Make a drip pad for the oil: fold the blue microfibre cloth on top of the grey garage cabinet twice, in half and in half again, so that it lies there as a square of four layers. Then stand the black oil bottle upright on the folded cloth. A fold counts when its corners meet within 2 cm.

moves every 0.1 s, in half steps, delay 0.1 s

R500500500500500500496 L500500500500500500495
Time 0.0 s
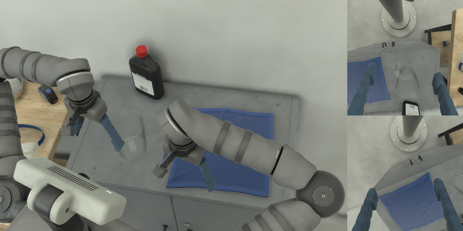C554 R486776396500600500412500547124e558728356 L427763422500600500411500546124e357726460

R505502502500502500500 L506506500500496500500
R515508505500508500487 L515514500500488500486
R530514510500514500500 L527524502500476500500
R544520513500520500491 L538534504500466500477
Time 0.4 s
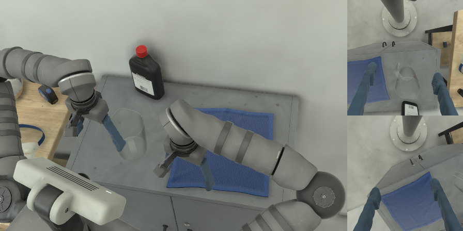C554 R488777396500600500413500549111e558728355 L428765423500600500410500543115e358726460

R556524516500526500500 L545542504500458500500
R564526520500530500490 L551546503500454500491
R569528522500532500500 L553548503500454500500
R569530522500532500490 L553548503500454500490
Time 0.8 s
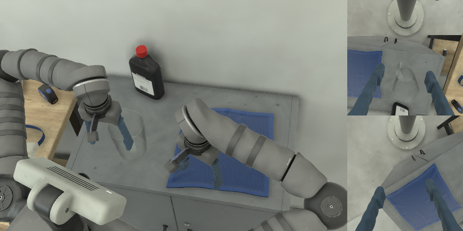C554 R497781399499600500421500561092e562731350 L435771423500600500402500521091e365729463

R571532521500532500500 L553548505499454498500
R571532521501532497490 L553548505501452497491
R571530521501532497500 L553548505501452497500
R569530522501532497491 L551548503500452500491
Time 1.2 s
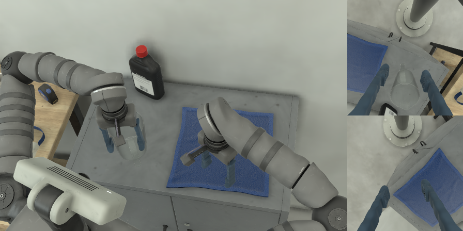C554 R508786403499600500433500575072e565735345 L444779424500600500400500494072e374734465

R569530522500532500500 L553548503500454500500
R569532522500532500492 L553548503500454500492
R568534520500532500500 L551550503502454499500
R566536519502532499493 L549550504501452497493e545544504
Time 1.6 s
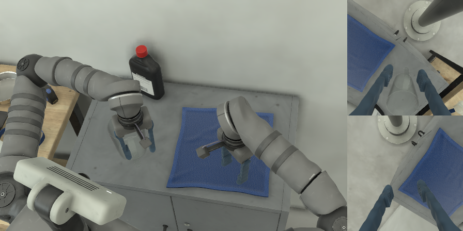C554 R520791407499600500448500586055e568739340 L453787425499600500405499467055e382739466

R561538519501532497500 L545552504501452497500e540548503
R559542518499534498494 L542554503499454498496e538550502
R554544517499534498500 L538556502500454500500e535548501
R549548515500532500497 L536558503500454500496
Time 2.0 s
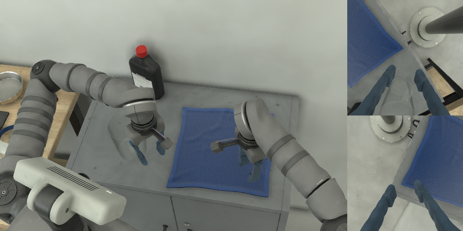C554 R530797410500600500465500594042e569743338 L460796425500600500418500443044e389746467

R545552515502532499500 L531560503500454500500
R539558512502532499500 L527562502502452499500
R535562512502532499500 L522564502502452499500
R529568508500532500500 L518566502501452497500
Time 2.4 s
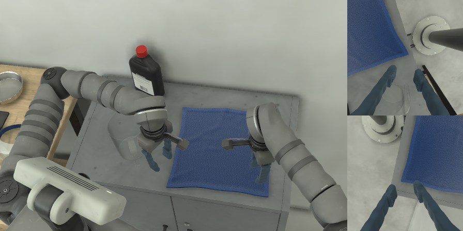C554 R537806413500600500483500599039e570748336 L466806426500600500436500423040e394754467

R524572507500532500500 L515568500499454498500
R520574507499532498497 L513568501499454498497
R517572506501530497500 L513568501500454500500
R515566505502528499500 L512568502500454500500e508562493
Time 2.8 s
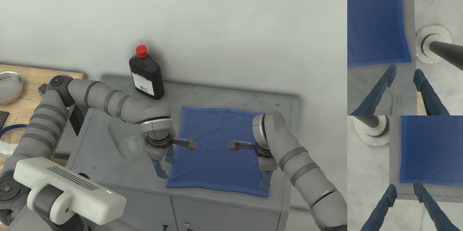C554 R541818414500600499502501600039e571754336 L468817426500600500459500409040e396764467

R514554503502524499500 L511560500500460500500e505558491
R510542503500518500500 L508548499502468499500
R507528501500512500500 L506530500502480499500
L503516501
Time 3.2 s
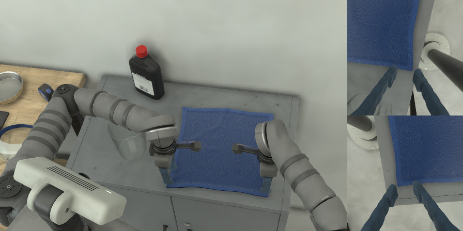C554 R543827415500600500515500599036e571760336 L470827426500600500480500402037e397773466

L500506500500496500500
hold
hold
L500500500
R497514499 L500514500
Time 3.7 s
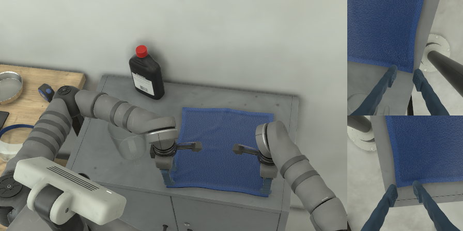C554 R544828415500600500517500599036e571761336 L470828426500600500483500401037e397774465

R497534497 L499534498
R496546495 L497546497
R497546497 L499544496
R497534497 L499532498
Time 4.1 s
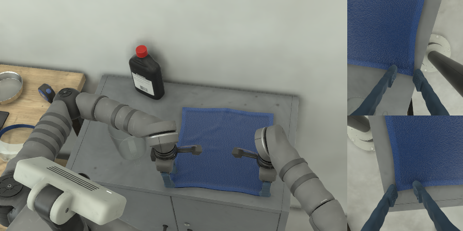C554 R543833414500600500517500599036e571763336 L470833426500600500483500401037e397777465

R497522499 L500520500
R498512501 L500512500
R500510500 L500510500
R500510500 L500510500
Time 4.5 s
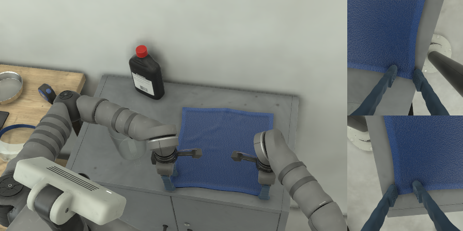C554 R543837414500600500517500599035e571765336 L470837426500600500483500401037e397779465

R500508500500500500491 L500510500500500500490
L500508500
R501506502498500501490 L499506503498500501490
R501506504 L500506504
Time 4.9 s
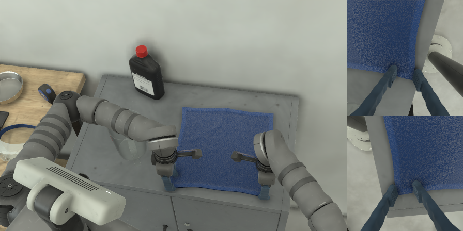C554 R543837414500600501517499599035e571765335 L470837426500600501483501401036e397780465

R500506506498500501490 L500506506
R500506506500500500490 L500506504498500501490
R500506506500500500490 L500506506500500500490
R502506506500500500493 L500506506500500500491
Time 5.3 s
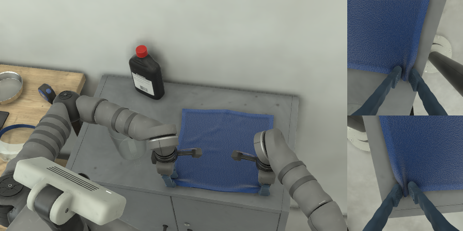C554 R543837415500600501517499599013e571765336 L470837427500600500483500401016e396780465

R501506504498500501494 L500506506500500500492
R501506504
R501506504 L501504504498500501495
hold
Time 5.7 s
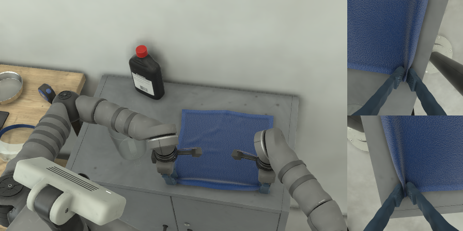C554 R543837416500600500517500599005e571766337 L470838428500600500483501401005e396780465

L501506502
R501506502
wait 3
R500502500 L500502500
R499486492 L499486492
R497464482 L497464482
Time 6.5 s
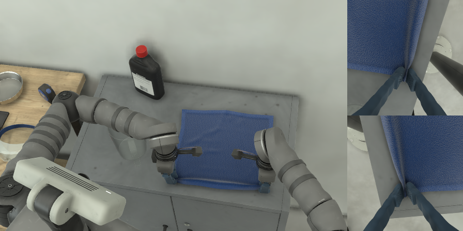C554 R543837416500600500517500599005e571765337 L470838428500600500483500401004e395780465

R494436470 L494436470
R492412464 L494414464
R492398464 L493398462
R493390466500500500500 L493390466
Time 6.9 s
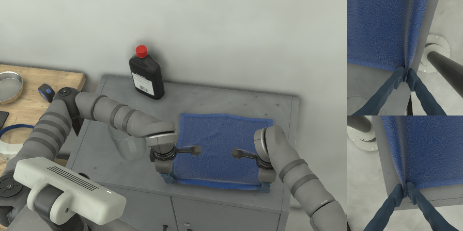C554 R542829412500600500517500599005e572761334 L470829424500600500483500401004e398775465

R495382472 L493382473e528430500
R496384484 L495384483e523430497
R504410520 L503410518
R511450560 L510448558
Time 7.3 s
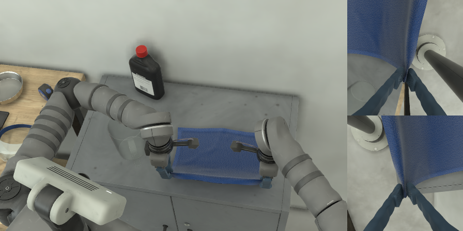C554 R542810407500600501517499599005e572752329 L469810419501600500483500401004e402764466

R517496590 L517494590
R518528600 L518526600
R516538588 L516538588502500499500
R513534570 L513534570
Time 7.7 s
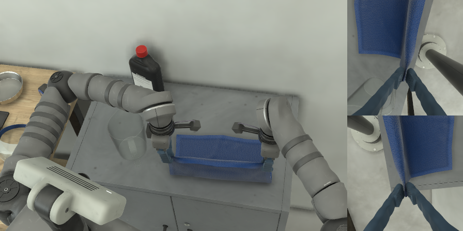C554 R543806419499600500517500599005e569749340 L471806430500600499483499401004e398758467

R508522542 L506522543
hold
L500504506
hold
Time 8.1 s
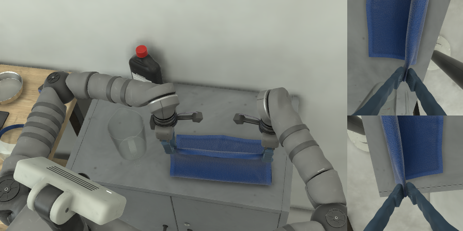C554 R545810428500600500517501599005e567750348 L472810440500600500483500401004e395760467

hold
hold
R500500500
hold
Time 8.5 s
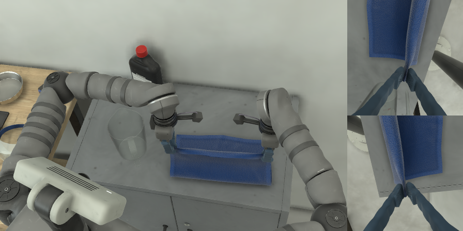C554 R545810428500600500517500599005e567751348 L472810440500600500483500401004e395760467

hold
hold
hold
hold
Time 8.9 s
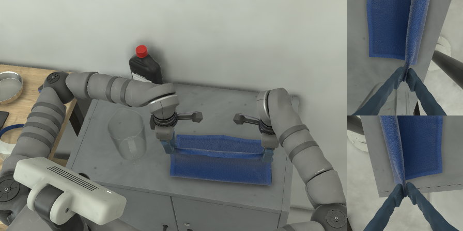C554 R545810428500600500517500599005e567751348 L472810440500600500483500401004e395760467

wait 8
R507512519500498500500 L507512517
R513526538 L513528533500498500500e502520499
R519546559499496498500 L521546554500496500500
R524558570501496497500 L525560563500496500500
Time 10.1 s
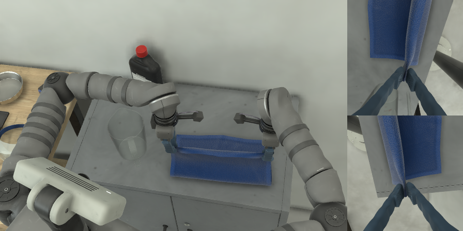C554 R546812430500600500516500599005e567751350 L473812442500600500483500401004e395760467

R521566569 L523566564
R518568562502496499500 L518568557502498499500
R512566551 L513566549502498499500
R508562542 L508560542
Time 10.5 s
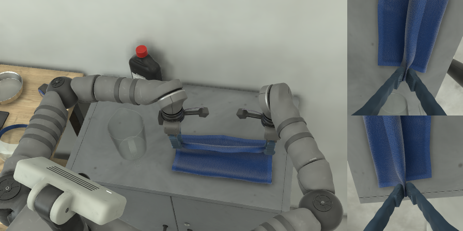C554 R549822442500600500514500599005e562756359 L477822452499600500485499401004e395766467

R508556536 L505554535
R506548530502500499517 L503548529502500499518
R505534524 L503532523
R503518518502500499538 L503516518500500500539
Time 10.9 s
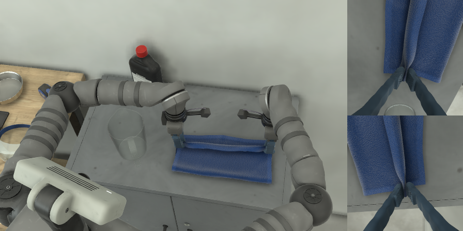C554 R550831448500600500514500599005e559761365 L478832458499600500486500401004e395771466

R502506516 L503504518
R501500519500500500536 L503502518500500500517
R503498525 L505500524
R505496528 L505498528
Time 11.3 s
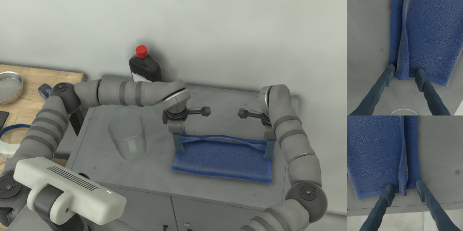C554 R551834451500600500514500599051e557762368 L478834461499600500486500401050e395771466

R504494533 L504494533
R505492535 L505492535
R504490537 L506488536e504496499
R506486536 L506486536
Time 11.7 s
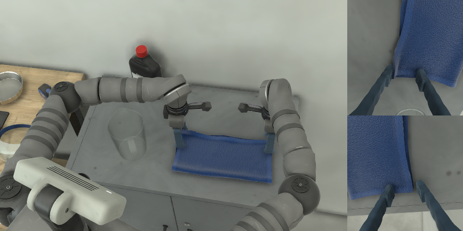C554 R551833456500600500514500599051e553762373 L479833466499600500486500401050e396770466

R505480535 L505480535
R506472532 L506472532
R504466526 L504466526
R504464520 L503464518
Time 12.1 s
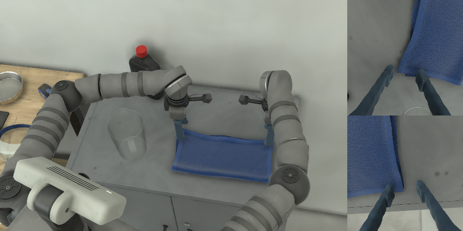C554 R552830462500600500514500599051e548760379 L480830472499600500486500401050e397768466

R501474513 L501472513
R500484506
hold
hold
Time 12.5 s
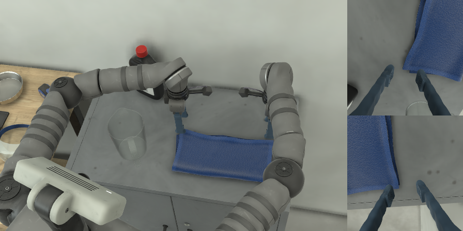C554 R553825465500600500514500599051e546757381 L480825475499600500486500401050e397765466

hold
L503512490500500500492
L503524481
L503538481
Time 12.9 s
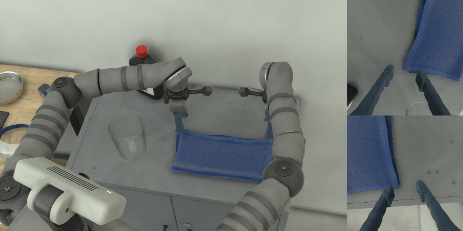C554 R553825465500600500514500599051e545757381 L480826474499600500486500401050e397765466

L502546488
L500548496
L499544498499500498491
L499530496
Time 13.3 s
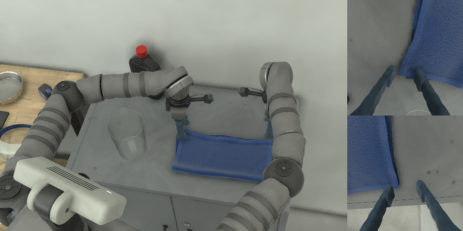C554 R553825465500600500514500599051e545757381 L481833472499600500486500401037e398769466

L498516494500500500491
L499504492
L499502492500500500490
L499500492
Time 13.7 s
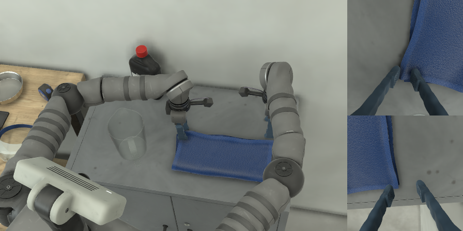C554 R553825465500600500514500599051e546757381 L480836471499600500486500401019e397772466

L499500492500500500493
L498498490
L498498490
L499498492
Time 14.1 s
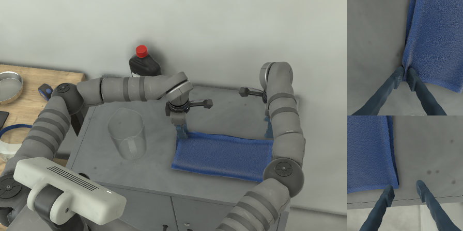C554 R553825465500600500514500599051e546757381 L480836470500600500486500401006e397772466

L500500494
L500500496
hold
hold
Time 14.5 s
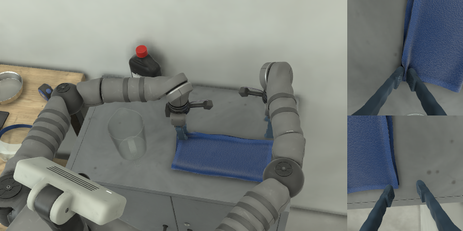C554 R553825465500600500514500599051e545757381 L480836469499600500486500401006e397772466

L499500498
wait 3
L500476494
L499450486
L495422472
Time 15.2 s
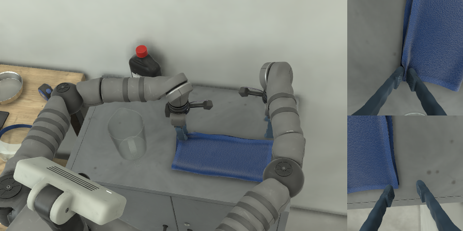C554 R553825465500600500514500599051e545757381 L480834468499600500486500401006e397771466

L492410458e495456504
L487420445
L485442441
L490486463
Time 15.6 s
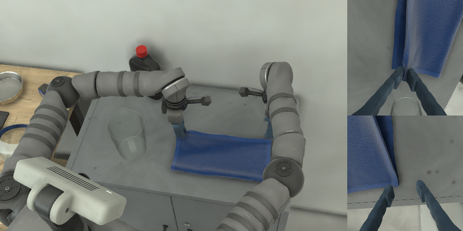C554 R553825465500600500514500599051e545757381 L479821461500600500486500401006e396765467

L496526491
L501554514
L503564525
L503562525
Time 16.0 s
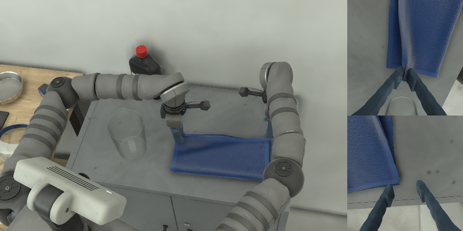C554 R553825465500600500514500599051e545757381 L478824459499600500486500401006e396765467

L503556523500500500540
L501538514502500499540
L501520508502500499540
L501506502502500499540
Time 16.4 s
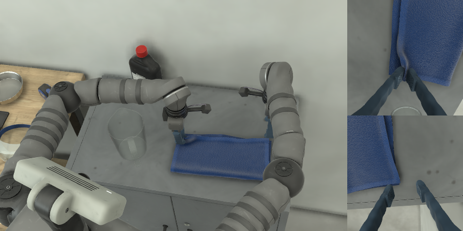C554 R553825465500600500514500599051e545757381 L478832462499600500486500401006e395770466

L500502500500500500540
L500500500500500500530
hold
hold
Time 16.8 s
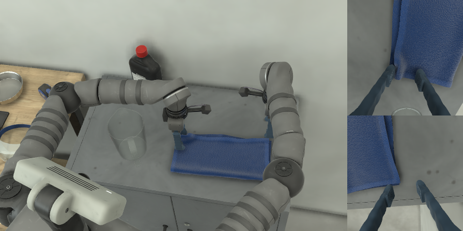C554 R553825465500600500514500599051e546757381 L478833462499600500486500401046e395771466

L501498502
L504496516
L506494530
L507486540
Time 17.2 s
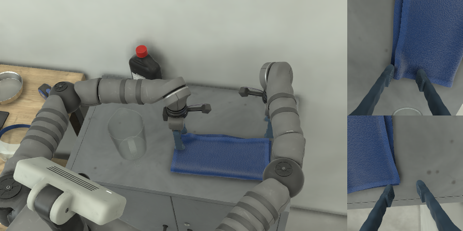C554 R553825465500600500514500599051e545757381 L479832464499600501486500401050e396770466

L506478543
L507468538
L504464533
L504470522e504488500
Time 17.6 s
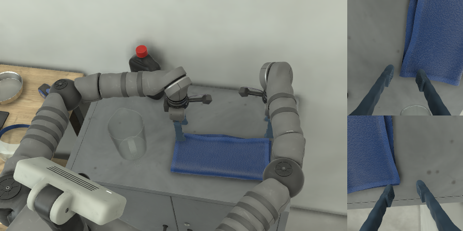C554 R553825465500600500514500599051e545757381 L480829470499600500486500401050e397768466

Le502496499
hold
hold
hold
R487498490501492497500 L498498501500492500500
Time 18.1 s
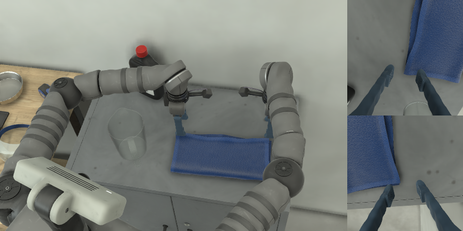C554 R553825465500600500514500599051e545757381 L480826472499600500486500401050e397766466

R471496481501482497497e526502474 L496496500500482500497
R453494467503470497500 L494492500500470500500
R437492461503460497495 L492490501500460500495
R430490453503454497500 L492490501500454500500
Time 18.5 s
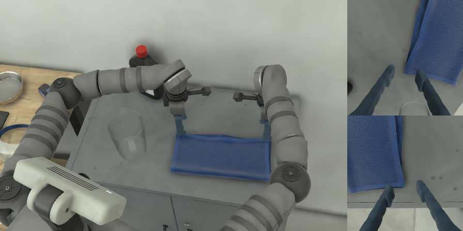C554 R548824461502600501503499600050e549757378 L479825473500600500497500400045e397766467

R424488450503452497500 L491488499500452500500
R422490449500452496500 L492488501500450500500
R422490449500452496496 L490488502500450500496
R421490454500450496500 L490490502500450500500
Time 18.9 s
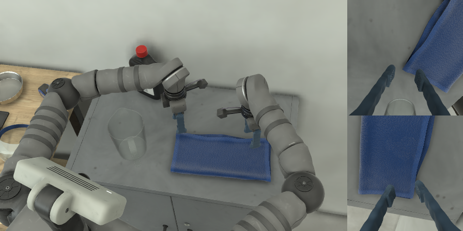C554 R535823453504600504476497597042e555756371 L478823473499600500524500403042e396767467

R422492456501450497500 L492490501500450500500
R420494461503450497500 L495492498500450500500
R419494463503452497500 L497494497500452500500
R420496467503452497500e500498500 L500498494500452500500e501518497
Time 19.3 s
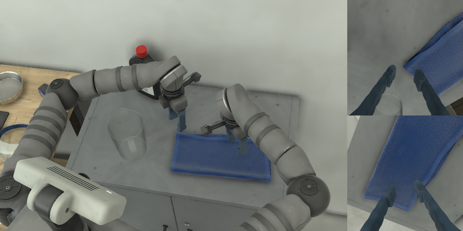C554 R522821446506600508449496586042e557753367 L477822473500600500551500414041e394767467

R420496472501452497497e494498507 L503500492500452500497
R419498476501450497500e490498513 L505504491500450500500
R418500479502450495500e488494518 L507504491502450499500e506504498
R417500481502450495500 L508508488500450500500e506502498
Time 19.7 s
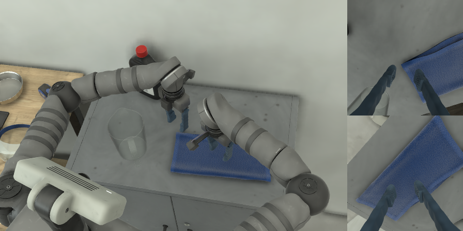C554 R509821441505599511427497568042e557753368 L477822471500600500573500431041e395770466

R415502482502450495495 L510508487500452500497
R414504485503452497500 L510510487500452500500
R413508487503452497500 L512510487500452500500e510504498
R411514492503452497500 L511510485500452500500
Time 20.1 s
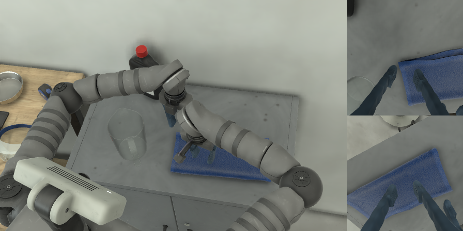C554 R495821438505599514411498545037e554751372 L479823469500600500589500454037e396771466

R411518497503454497500 L510508487500454500500
R420520499503460497500 L506506489500460500500
R438516501501470497500 L506506493500470500500e504502499
R461512500501482497500 L504504494500482500500
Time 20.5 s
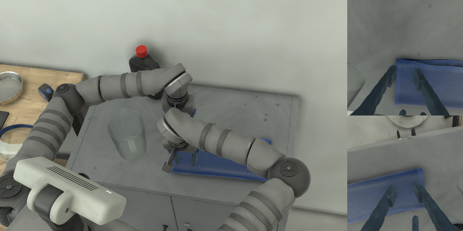C554 R481824437504599517402500521037e548751378 L480824467500600500598500478037e398772466

hold
R494502500
hold
hold
R498514501 L501514502
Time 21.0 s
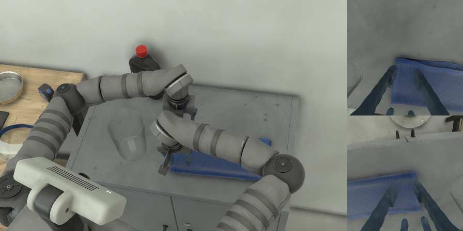C554 R477825437504598517401501516037e545752381 L481825467499600500599500484037e398772466

R494538502 L504540500
R492556501 L504558499
R493556503 L504560499
R496542501 L504544499
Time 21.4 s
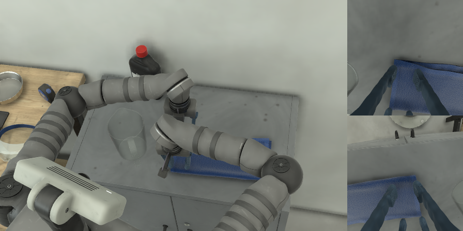C554 R477831438504598517401501516037e544754382 L481831467499600500599501484037e399775465

R499526503 L502530499
R501516502 L502518499
R500512500 L499512498
R500510500 L500510500
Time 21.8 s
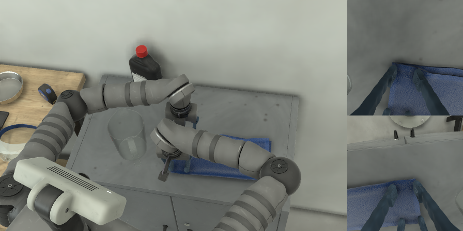C554 R476835438504598517401501516036e544758383 L481836467499600500599500484037e399778464

L500510500
R502506499500500500490 L500508500500500500490
R504504499 L502508499
R506506498500500500490 L504506499500500500490
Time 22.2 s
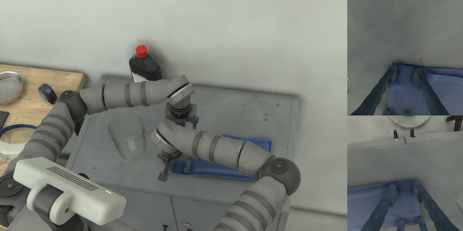C554 R476836438503598518401501516036e544758383 L481836467500600500599500484037e399779464

R506506498 L506508498
R507506497498500501500 L507508497
R506506500498500501490 L506506500500500500490
R508506499498500501490 L506506500500500500490
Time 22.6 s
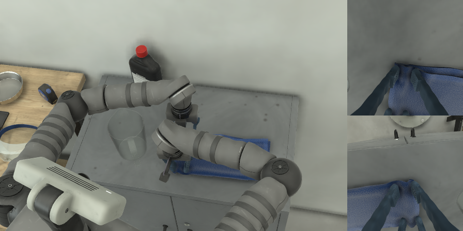C554 R477836438503598518401500516026e544758382 L482836466500600500599500484022e399779464

R508506499500500500490 L504506500500500500491
R508506499 L504508500500500500492
R506506498500500500492
R504506499500500500492 L503506501
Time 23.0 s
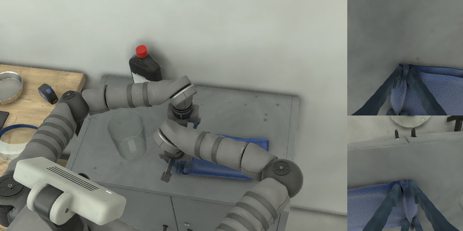C554 R478836438503598518401500516012e545758382 L483837466500600500599500484009e400779464

L503506501
L502508499500500500495
L502508499500500500495
L500508500500500500495
hold
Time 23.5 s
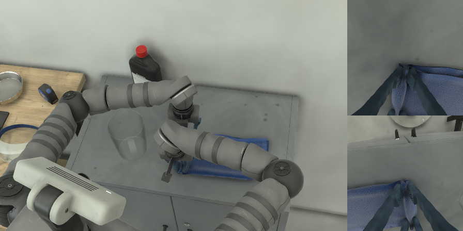C554 R478836438503598518401500516009e545758381 L483837466500600500599500484009e400779464

hold
hold
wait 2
R492486501 L488486503
R477462503 L476464505
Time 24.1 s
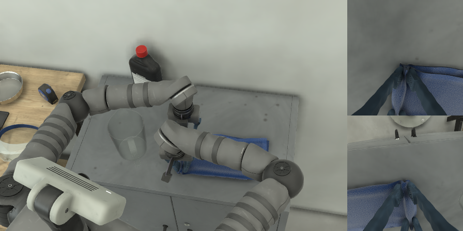C554 R478836438503598518401500516009e545758381 L484837466500600500599500484007e400779464

R462432507498500501500 L462434508501498502500
R454410508 L454410508
R454394510 L454392508
R460386507e468432517 L460382507
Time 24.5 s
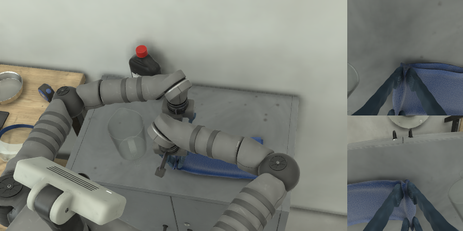C554 R473828439503598517401500516008e542753384 L479828467500600500599500485007e396774466

R472378505e475430508 L472376505
R490384502 L490382502
R528434495 L526434496
R562494488 L562492488
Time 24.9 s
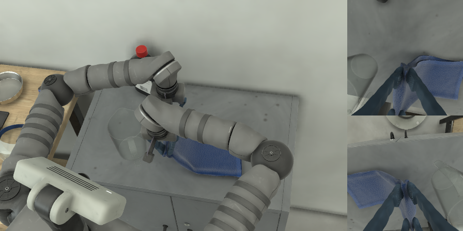C554 R468808440503598517401500516008e538741386 L473809468500600501599500485007e392761468

R576534485 L575534488
R566542487 L566542489
R538530492 L540530493500500500500
hold
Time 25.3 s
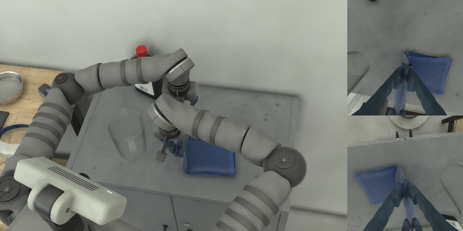C554 R478809438502599517401500516008e545742379 L483809466499600500599501485007e402760466

R506506500
hold
hold
hold
hold
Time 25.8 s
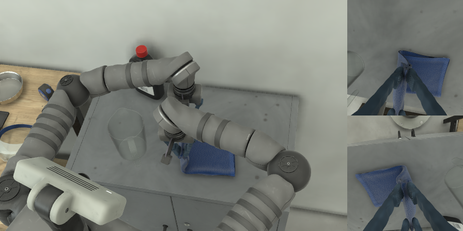C554 R481811438503599517401500516008e547743378 L486811466499600500599501484007e404761465

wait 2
R523506497 L522508500
R546516497500498500500 L545518499500498500500e545514484
R577526493 L572532497500496500500
R591536490500496500500 L587540496
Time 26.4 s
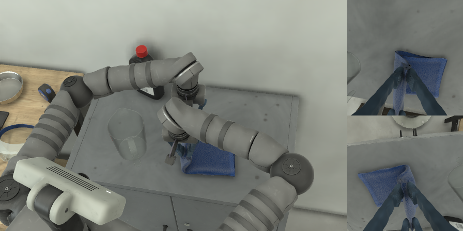C554 R485812437503599517401500515008e548743376 L490813466500600500599500485007e407762464

R592544489 L586550494500496500500
R586552489500496500500e544536448 L577558493
R572554491e534538456 L562560495
R556556490e527538466 L550560495502498499500e545520471
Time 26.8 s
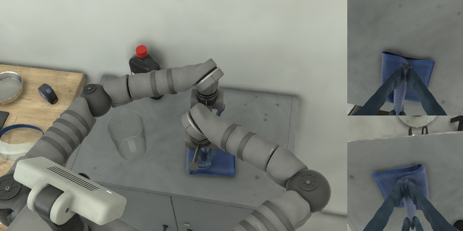C554 R500820436502599517401500513008e556747367 L504821465499600499599501487007e421766458

R546552492 L541554495
R538546492500500500528 L533546496502500499529
R524530495 L523532497
R512516497
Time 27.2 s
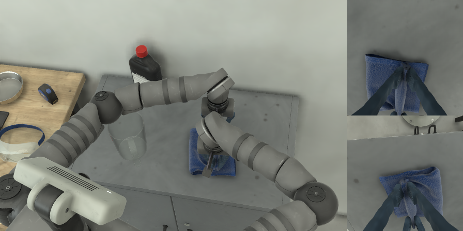C554 R507828435502599517401500513008e561753362 L510830464499600500599501487007e428769453

hold
hold
hold
R502500499499500498510 L502500499500500500510
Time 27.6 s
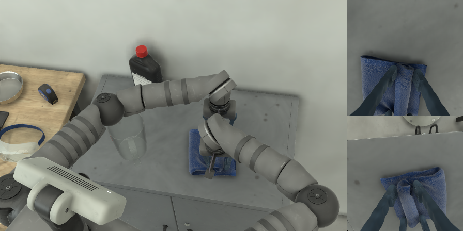C554 R508829435502599517401500513036e561754361 L511831464499600500599501487036e429770452

R513500499 L512500497
R525498497500500500510 L525500497500500500510
R537496496 L536496494
R545494493 L545494493
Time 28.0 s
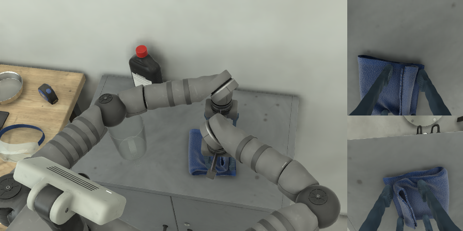C554 R511829434502599517401500513056e562754360 L514831464499600500599501487056e431770451

R547490494 L545490493
R547488494 L545488493
R543482494 L543484494
R538478493 L541478495
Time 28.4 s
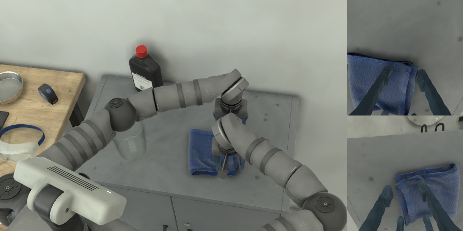C554 R518828434502599517401500513056e564753355 L521830463499600500599501487056e439767445

R535470495 L536470494
R531464496 L531464496
R521472498 L521472498
R510484498
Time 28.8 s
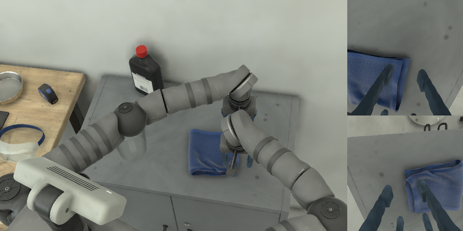C554 R524823433502599517401500513056e566751351 L527825462499600500599501487056e447763437

hold
hold
hold
R492502501506500498490 L498504501507500501497
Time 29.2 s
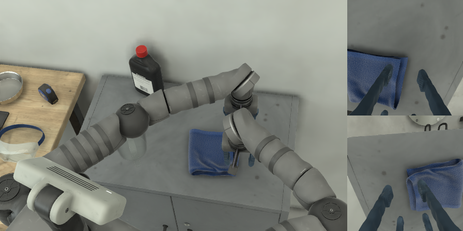C554 R525821433502599517401500513056e566749350 L528824462499600500599501487056e449761434

R484504504514500497473 L495508504513500506494
R474508504522500496500 L493512503521502509500
R465512505529500497465 L493514503523502510500
R464520506531500496500 L491516504524502512500
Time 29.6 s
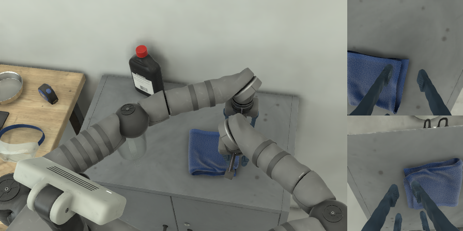C554 R522822433504597525401501513022e567750349 L527825462496600508599505487054e449762435

R466528507529500497500 L491520504524502512496
R476534505521500498500 L493528503522502511500
R486538501513500499500 L494538502519502510500
R494540500508500499500 L497542503514500507500
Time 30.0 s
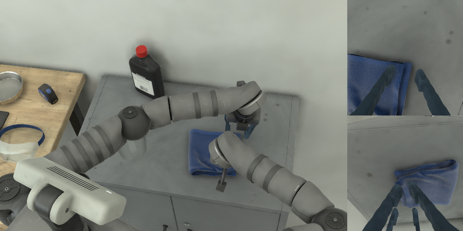C554 R517827434506592539401500513016e568755347 L525829463490597521598513487046e450763434

R497538499 L496540501510500503491
R500526500 L494528502505500502500
L490512502502500499491
L488502503e484492524
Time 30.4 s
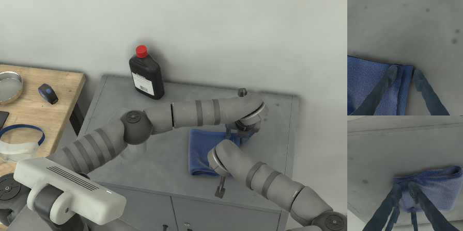C554 R516832434506591541401500513016e568759346 L525834463487596526598516487032e451766432

L487498501499500496490e473488534
L486496503499500492500e464490545
L487496501497500486491
L486496501498500484500
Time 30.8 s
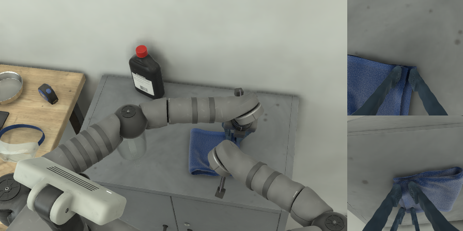C554 R516832434506591541401500513016e568760346 L523834464490596526598514487013e447765437

L486496501497500482495
L489494500498500484500
L490494502497500486500
hold
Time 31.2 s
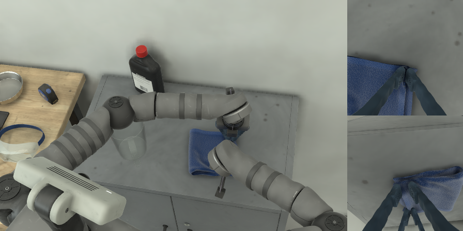C554 R516832434506591541401500513016e568760346 L521833464500597525599504487002e438766446

hold
hold
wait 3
L504494499
L508490499
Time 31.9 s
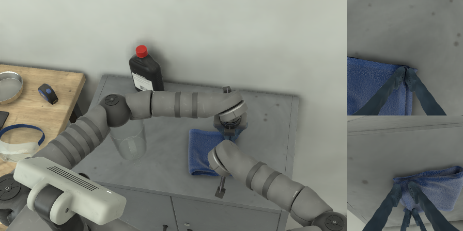C554 R516832434506591541401500513016e568760346 L520833464502597524599501487002e435767448

L514488499
L519490499
L522494500
L520498501
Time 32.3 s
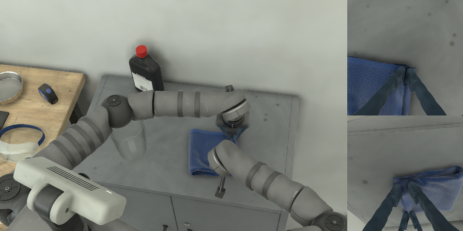C554 R516832434506591541401500513016e568760346 L522831464502597524599501487002e437765447

L515502500
L511504500499500498518
L512504497
L516502498500500500538
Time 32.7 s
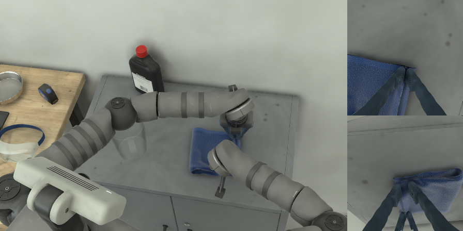C554 R516832434506591541401500513016e568760346 L525831464502597524599501487002e440765444

L520498496
L525496497502500499538
L528490495
L529484497
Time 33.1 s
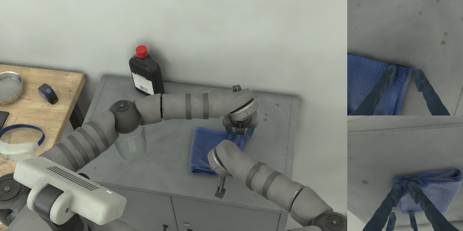C554 R516832434506591541401500513016e568760346 L528831463502597524599501487042e443765441

L521484498500508500500
L509486501500518500500
L499488503498528501500
L494488502498534501500
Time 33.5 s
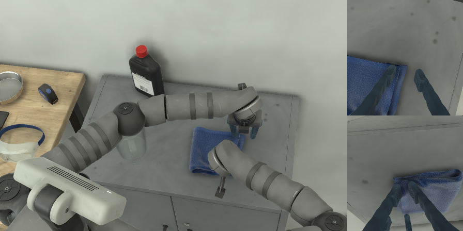C554 R516832434506591541401500513016e568760346 L531829463504597524598501482042e446764438

L494486502498538501500
L493486503499538503500
L494488502499540503500
L494490502499540503500
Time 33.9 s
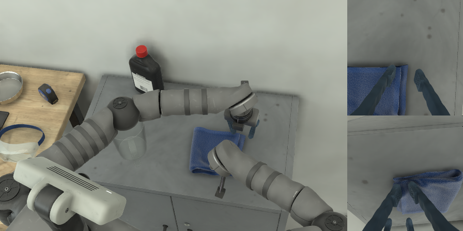C554 R516832434506591541401500513016e568760346 L530826463508597522592502462042e442762442

L496494501498542501500
L498496501496544501500
L500498500496546501500
L499500498499548503500
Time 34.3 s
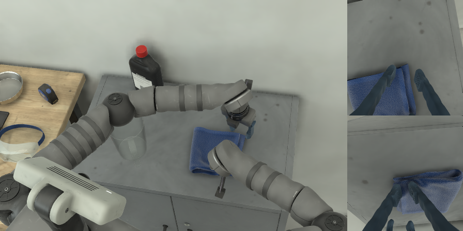C554 R516832434506591541401500513016e568760346 L530825464512598518580502440042e439762445

L499500498499548503500
L499502498499548503500
L500502500496548501500
L500502500498548501500
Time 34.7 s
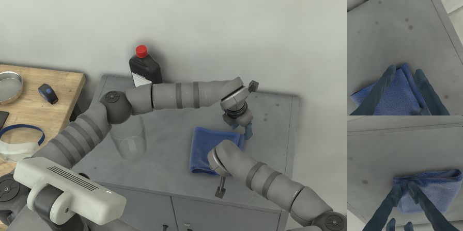C554 R516832434506591541401500513016e568760346 L530825463515598514561502420042e437761447

L500500500498548501500
L499500498499546503500
L499500498499546503500
L500502500497548503500
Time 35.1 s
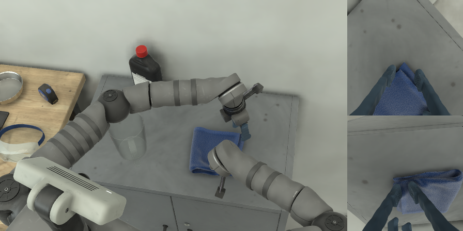C554 R516832434506591541401500513016e568760346 L530826463517598509537502407042e436761448

L500502500496548501500
L499500498496548501500
L499500498498546501500
L499500498499544503500
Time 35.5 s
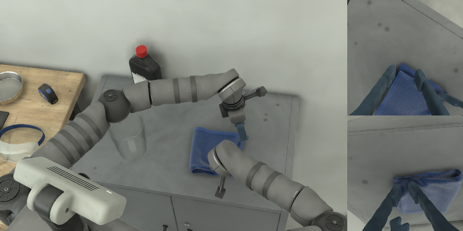C554 R516832434506591541401500513016e568760346 L530826463517598502510500401042e436761448

L499500498499538503500
L499500498498528501500
L500500500500518500500
hold
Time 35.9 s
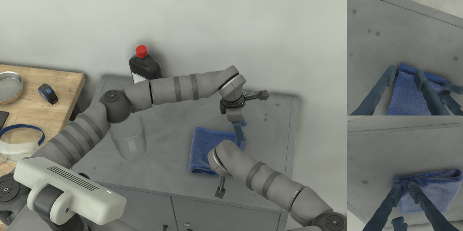C554 R516832434506591541401500513016e568760346 L529826463517599498490500401042e437760447

hold
L500500500
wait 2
L504514500500506500497
L513536501500516500500
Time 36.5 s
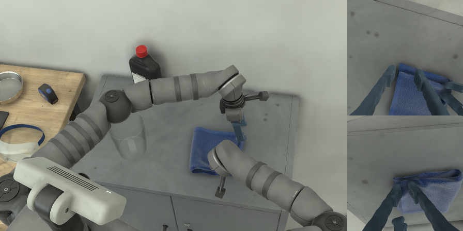C554 R516832434506591541401500513016e568760346 L529826463517599498487500401042e437760447

L520554501500522500500
L522554500500522500500
L516542502500516500500
L509526501
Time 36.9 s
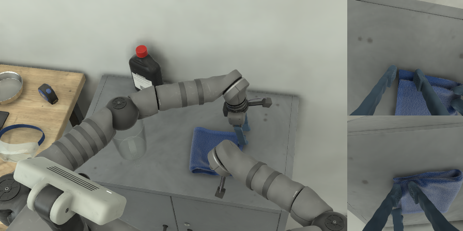C554 R516832434506591541401500513016e568760346 L532833463516599496476500403039e441764443

L504516500
L502510499
L502508499
L502508499
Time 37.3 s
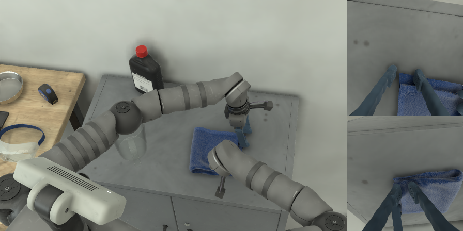C554 R516832434506591541401500513016e568760346 L533836463516599495473500404039e443766441

L501506497500500500490
L500506496
L499506492500500500478
L497506488
L496504491502500499490
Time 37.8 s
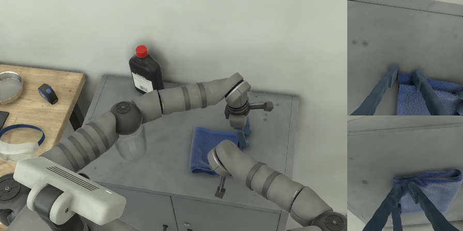C554 R516832434506591541401500513016e568760346 L533837462516599495473499404026e443766441

L496504491502500499491
L498506490500500500492
L497504488500500500495
L497504488
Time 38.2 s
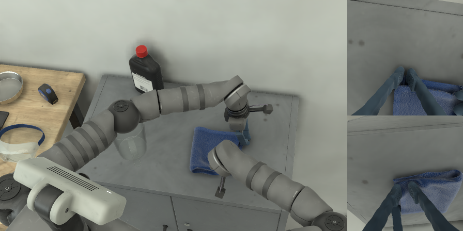C554 R516832434506591541401500513016e568760346 L533837461516599496473500404006e442766443

L499506492
hold
L499506496
hold
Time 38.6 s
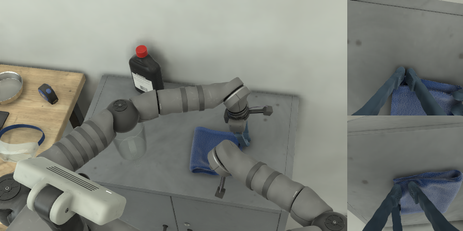C554 R516832434506591541401500513016e568760346 L532837459516599496473500404003e441767443

hold
hold
L493482499
L481464497
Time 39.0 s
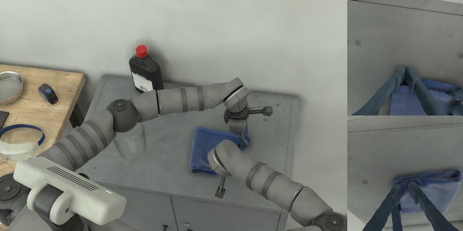C554 R516832434506591541401500513016e568760346 L532837459516599496473500404003e441767443

L464446497
L452442498
L445450498
L447460497
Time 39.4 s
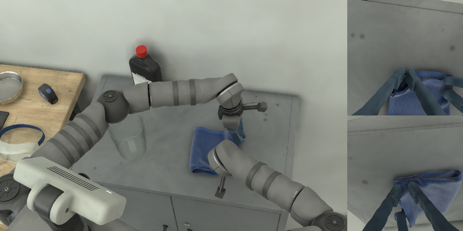C554 R516832434506591541401500513016e568760346 L527829458516599496473501404003e435762449

L462474498
hold
hold
hold
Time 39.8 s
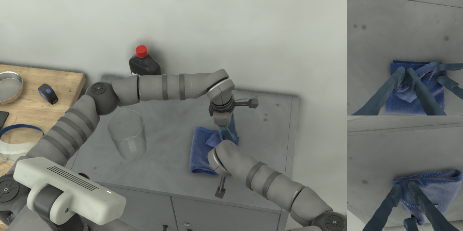C554 R516832434506591541401500513016e568760346 L521825458516599496473500404003e427759454

hold
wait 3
R510482494
R524466490498500501503 L500498500499500498500
R541456490498502501500 L494482500497498493500
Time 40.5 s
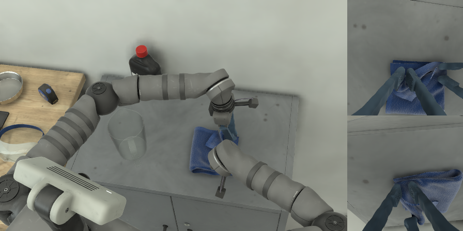C554 R517831434506591541401500513016e568759346 L521825458516599495473500404003e427759454

R550458495496502501505 L487464501497498486500
R551470503494504502500 L478442500494496479500
R546482508493504503508 L470426501493496471500
R541492512492504501500 L460420503491494467500
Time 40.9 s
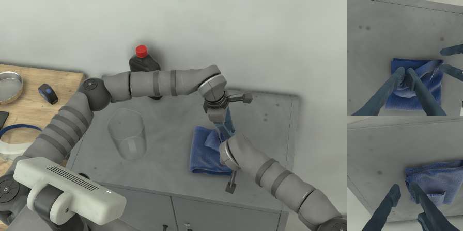C554 R525825433506592539401500515024e570756341 L519819458524597494475500403003e421758458

R536494516492504501505 L448422505490494465500
R530496520490504502500 L436428508490492465500
R522498528488506503507 L425432511490492463500
R512500536484508504500 L415442512490492463500
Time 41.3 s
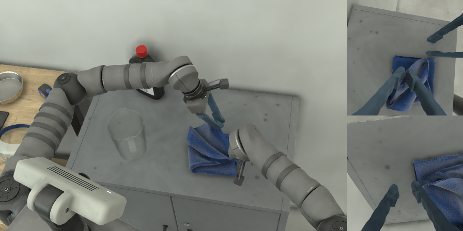C554 R531824436505594534401499517034e570754341 L510806459543590491479501402003e402760465

R503502544482510503506 L406454514490492463500e346554514
R492504550478512504500 L403470515492492464500
R482506557478512504500 L403484515493492466500
R469506562478512504500 L415494512495492472500
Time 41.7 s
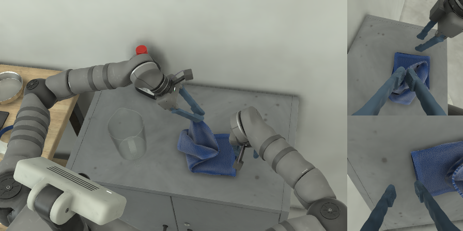C554 R531824443504597523403499522042e566752351 L495799461562578490484501401003e377767468

R459508564478510504500 L433500510496494478500
R455508559480510504500 L461502505497496486500
R458510551484508502503 L482502503
R470508533490506502503
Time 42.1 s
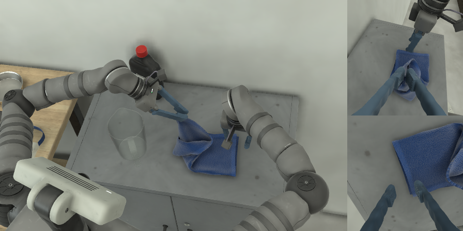C554 R525826453503599511404500528042e556751368 L484798462571570491487500401003e358774465

R485504517496504501503
hold
R498500501500500500500
hold
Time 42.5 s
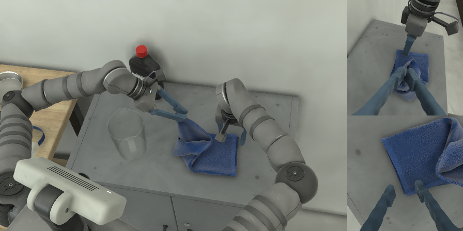C554 R522826456502600508405500530045e551751375 L484798462571569491487500401003e357775465

hold
hold
L500500500
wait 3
R503514503
R506528504
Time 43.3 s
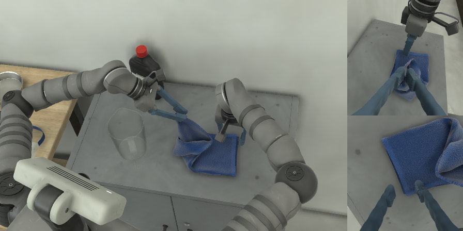C554 R522826456503600507405500530045e551751375 L484798462571569491487500401003e357775465

R506540504
R503542503
R503538501
R500532500502500499490
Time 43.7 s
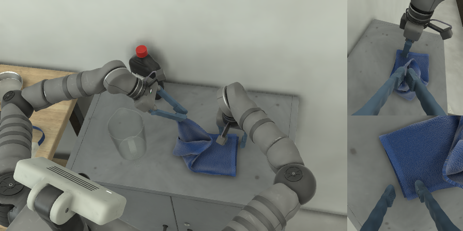C554 R522832457503600507405500530045e551754375 L484798462571569491487500401003e357775465

R496520501
R492510501500500500481
R489502504500500500500
R486500503500500500473
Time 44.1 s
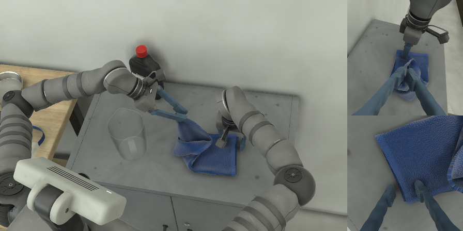C554 R522836457503600508405500530037e551756376 L484798462571569491487500401003e357775465

R487500505
R486498503500500500492
R487498505
R489498504500500500495
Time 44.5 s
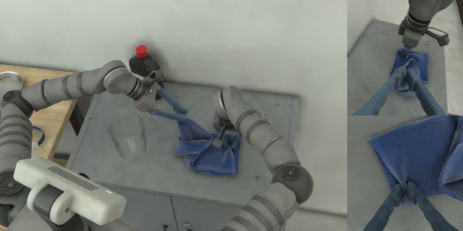C554 R519836458503600508405500530008e550756377 L484798462571569491487500401003e357775465

R491498504
hold
hold
hold
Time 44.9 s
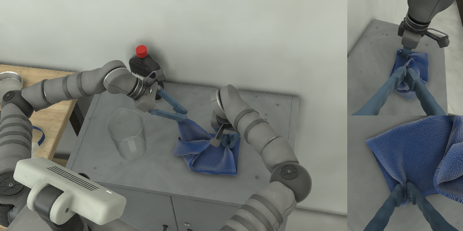C554 R518835458503600508405500530004e549756378 L484798462571569491487500401003e357775465

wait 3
R502486499
R503474497
R507464497
R511468496
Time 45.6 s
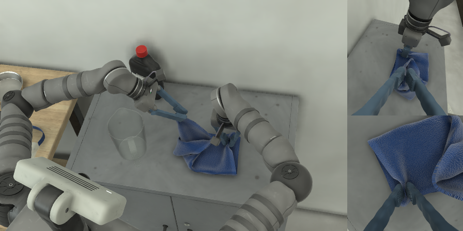C554 R518833458503600508405500530004e549755377 L484798462571569491487500401003e357775465

R515484494
R515504494
R515522494
R512530497
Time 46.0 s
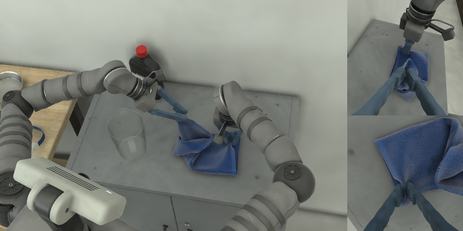C554 R521831457503600508405500530004e550753376 L484798462571569491487500401003e357775465

R508524499
hold
hold
hold
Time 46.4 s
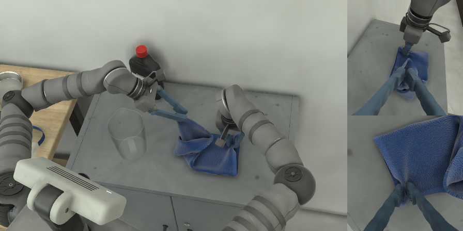C554 R522834457503600508405500530004e551755376 L484799462571569491487500401003e357775465

hold
R504500499500500500512
R510500498500500500528
R514500497
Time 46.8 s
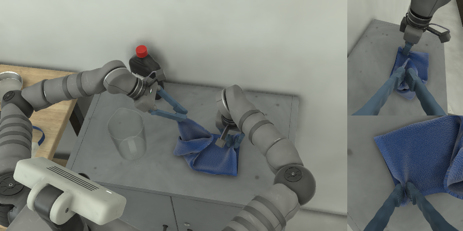C554 R522834457503600508405500530004e551755375 L484798462571569491487500401003e357775465

R516502496500500500532
R517502495
R519502494
R523502493
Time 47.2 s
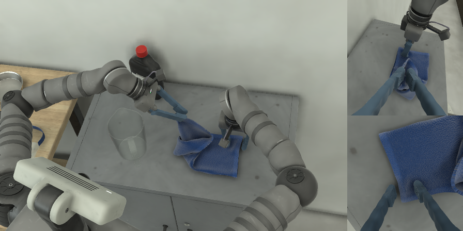C554 R525834456503600508405500530040e552755374 L484798462571569491487500401003e357775465

R523500493
R523496493e510504487
R521490494500502500504
R515482494497508503500
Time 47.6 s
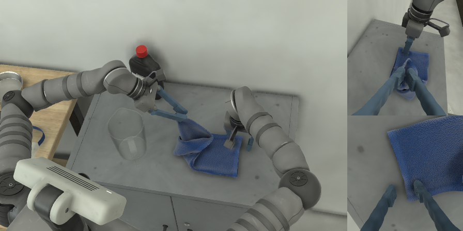C554 R528834455503600508405500530040e553755372 L484798462571569491487500401003e357775465

R509472496496514506506
R503460497493522509500
R500452496490530513500
R499448496490534513500
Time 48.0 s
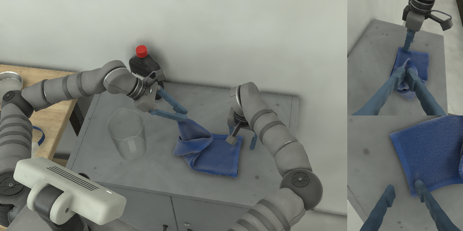C554 R530830454500600505408498538046e554754372 L484799462571569491487500401003e357775465

R495450498489536515505
R488456496489536515500
R481462497489536515500
R473466498487538516500
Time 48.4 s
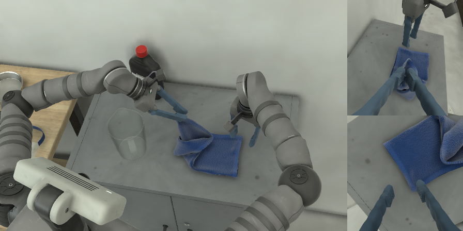C554 R529822454492600500418493557051e553751373 L484798462571569491487500401003e357775465

R470472499487540516505
R466474501487542516500
R465476499487542516500
R462476498488542518500
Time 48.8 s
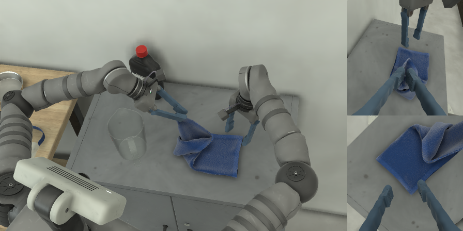C554 R524817454482598495434492574056e551750374 L484798462571569491487500401003e357775465

R463476500488542518503
R463476500488542518500
R465476499488540518500
R466480501488540518500
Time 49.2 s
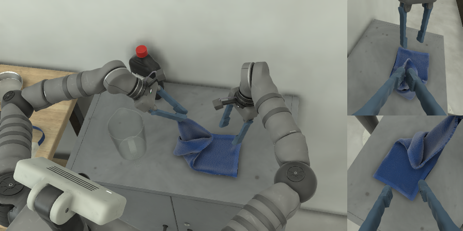C554 R518813453472596494454492589059e551751375 L484798462571569491487500401003e357775465

R468484500487538516500
R468492502487538516500
R471496503489534515500
R475502503490532513500
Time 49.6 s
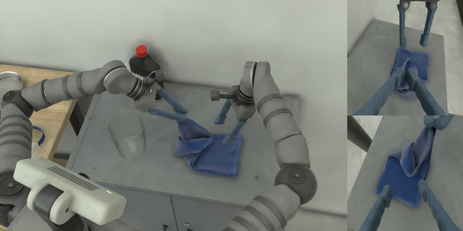C554 R513810453462592494476496597059e551753375 L484798462571569491487500401003e357775465

R479504502492528512500
R482506503493524509500
R486506501495520509500
R490504502
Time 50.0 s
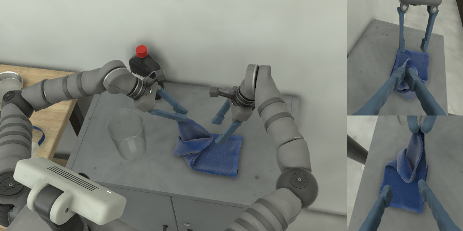C554 R509811454455589496491500600059e552756374 L484798462571569491487500401003e357775465

hold
hold
hold
hold
R497504499506502500503
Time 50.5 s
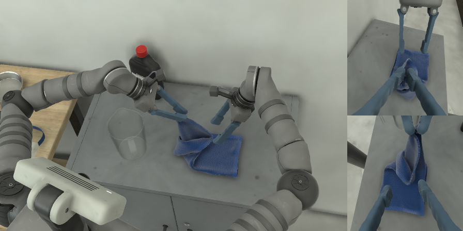C554 R508811454453588497495500600059e553758374 L484798462571569491487500401003e357775465

R497508499514504499500
R497512499525506499500e536536451
R499514496533506497504e540544439
R497514497537508496500
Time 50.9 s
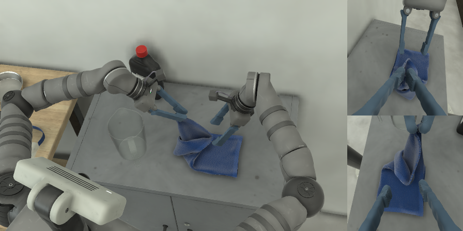C554 R508812454454589506497492600063e556760370 L484798462571569491487500401003e357775465

R497514497537508496500
R495512498537508496500
R497512497539506495503
R497512497540506497500
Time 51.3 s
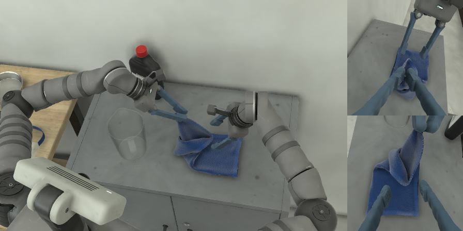C554 R507815453457586527501471596066e562768359 L484798462571569491487500401003e357775465

R497512497540508497500
R497514497538508498500
R495514498535506497500
R490522506529506497500
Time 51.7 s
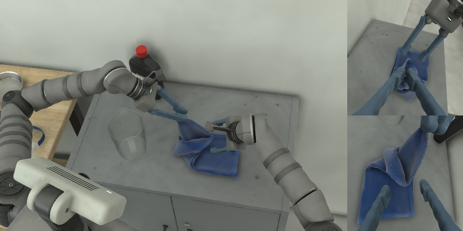C554 R507817453460579547504450587066e566775348 L484798462571569491487500401003e357775465

R483530517523504497500
R480536525
R481536527506500500479
R488524520
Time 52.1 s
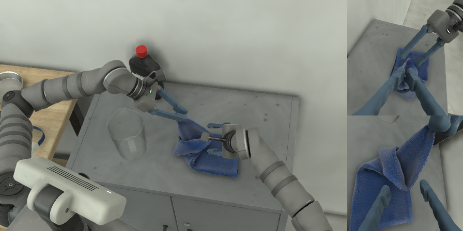C554 R504821456462573557505440580066e566781343 L484798462571569491487500401003e357775465

R496512510500500500460
R499500503500500500466
R501498502500500500490
R501496502500500500490
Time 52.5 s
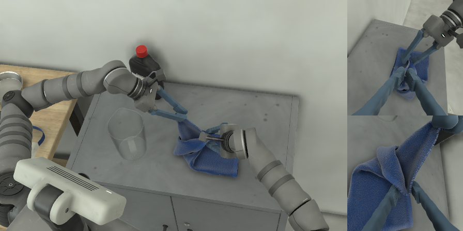C554 R503824458462573558505440580025e565783346 L484798462571569491487500401003e357775465

R501496502500500500490
R501496502500500500492
R501496502500500500493
R502498499500500500495
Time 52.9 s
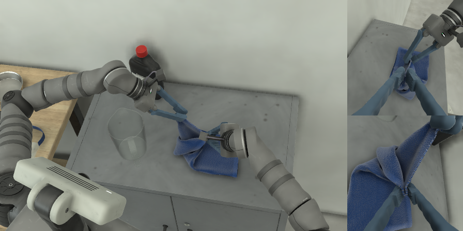C554 R503823458462573558505440579005e565782346 L484798462571569491487500401003e357775465

hold
hold
R500500500
hold
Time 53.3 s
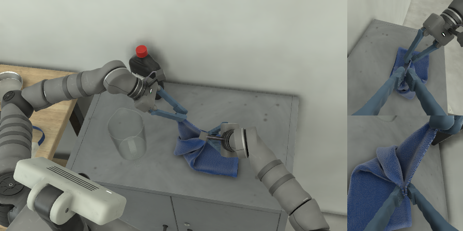C554 R503823458462572558505440579003e565782346 L484798462571569491487500401003e357775465

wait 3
R499500496497504503500
R497500493494508507500
R497500486489514511500
R494498481485520512500 L503500501
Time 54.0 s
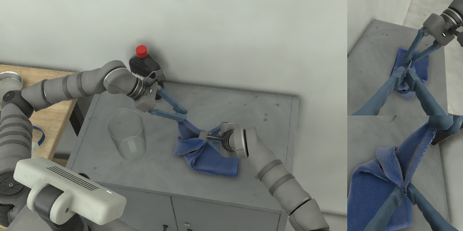C554 R503823457462573557507441580003e565782346 L484798462571569491487500401003e357775465

R492498475481524516500 L504500500
R491496471476528520500 L506498500
R493496471472532522500 L506498500
R492494469473532524500 L508498499
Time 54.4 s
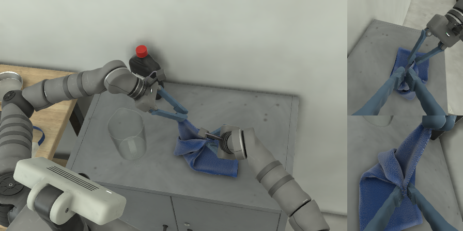C554 R502823454463575555522450584003e566782345 L485798463571569491487500401003e358775465

R492492469473534524500 L508500499499500503500
R492492469473532524500 L510500498
R490492470473532524500 L510498498501502502500
R491490471472532522500 L513498499
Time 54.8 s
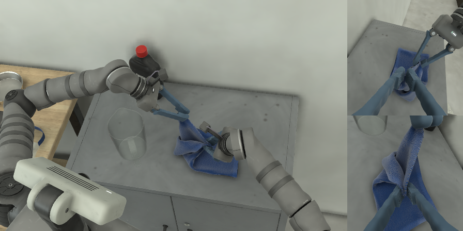C554 R501821449463578550544468584003e566781344 L486798462571570490487500401003e359775466

R492490473472534522500 L513498499
R492488473473534524500 L514498499
R492488473473532524500 L514498499501500502500
R492488473473532524500 L514500499
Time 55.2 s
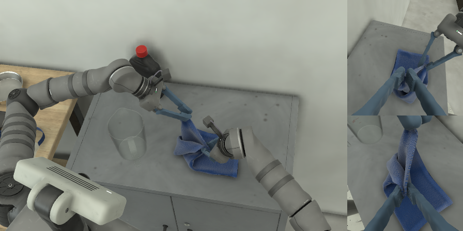C554 R499820444461581544562487577003e566781344 L488798462570570490486500401003e362774466

R492486475473532524500 L514500499
R491486478473534524500 L514500499499502503500
R490484480473534524500 L516500498
R491484482473532524500 L519502499
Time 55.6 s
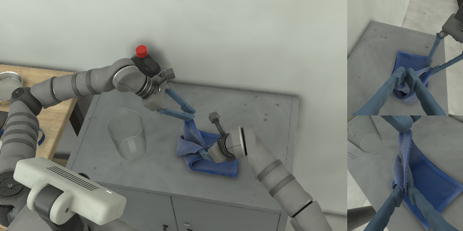C554 R498817440458582539576507565003e566781343 L490798462570571490486500401003e365774467

R491484482473532524500 L519502499
R491484482471532524500 L519502499501502502500
R492484486473532524500 L519500499
R492482486473532524500 L519502499
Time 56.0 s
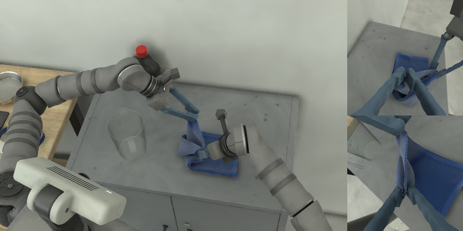C554 R497815437454582535584527547003e566781343 L493798462569572489485500401003e368773467

R493482488472532522500 L519502499501500502500
R492482490472534522500 L520504496
R493482492472534522500 L521504498501502502500
R493484494473532524500 L521506498501502502500
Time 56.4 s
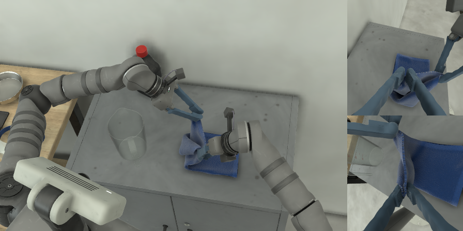C554 R495812435450581530586544525003e566782344 L497798461568572489484500401003e372773468

R494482496475532523500 L523506497501502502500
R495484498475532523500 L523506497501502502500
R495486498476530520500 L519506499
R496488500480526519500 L516504498501502502500
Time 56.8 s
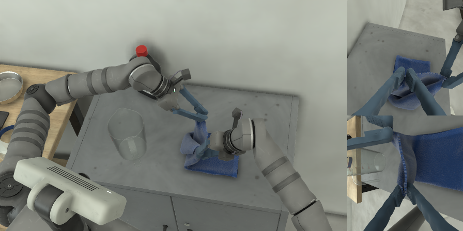C554 R494809434445579528582557501003e566783344 L500800461567573488483500401003e376773468

R498490501484518515500 L512504497
R498494501489514511500 L510502498
hold
hold
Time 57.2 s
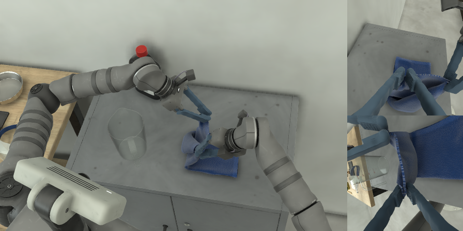C554 R494807434441576527576564485003e565784344 L503800461566574488482500402003e379773468

R500498500
hold
hold
R500500500
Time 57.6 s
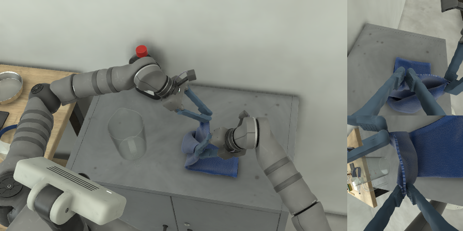C554 R494807434441576527575564483003e565784344 L503800461566574488482500402003e379772468

hold
R504502499 L504502500499500503500
R510502498499500503500 L511504500500500504500
R520504496500500504500 L523510497500500506500
R530506494500500506500 L535516495502502510500
R538512493502500510500 L546524492503502512500
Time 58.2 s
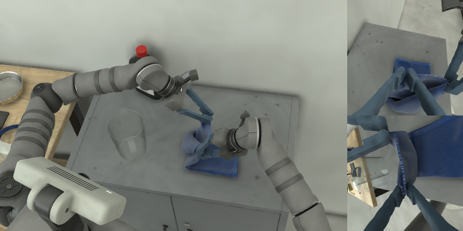C554 R495807433440575527574565483003e566784343 L505801461565575488482500402003e381772468

R546518492503500512500 L555530493503502514500
R550526491503500514500 L560538493504502516500
R550530491504500511500 L558542494504502516500
R550536491503500512500 L555550493505502517500
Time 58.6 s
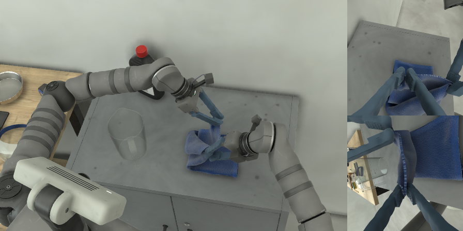C554 R502810432435571528570570484003e567786337 L513805460559580488480499402003e393770467

R547538494503500514500 L551554493504502516500
R545542495503500514500 L547558494504502516500
R542546496503502514500 L541562495504502516500
R538550498503502514500 L537564496505502517500
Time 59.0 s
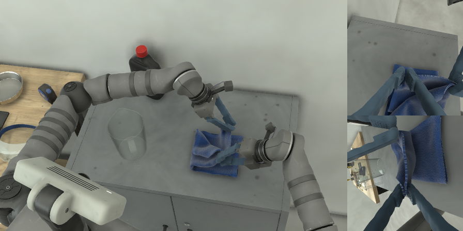C554 R510816431430566529565575486003e567790331 L522814459551585488479499402003e406769464

R533554497503500514500 L531568496507502517500
R528554500503500512500 L525568497506502515500
R522550500504500511500 L518564497505502513500
R515542500504500509500 L512552497503502512500
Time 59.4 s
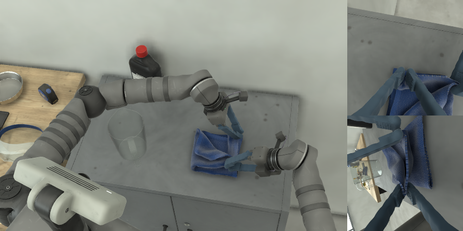C554 R516825431426560530559580487003e566794328 L527825458542590490478500403003e417770460

R511534500 L506538500
R506520500501500504500 L503524501502500506500
hold
R500504500
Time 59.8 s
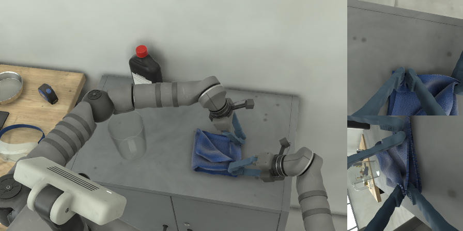C554 R518831431423556531555583488003e565797327 L529833458537592491477500403003e421771457

L500502500
hold
hold
L500500500
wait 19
L500500500498500501515
L501500502500500500533
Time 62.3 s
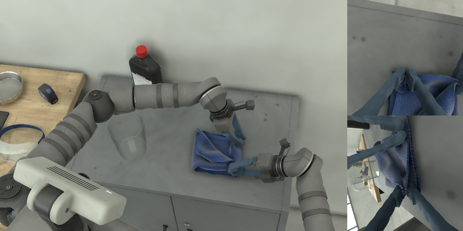C554 R518831431423556531555583488003e564797327 L529833458537593492477500403003e422771457

L503498507
L503498514500500500540
L506498519500500500533
L505496524500500500511
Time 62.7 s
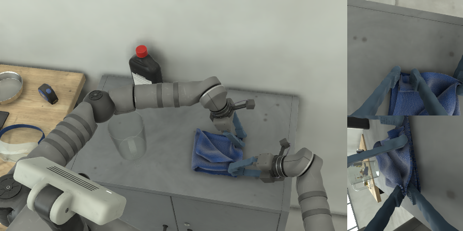C554 R518831431423556531555583488003e564797327 L529833459537593491477500403035e422771456

L507496527
L507494529
L509492529
L508488525500502500500
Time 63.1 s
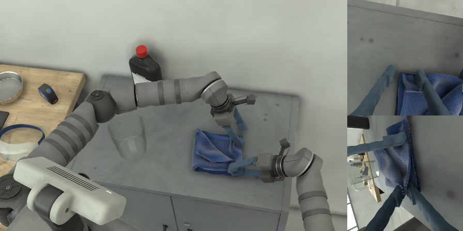C554 R518831431423556531555583488003e564797327 L530832463537593491477500403046e424770456

L502470521501508504500
L493452516505514507503
L481434506509522512500
L466430496510528515500
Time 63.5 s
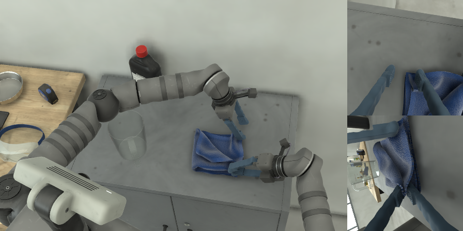C554 R518831431423556531555583488003e564797327 L531828467535593491474500404046e426767454

L444442484511534517500
L425458469512538519500
L408474459512540519500
L401484451513540521500e446466528
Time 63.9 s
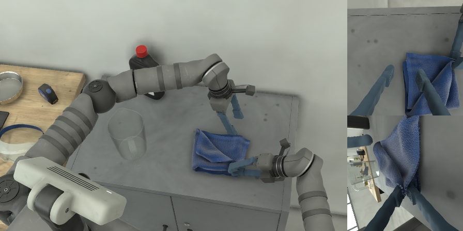C554 R518831431423556531555583488003e564797327 L523818465525596491457503410049e424757456

L398494448513540521500
L399500447511540522500
L403508450511540522500
L410512452511538522500
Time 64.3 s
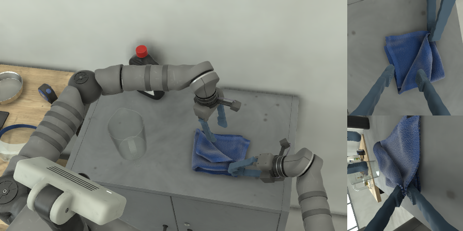C554 R518831431423556531555583488003e564797327 L507816457513599495437504422049e415752461

L426514461509532518500
L444512468508526514500
L467508481504516509500
hold
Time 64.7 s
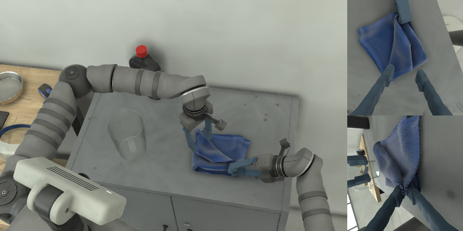C554 R518831431423556531555583488003e564797327 L494818450502600499423501436049e410748462

L495502498
hold
hold
hold
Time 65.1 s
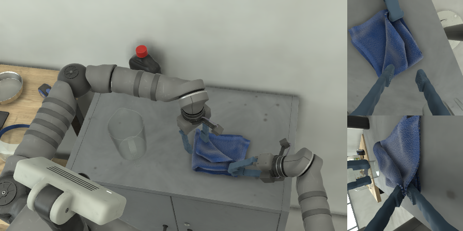C554 R518831431423556531555583488003e564797327 L492819448500600500421500439049e410747462

R501502502502506499500 L516498502499492498500
R501502502506512500500 L535496506497484497494
R500502504512520497500 L559492513495474493500
R500500506518528497500 L578490516494466490491
R499500509522532496500 L592492519493460488500
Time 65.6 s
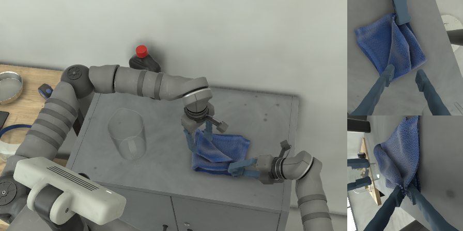C554 R518831431425555537555583487003e564798324 L497818449502600498425500433049e413748461

R501498508524534495500 L602498519493456488496
R501498508524534495500 L609506519493456488500
R500496506522532496500 L613514520492456486500
R500496506518528497500e486516449 L613526520492456486500
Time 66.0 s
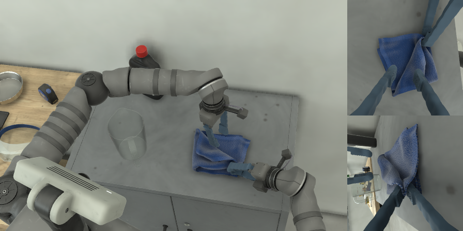C554 R518831433435552556555583487003e564801313 L513817453508600495443501418038e424751456

R500498504514520497500 L609536519493460488500
R499498503508512499500 L585546514496468491500
L558548509499478492497
R500500500 L528536506500488496497
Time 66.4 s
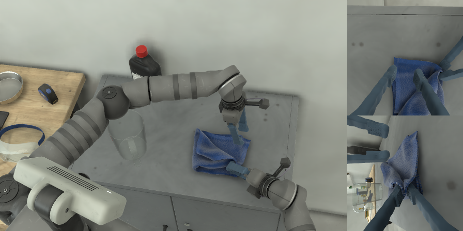C554 R518831434444547568555583487003e562803306 L530822456516598493464499407038e437757447

hold
hold
L502502499
hold
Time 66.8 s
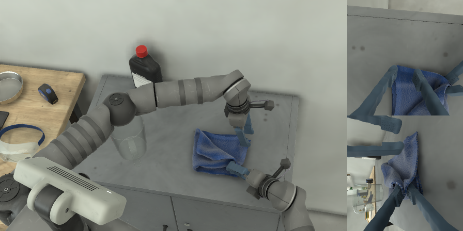C554 R518831434445547569555583487003e562803305 L533827457518598494469500405035e440761445

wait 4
L502510499
L506530500
L508544499
L508546499
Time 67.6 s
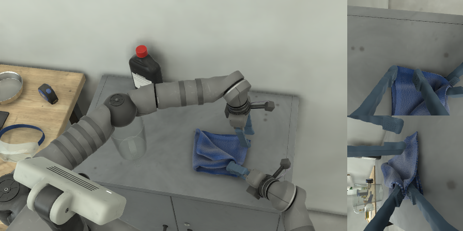C554 R518831434445547569555583487003e562803305 L534829456518598494468500405035e440761444

L506534500
L504522500
L502514499
L502510499
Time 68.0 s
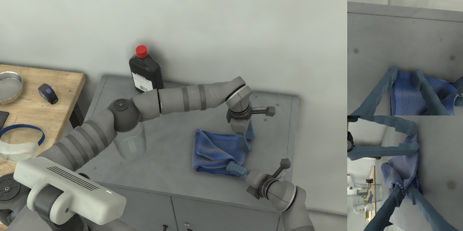C554 R518831434445547569555583487003e562803305 L535835456518598494468500405035e442765442

L502510499
L502510499
L502508499500500500490
L501508497
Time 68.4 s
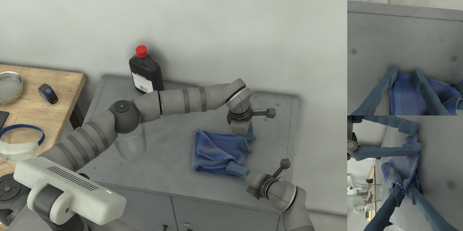C554 R518831434445547569554583487003e562803305 L535836456518598494468500405035e443766442

L500508496500500500490
L500506494
L498506494501500497490
L498504494501500497490
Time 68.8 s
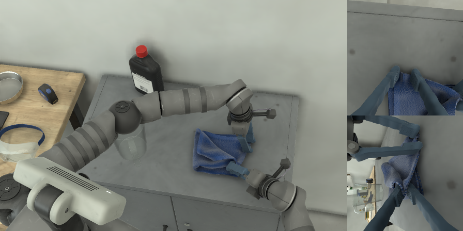C554 R518831434445547569554583487003e562803305 L535837456518598493468499405025e443766442

L499506496500500500490
L498506494500500500493
L499506496500500500495
hold
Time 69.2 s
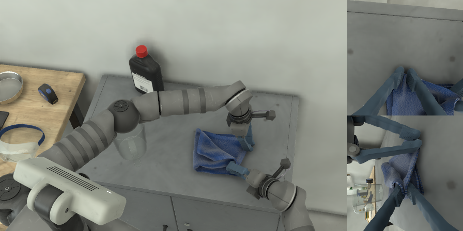C554 R518831434445547569555583487003e562803305 L535837455518598494468500405006e442766443

L499504498
L499506498
hold
L499506498500500500490
hold
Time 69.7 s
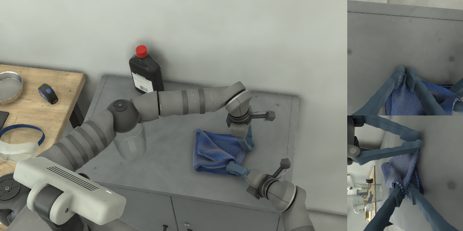C554 R518831434445547569555583487003e562803305 L535837454518598494468500405004e441766443

L500506500
hold
hold
R502494499 L498494501499498498500
R506486498500498500500 L496482501499496496500
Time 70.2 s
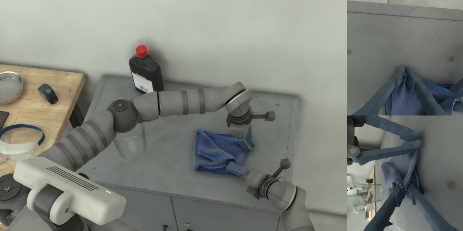C554 R518831434445547569555583487003e562803305 L535837454518598494468500405004e441766443

R507472495497496499500 L493460503496496491500
R505462491495494498500 L489438504494494485500
R498450490492490497500 L481420507493494481500
R492440490490488496500 L473408508491494478500
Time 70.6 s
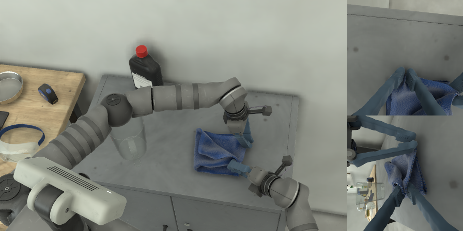C554 R519826433444548567555582487003e563801306 L534830454524597493471500404004e437765447

R483432494486484493500 L463404510492494473500
R471428498484482491500 L458404513491494471500
R462428502481480490500 L449408514491496471500
R454430503480478488500 L443412514491496471500
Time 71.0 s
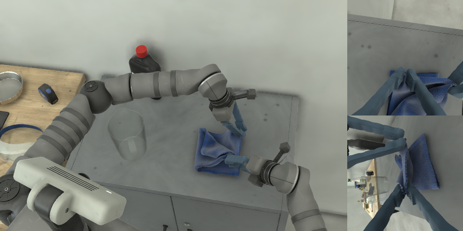C554 R516815432440555558560579486003e566795311 L528815456539592490474501403004e422761458

R448432505478478487500 L435416515491494471500
R442434510478478487500 L428422518492494473500
R434442513477480485500 L422432520492494475500
R428450514480484487500 L418440520493496477500
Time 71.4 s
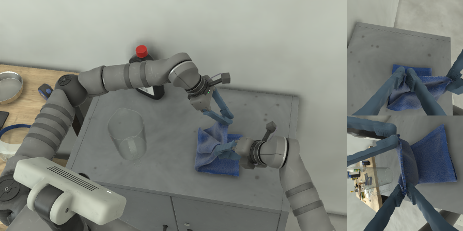C554 R507804433438566543567573485003e568788326 L517801459553584488478500403004e403761465

R422460514481486486500 L411452520494498479500e384526516
R416468516486490486500 L405464521495500483500
R411480520488492485500 L402478524497500486500
R407490522490494487500 L401490522496500491500
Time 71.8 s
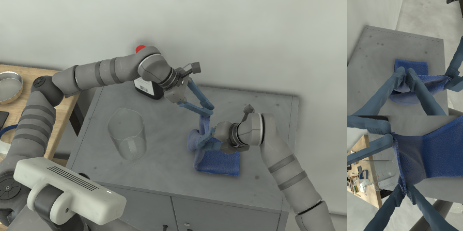C554 R494798435441574531573566483003e567781343 L502793462563576487479500402004e383765468

R407504522490496487500 L401502522497500493500
R409516521493496488500 L403518521
R415534519496498489500 L409534521
R423548518497500488500 L419550519
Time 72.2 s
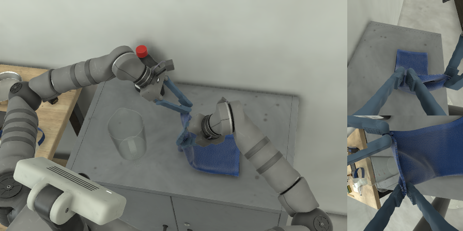C554 R479798439446580526579559482003e561778358 L486794466566573486479500402004e365768467

R439558514498500490500 L437560514
R454560510 L454562510
R472552505 L473554507
R486542501499500498500 L484542504
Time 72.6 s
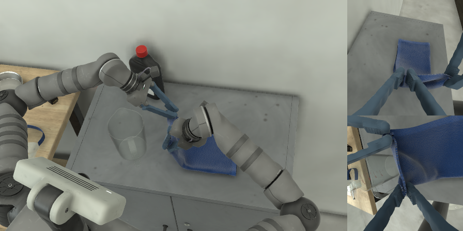C554 R469808441450583525581555482003e556780366 L476803468566573486479500402004e353773464

R494524500 L493524503
R498512501 L496512501
hold
hold
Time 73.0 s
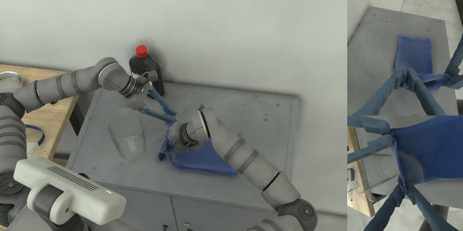C554 R467812441450583525582555482003e554782366 L474807468566573486479500402004e350775463

R500500500
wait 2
R508498499500496500500 L508498499
R516494498500494500500 L516494498
R532490494501494502500 L533492496500498500500
R544488491501496504500 L545488493
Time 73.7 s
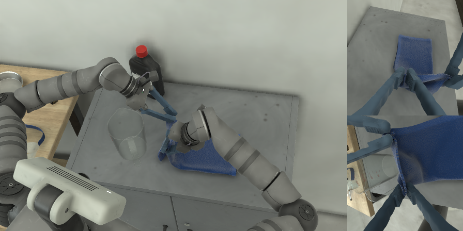C554 R468812441449583524582555483003e555782366 L475807468566573486479500402004e351775463

R558490490503498507500 L562488488501496502500
R572492486503498512500 L575490488501496504500
R580496485503500514500 L585496486503496507500
R584500484502500516500 L589500486504496509500
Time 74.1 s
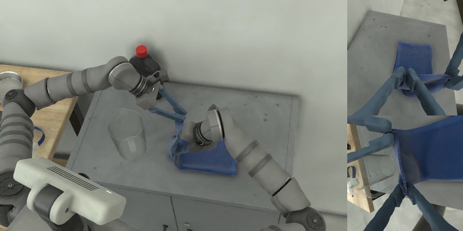C554 R477810439446581524580558485003e559782359 L484805467566574486480500402004e360774466

R581506483503500518500 L588510484503496512500
R580510483503500518500 L587518485503496514500
R578518484504500520500 L584528484504498516500
R576528485504500520500 L582534485506498519500
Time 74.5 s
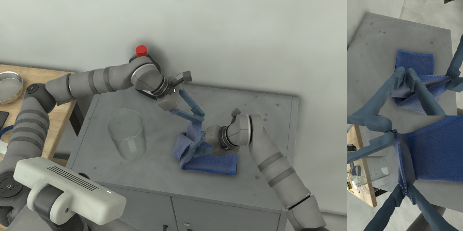C554 R491810437438574525574566486003e564785347 L499807464561578488482499402004e377772468

R572536486504500520500 L580544483506498519500
R568540486506500519500 L576550485506498519500
R564544487505500517500 L569558485506498519500
R559550487505500517500 L564564487506500519500
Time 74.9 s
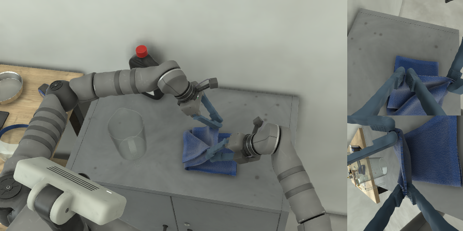C554 R503815435430566527566574487003e566789337 L512813462552585490482500402004e396769466

R556554489504500516500 L556570490504500520500
R549556489503500514500 L548572492505500517500
R540552493503502512500 L538568493503498514500
R530544494 L527558493504498511500
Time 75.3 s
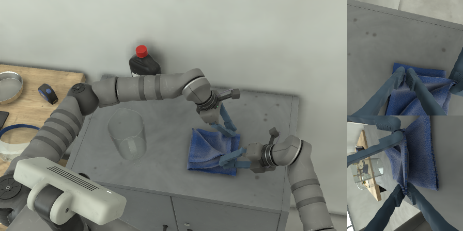C554 R512824433424559528559580489003e565793332 L522824460542590492482499402004e412769462

R521534498500500506500 L520544496
R514524499 L512532497502500506500
L506518500
hold
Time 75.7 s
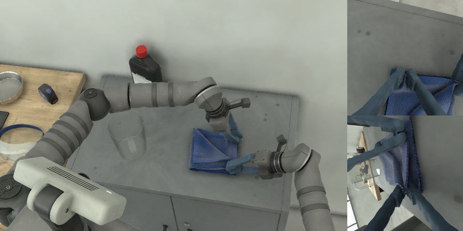C554 R517830432422556528555583490003e565796330 L526833459537593494482500402004e419771458

hold
L501500502
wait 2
R500500500 L500500500500500500514
hold
L500498500
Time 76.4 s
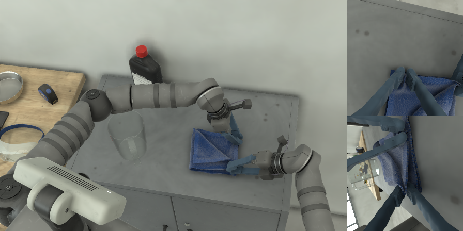C554 R517831432422556528555583489003e564796330 L527834459536593493482500402004e420771458

hold
hold
L500500500
L501500504500500500518
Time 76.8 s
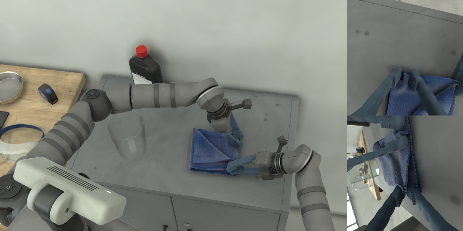C554 R517831432422556528555583489003e564796330 L527833459536593493482500402018e420771458

L501500508
L504498516500500500511
L504496522
L506494526
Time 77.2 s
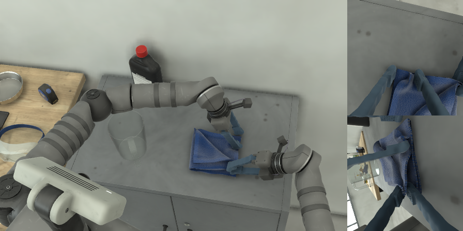C554 R517831432422556528555583490003e564796330 L527833460536593493482500402044e420771458

L506492526
L505490524
L504486520
L500478517501504502500
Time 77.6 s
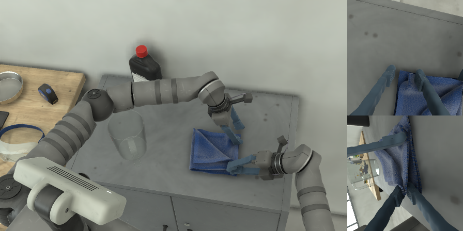C554 R517831432422556528555583489003e564796330 L528832464536593493482500402044e421770457

L496466512501510504500
L489452504505516507500
L480442497506524510500
L468444489510530513500
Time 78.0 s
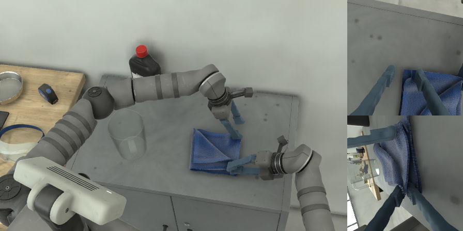C554 R517831432422556528555583489003e564796330 L527827467535594492478500402044e423766457

L454454477510532515500
L439466466511534517500
L427478456509536518500
L419486448509538518497
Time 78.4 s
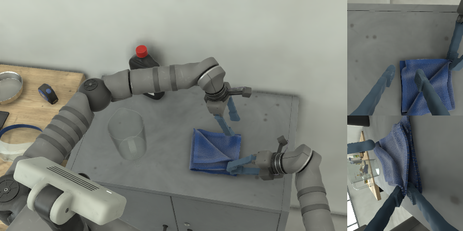C554 R517831432422555528555583490003e564796330 L521819464526596493461504408044e421758458

L415494443510538520500
L414500440510538520500e465476514
L413508438510538520500
L415514439509538518500
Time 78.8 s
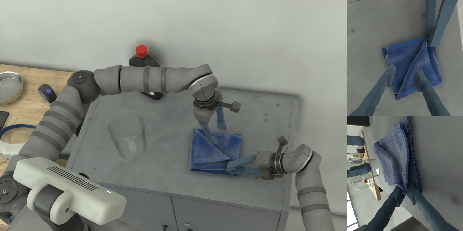C554 R517831432422555528555583490003e564796330 L507817455515599495442504419041e414752461

L417520438509538518500
L427522445507532517500
L441520455506526515500
L460514471504518511500
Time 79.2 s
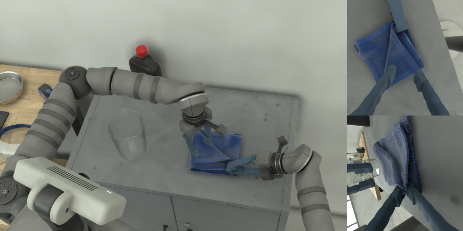C554 R517831432422555528555583490003e564796330 L494820444504600498426502433041e410749463

hold
hold
hold
hold
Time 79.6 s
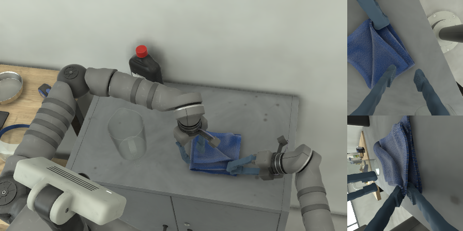C554 R517831432422556528555583490003e564796330 L489822441500600500421500439041e409748463

R499500498500500500513 L500500500
R499500498500500500523
R497496497
R496492495
R496490495
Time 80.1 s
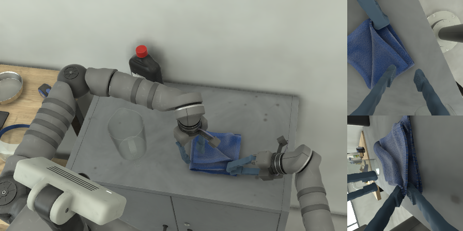C554 R517831432422555528555583490006e564796330 L489822441500600500421500439041e409748463

R502490495
R517492495
R534494493
R550492491
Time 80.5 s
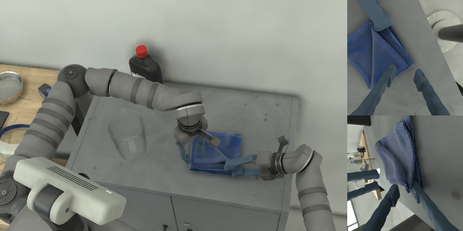C554 R518829431422556528555583490026e565795329 L489822441500600500421500439041e409748463

R556490489499500498503
R546486492497500493500
R532484500494500485504
R520478507493498477500
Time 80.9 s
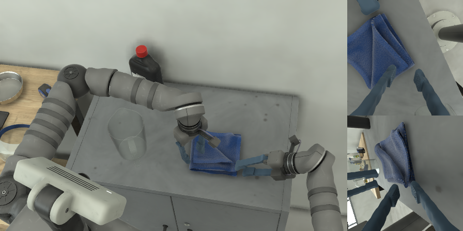C554 R526828430423557528557582489027e566793328 L489822441500600500421500439041e409748463

R517474510490498470500
R515472511489498466500
R515474516487498462503
R510482524487498462500
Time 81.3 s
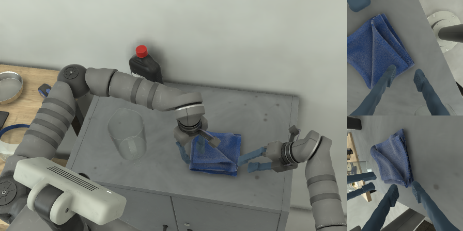C554 R529824431433571524569570485033e568786332 L489822441499600500421500439041e409748463

R504488533486498460500
R497494542486498458500
R495496547485498457500
R492498550485498457500
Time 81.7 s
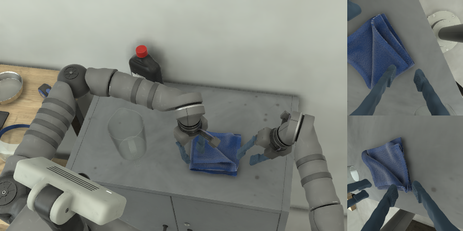C554 R529822437451585517584552482033e568778341 L489822441499600500421500439041e409748462

R493500552485498457503
R491502553485498457500
R489504554485496457500
R488508552485498457500
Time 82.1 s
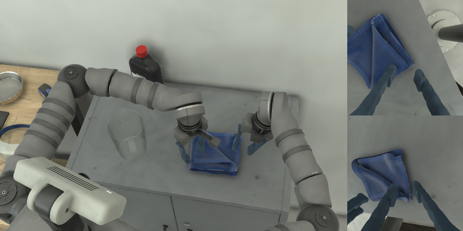C554 R528822445473596508594528480033e563770356 L489822441499600500421500439041e409748462

R487512548487498458500
R487514542490498465500
R488512530492498473500
R493508520
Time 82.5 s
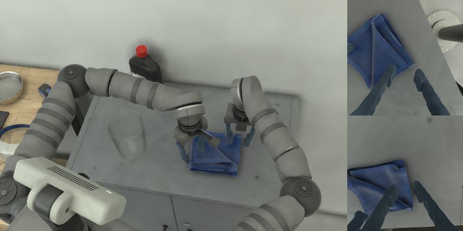C554 R526824453495600501598505480036e555763371 L489822441499600500421500439041e409748462

hold
hold
R500500500
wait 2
R500514496
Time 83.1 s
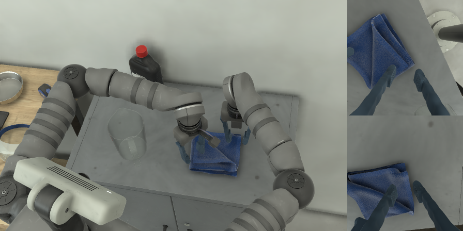C554 R525824455500600499598500480036e551761376 L489822441500600500421500439041e409748463

R501528493500500500497
R503542490e505532491
R503548490
R501544493
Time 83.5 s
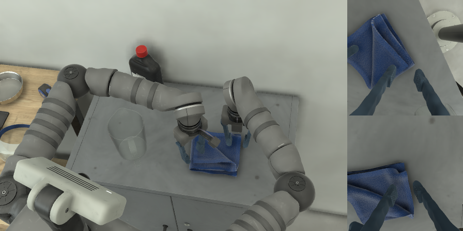C554 R525829454499600499598500480036e552763375 L489822441500600500421500439041e409748463

R503538497502500499497
hold
R502512499
hold
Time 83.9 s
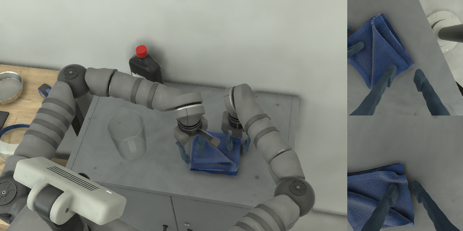C554 R525835453500600500598500480033e552768374 L489822441500600500421500439041e409748463

R500502500499500498493
hold
R500500500500500500490
R498500501500500500490
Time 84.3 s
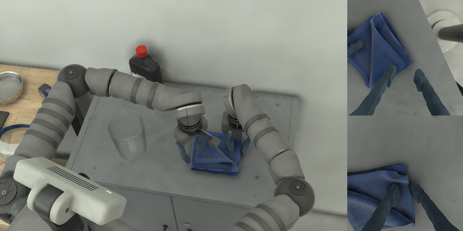C554 R525835453500600500598500480021e552768374 L489822441500600500421500439041e409748463

R494500500500500500492
R490500502500500500492
R490498502500500500495
R490498502
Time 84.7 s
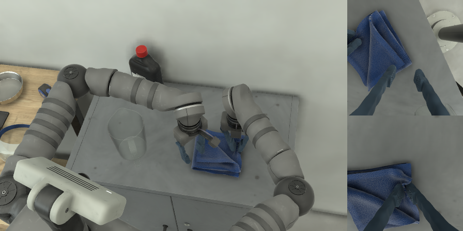C554 R524835453500600500598500480007e552768374 L489822441500600500421500439041e409748463

R490498502
R490498502
R493498503
hold
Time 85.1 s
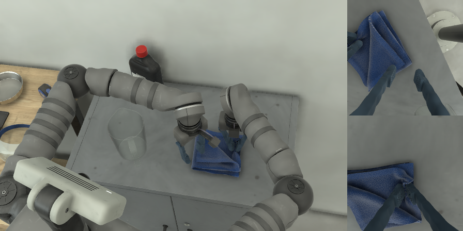C554 R523834453500600500598500480004e551768375 L489822441500600500421500439041e409748463

R498498501
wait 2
R500494500
R500486500
R500478500
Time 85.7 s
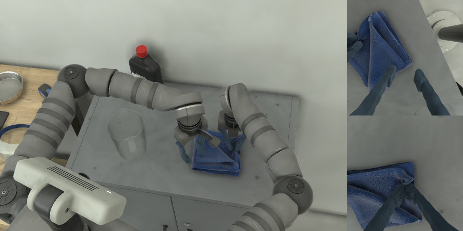C554 R523834453500600500598500480003e551768375 L489822441500600500421500439041e409748463

R500476500
R500478500
R500482500
R500488500
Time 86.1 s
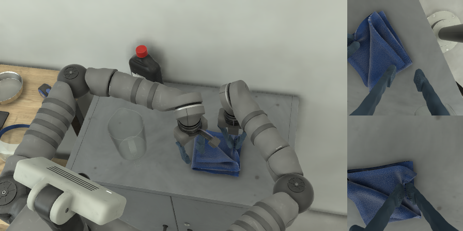C554 R523830453500600500598500480003e551765375 L489822441500600500421500439041e409748463

hold
hold
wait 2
R500504500500500500515
R502506499500500500533
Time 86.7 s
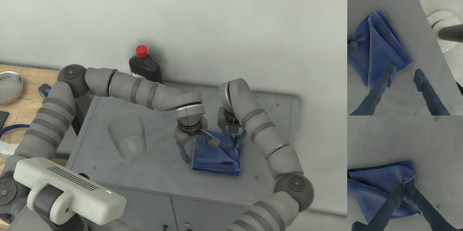C554 R523829453500600500598500480003e551764375 L489822441500600500421500439041e409748463

R506508498
R512508497500500500529
R518508497
R524504495
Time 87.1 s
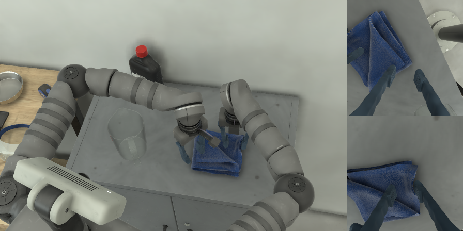C554 R523830453500600500598500480041e552765375 L489822441500600500421500439041e409748463

R530500494
R534494493
R536486494502500506500
R538478493504500516500
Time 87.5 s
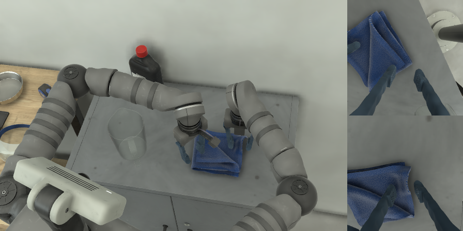C554 R528830452500600500598500480041e553765373 L489822441500600500421500439041e409748463

R549470493508500525500
R560464489511502532500
R570464487513502538500
R578466484514502540500
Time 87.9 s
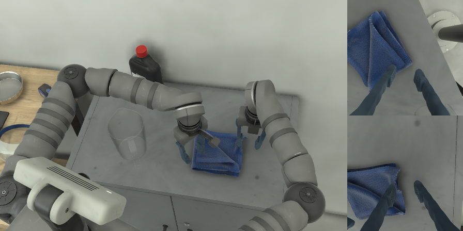C554 R535826451488599503597512480041e557765367 L489822441500600500421500439041e409748463

R580472483514502542500
R577476482514500540500
R565480485511500534500
R551484488508500525500
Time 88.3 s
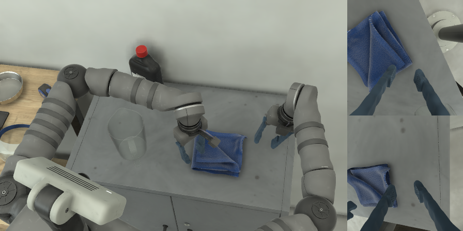C554 R548821449466593510591536481041e562766359 L489822441500600500421500439041e409748463

R529492493506502515500
hold
hold
R502500499500500500500
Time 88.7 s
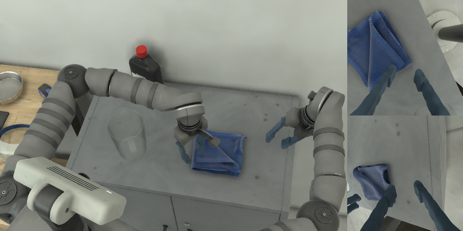C554 R555819447455588514587547482041e563767357 L489822441500600500421500439041e409748463

hold
hold
hold
R484506504501500508500 L502502499497502503500
R467510509502502516500 L506506500493504509500
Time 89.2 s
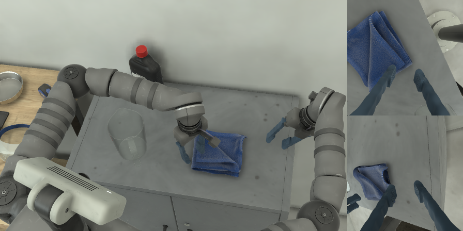C554 R555819447455588514586547482041e563767357 L489822441500600500421500439041e409748463

R447518513504502526500 L510508498491506514500
R435522515507504534500 L512510497489506515500
R427524516508504538500 L510508498489506515500
R426524519509504539500 L510510498489506515500
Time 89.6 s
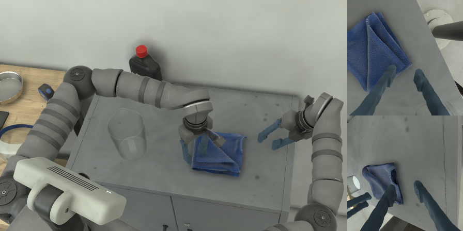C554 R546822449443580517578560482041e562772357 L490823440492600495419491442041e414748461

R421524518509504539500 L511510500490508517500
R423526518508504536500 L512512497489508515500
R429526517507504527500e482562498 L510520498492506512500
R438522516504502516500 L506530500493504509500
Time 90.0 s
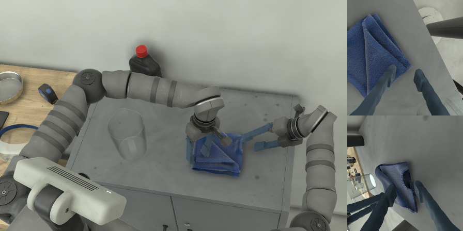C554 R534826452428566522564575484041e560782357 L492825440483598489418479446041e421749457

R448514516 L504536500
R461508516 L502534499
R476504520500504500500 L500524500
R488502524499508498500 L500512500500500500491
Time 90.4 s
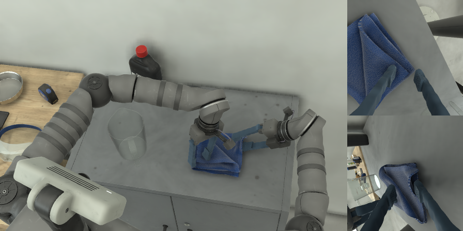C554 R525828455425562523560579484041e558788358 L493830440479597487418475448041e424752456

R498500529501510497500 L503504501
R503500529500510496500 L503502503500500500483
R506500530500510496500 L506502504
R507500529500512496500 L509502505500500500482
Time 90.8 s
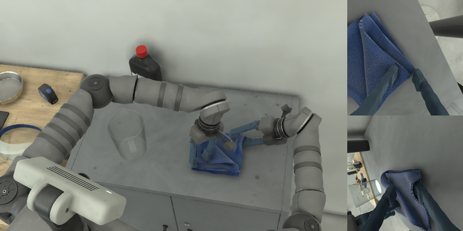C554 R525828459427563527560578481041e557789359 L493831440479597487418475448025e425752456

R509500529500514496500 L509502507
R509500529500514496500 L511502506500500500492
R508498527500514496500 L511502506
R510498526500514496500 L511502506500500500495
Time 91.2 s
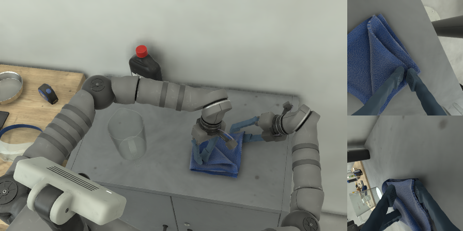C554 R526828464431565532560576477041e556788361 L495832441479597486418475448007e426753455

R512498525500516496500 L509502505
R515498526500516496500 L509502505
R522494523501516497500
R533488519501514497500
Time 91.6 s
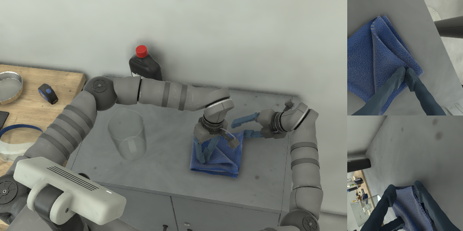C554 R528828468435566538560575472041e556788361 L496832442479597486418475448001e428753454

R551480503500508496500 L503500501
R567474484499500492500
R580472457495492487500
R586474436491484482500
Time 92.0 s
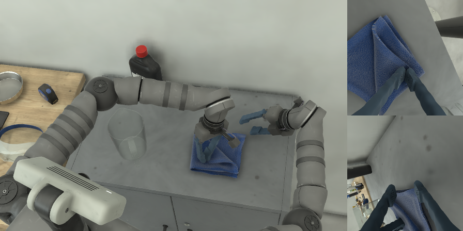C554 R536825468439568540561573469041e557786361 L497832443479597486418475448001e428753454

R590476419489480477500
R589478415488478475500
R577482424487480479500
R561486441489484483500
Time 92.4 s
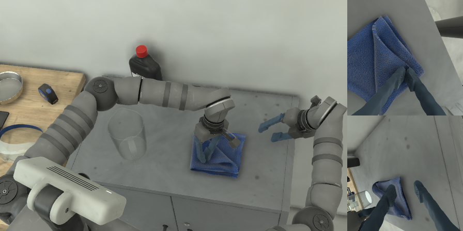C554 R551821456444578530573563473041e561777358 L497832443479597486418475448001e428753454

R535492464
hold
R506498493499498498500
hold
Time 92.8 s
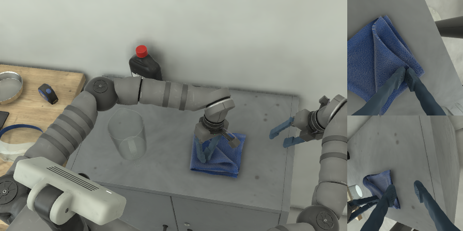C554 R557820450447582524578558475041e563771356 L497832443479597486418475448001e428753453

hold
L501490502503500497500
L503480503507500491500
L506470504509500486500
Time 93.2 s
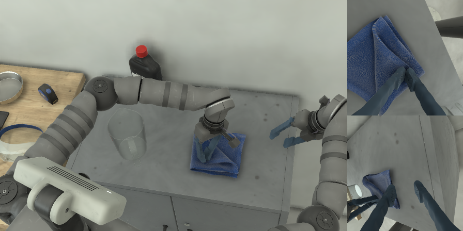C554 R557820450448582524578557475041e563771356 L497831443480597487418476447001e428753454

L505466502509500486500
L506468504507500486500
L503470503506500489500
L503480501505500491500
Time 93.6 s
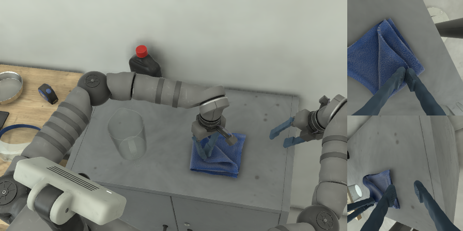C554 R557819450448582524578557475041e563771356 L498826443488599492417486447001e424750456

hold
hold
hold
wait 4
L513482512501500497500
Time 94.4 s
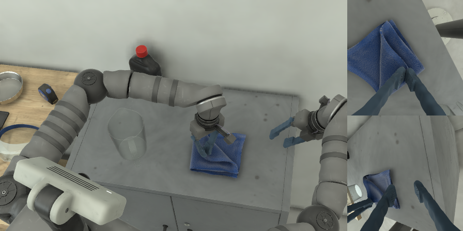C554 R557820450448582524578557475041e563771356 L498824443491599494416489446001e422748457

L529464525504500494500
L548448539506500489500
L562448547508500488500
L575462552509500486500
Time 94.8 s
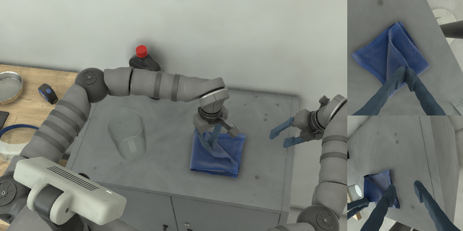C554 R557820450448582524578557475041e563771356 L503818448494600496416493446001e423746456

L584482555509500486500
L585506552510500483500
L582528549509500486500
L571544543509500486500
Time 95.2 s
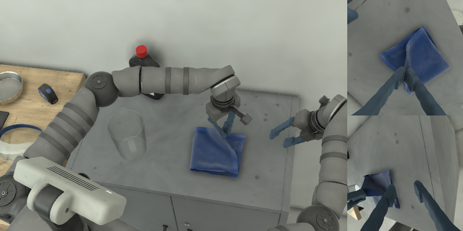C554 R557820450448582524578557475041e563771356 L516816456502600501416502446001e431745451

L560554537508500488500
L546556529507500491500
L534554521506500493500
L527548515504500494500
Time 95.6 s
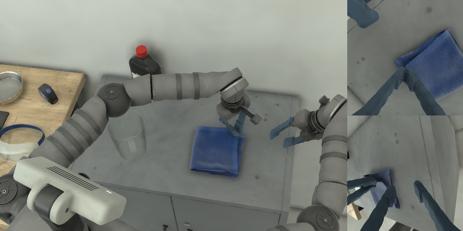C554 R557820450448582524578557475041e563771356 L525824462508600505416509446001e438751446

L520540512
L514526507
hold
hold
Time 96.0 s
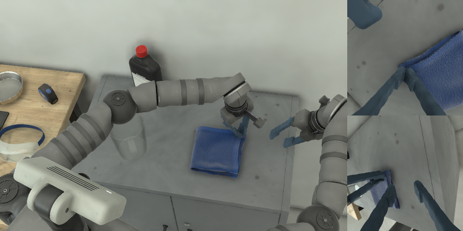C554 R557820450448582524578557475041e563771356 L529830464509599506416511446001e441757444

hold
hold
R510492494499500498500 L501500502500500500515
R522484489498500494500 L503500503500500500529
R533474485497500493500 L509500505501500497500
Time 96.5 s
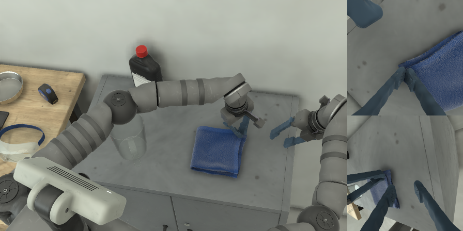C554 R558819450448582524578557475041e563771356 L529830464510599506416512446001e441757443

R536472483497500493500 L513498506503500497539
R536470481496500491500 L517494510504500494500
R536472481496500491500 L522488513505500491519
R536470481496500491500 L523482515506500489500
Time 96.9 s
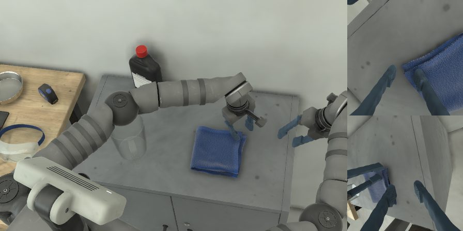C554 R564814447452585522581553474041e564767355 L531830466512599508417514446045e442757443

R538470483497500493500 L525474514506500489506
R536472481497500493500 L520464512505500491500
R532474483497500493500 L514452507504500494506
R522482489 L503442501
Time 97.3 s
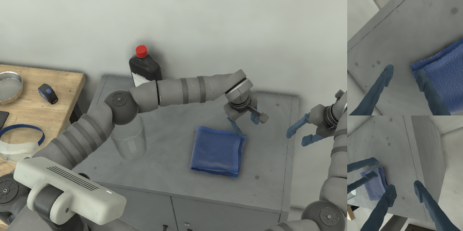C554 R570810444456587521583549473041e565762354 L535825468517598511418520447057e442756442

L494438496501500497500
R504498499 L491454495
L492474497
L496492500500500500500
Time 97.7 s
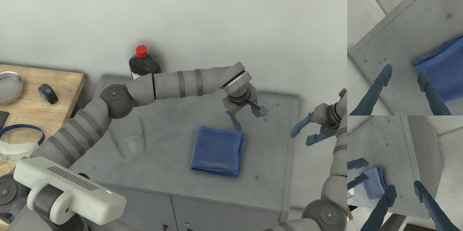C554 R572808443457588520584547473041e565760354 L534816468519598512418522447059e440750444

hold
L500500500
hold
L496488501501502502500
L490468506503504501500e491486506
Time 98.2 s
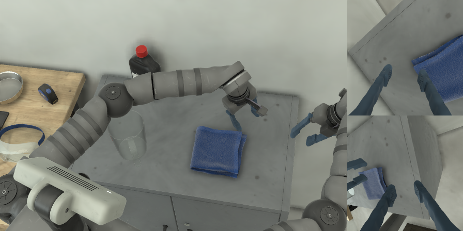C554 R572808443457588520584547473041e565760354 L534816467519598512418522447059e439749444

L476438516505508502503
L461414526509512505500
L444398537510518509505
L427398544513524510500
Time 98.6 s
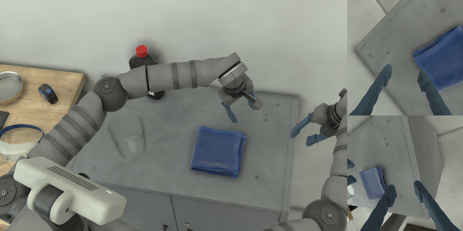C554 R572808443457588520584547473041e565760354 L529806470518597514415522452064e437745446

L415406551513528512504
L404414557516530513500
R492504507499498496497 L401420559517532515503
R481510518496496491500 L397426560517532515500
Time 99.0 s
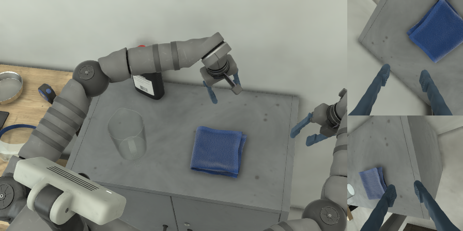C554 R572808443457588520584547473041e565760354 L516790479514597520407520468071e426733451

R464516534494494485494 L392434564517532515500
R454522546493492481500 L389442568517530515500
R448528553491490478500 L387454569516528513503
R444530554489490477500 L385464569514526514500e399476523
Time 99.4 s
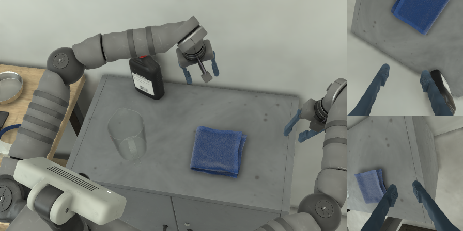C554 R566811448464592516588539474035e563760358 L498779489511595528402515488074e411723455

R442532555489490477495 L382474571513524512500
R444532554489492478500 L380482571513524512500
R445534552492492480500 L380490571513522510500
R446538549493494481500 L380494571513522510500
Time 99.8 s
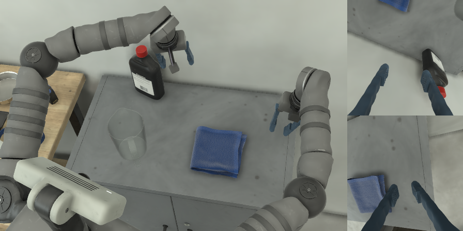C554 R557816457475597508594526478030e556759369 L478775500509594534400509503074e393720458

R448540547493494483496 L382496571511522511500
R449542544493494483500 L384496570511520511500
R454538540494494485500 L396498563510518509500
R460536535495496487500 L415498551509514505500
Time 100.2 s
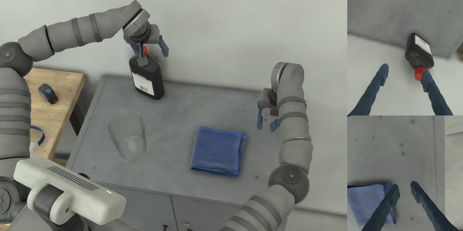C554 R548823465485599504597516480026e548760378 L459774512509592539401503516074e376720460

R470526527496496491500 L442498534506510504500
R483516516 L469498519
L488500507
hold
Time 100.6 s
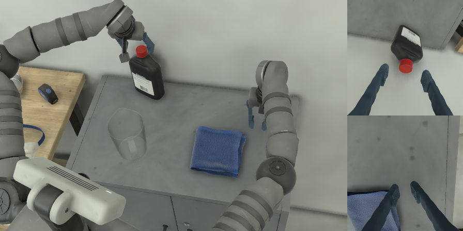C554 R543827469490599501598510482026e542761385 L449774517509591541402500521074e366721459

hold
hold
R500500500500500500540 L503518507500500500497
R500500500500500500540 L505534517500500500492
R500500500500500500540 L506552526
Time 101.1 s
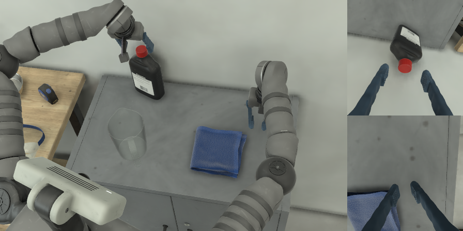C554 R543827469490599501598510482026e542761385 L449774518509591541402500521074e366721459

R500500500500500500540 L506556530500500500489
R500500500500500500540 L505556528
R500500500500500500540 L506550526
R500500500500500500534 L503536518
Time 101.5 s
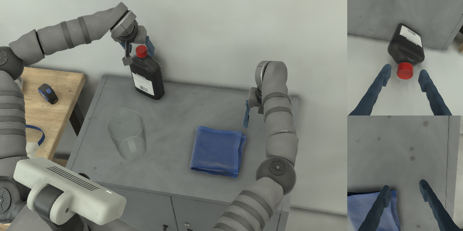C554 R543827469490599501598510482066e542761385 L450783522509591541402500521063e368725462

hold
L501506502
L500500500500500500466
hold
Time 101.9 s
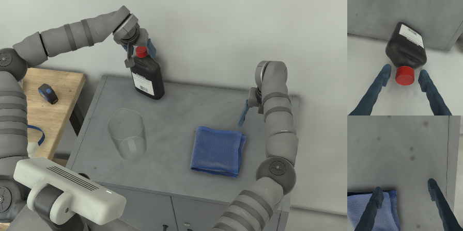C554 R543827469490599501598510482100e542761385 L450787524509591541402500521063e369728463

hold
hold
hold
hold
hold
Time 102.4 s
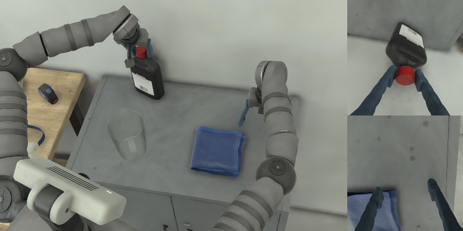C554 R543827469490599501598510482100e542761385 L450787524509591541402500521038e369728463

hold
R509480496501502502497 L501478497
R520460490503502503489e519488484 L504456494
R536432477507504506500 L513434484
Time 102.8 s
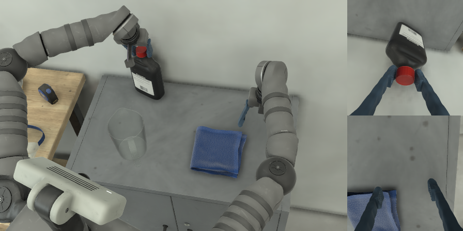C554 R543827469490599501598510482100e542761385 L450787524509591541402500521038e369728463

R547416462509504507490 L526428468
R555412444511506511500 L544438444
R560418429511508513491 L560456424
R562424417512510515500 L573472407
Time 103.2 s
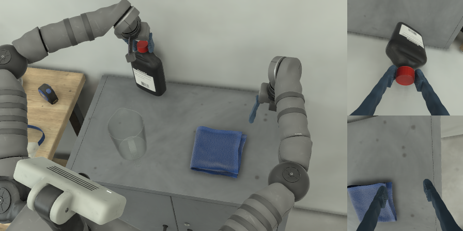C554 R550815464486599506597515480081e550757377 L454777520509591541402500521038e371722461

R564430412514510514492 L580484397
R562434413514510514500 L584490391
R559438416514508514496 L585492389
R549448429511506513500 L585494389
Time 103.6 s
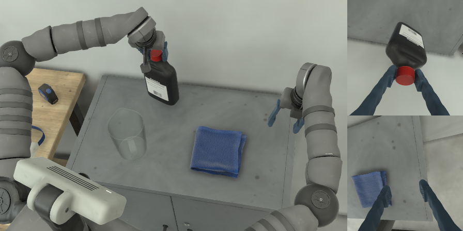C554 R561802450480597515594523476064e562754359 L466774504509591541402500521038e379717459

R536460445508504510500 L586494391
R521476466 L586492391e582486478
L586492391
L586494391
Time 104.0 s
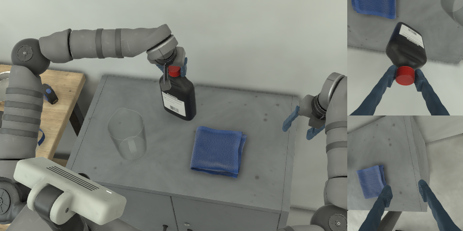C554 R568795440475594521592530475060e568753347 L481773486509591541402500521038e392714455

L586494391
L585494389
L584498393
L576512403
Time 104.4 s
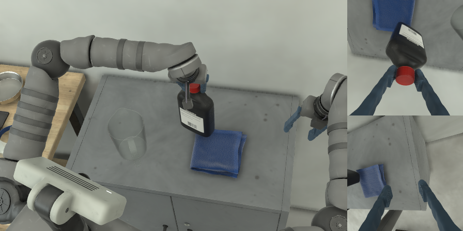C554 R568795440474594521592531475060e568753346 L495773469508591541402499521038e407712450

L564528417
L542544444
L524552469
L508546488
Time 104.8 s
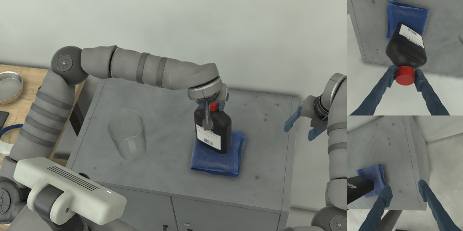C554 R568795440474594521592531475060e568753347 L507777454508591541402500521038e420713444

L502534495
hold
L499506498
hold
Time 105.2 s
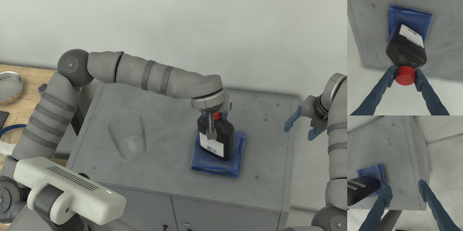C554 R568795440474594521592531475060e568753346 L508783453509591541402500521038e422716445

L500502500
hold
hold
L499496498
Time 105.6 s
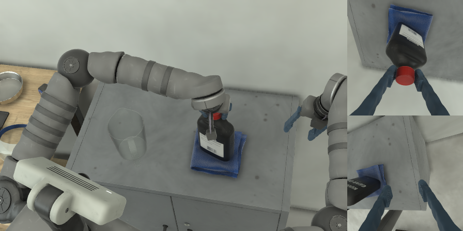C554 R568795440474594521592531475060e568753346 L508783453509591541402500521038e422716445

hold
hold
L500498500
hold
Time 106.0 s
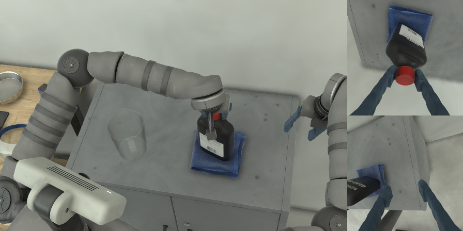C554 R568795440474594521592531475060e568753346 L508783453509591541402500521038e422716445

L500496500
hold
hold
L499498498
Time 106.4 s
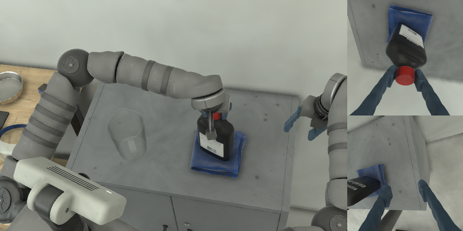C554 R568795440474594521592531475060e568753346 L508783453509591541402500521038e422716445

L500500500500500500532
L500502500
hold
hold
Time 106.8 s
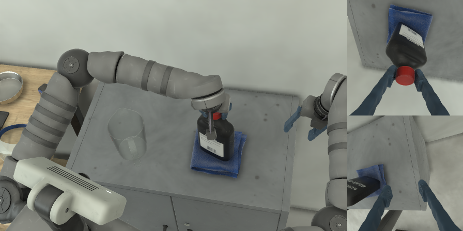C554 R568795440474594521592531475060e568753346 L508783453509591541402500521038e422716445

hold
hold
L499498498
L499482492
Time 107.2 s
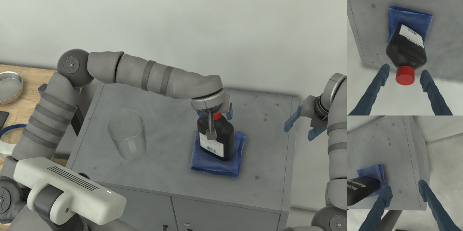C554 R568795440474594521592531475060e568753346 L508783453509591541402500521070e422716445

L495462483500500500505
L484438472
L470424462
L443422460
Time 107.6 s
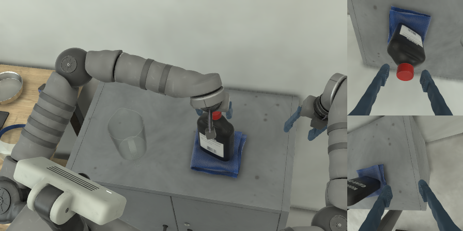C554 R568795440474594521592531475060e568753346 L507778450509591541402500521070e421712443

L418426462
L397434463
L388442467
L398452472
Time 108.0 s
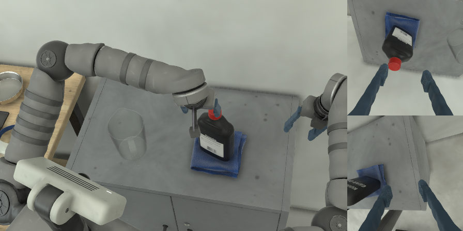C554 R568795440474594521592531475060e568753346 L496766444509591541402500522075e410703442

L418464479
L447478487
hold
hold
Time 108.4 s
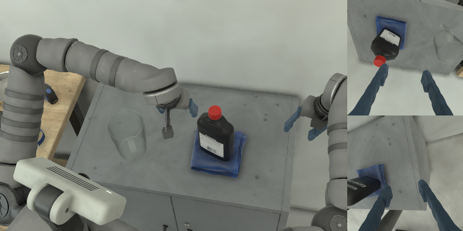C554 R568795440474594521592531475060e568753346 L482759440510591541402500522075e397698443

hold
hold
hold
hold
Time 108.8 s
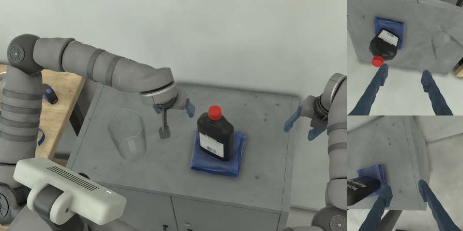C554 R568795440474594521592531475060e568753346 L480758439509591541402500521075e397698442

hold
hold
hold
hold
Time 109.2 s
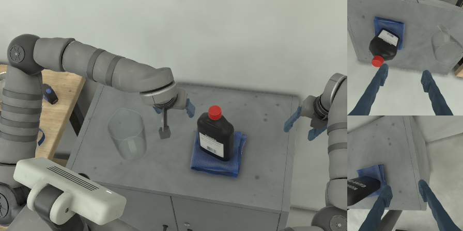C554 R568795440474594521592531475060e568753346 L480758439509591541402500521075e397698442

hold
hold
hold
hold
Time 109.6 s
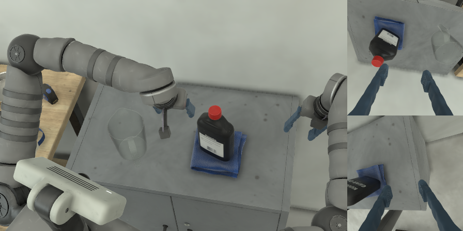C554 R568795440474594521592531475060e568753346 L480758439509591541402500521075e397698442

done
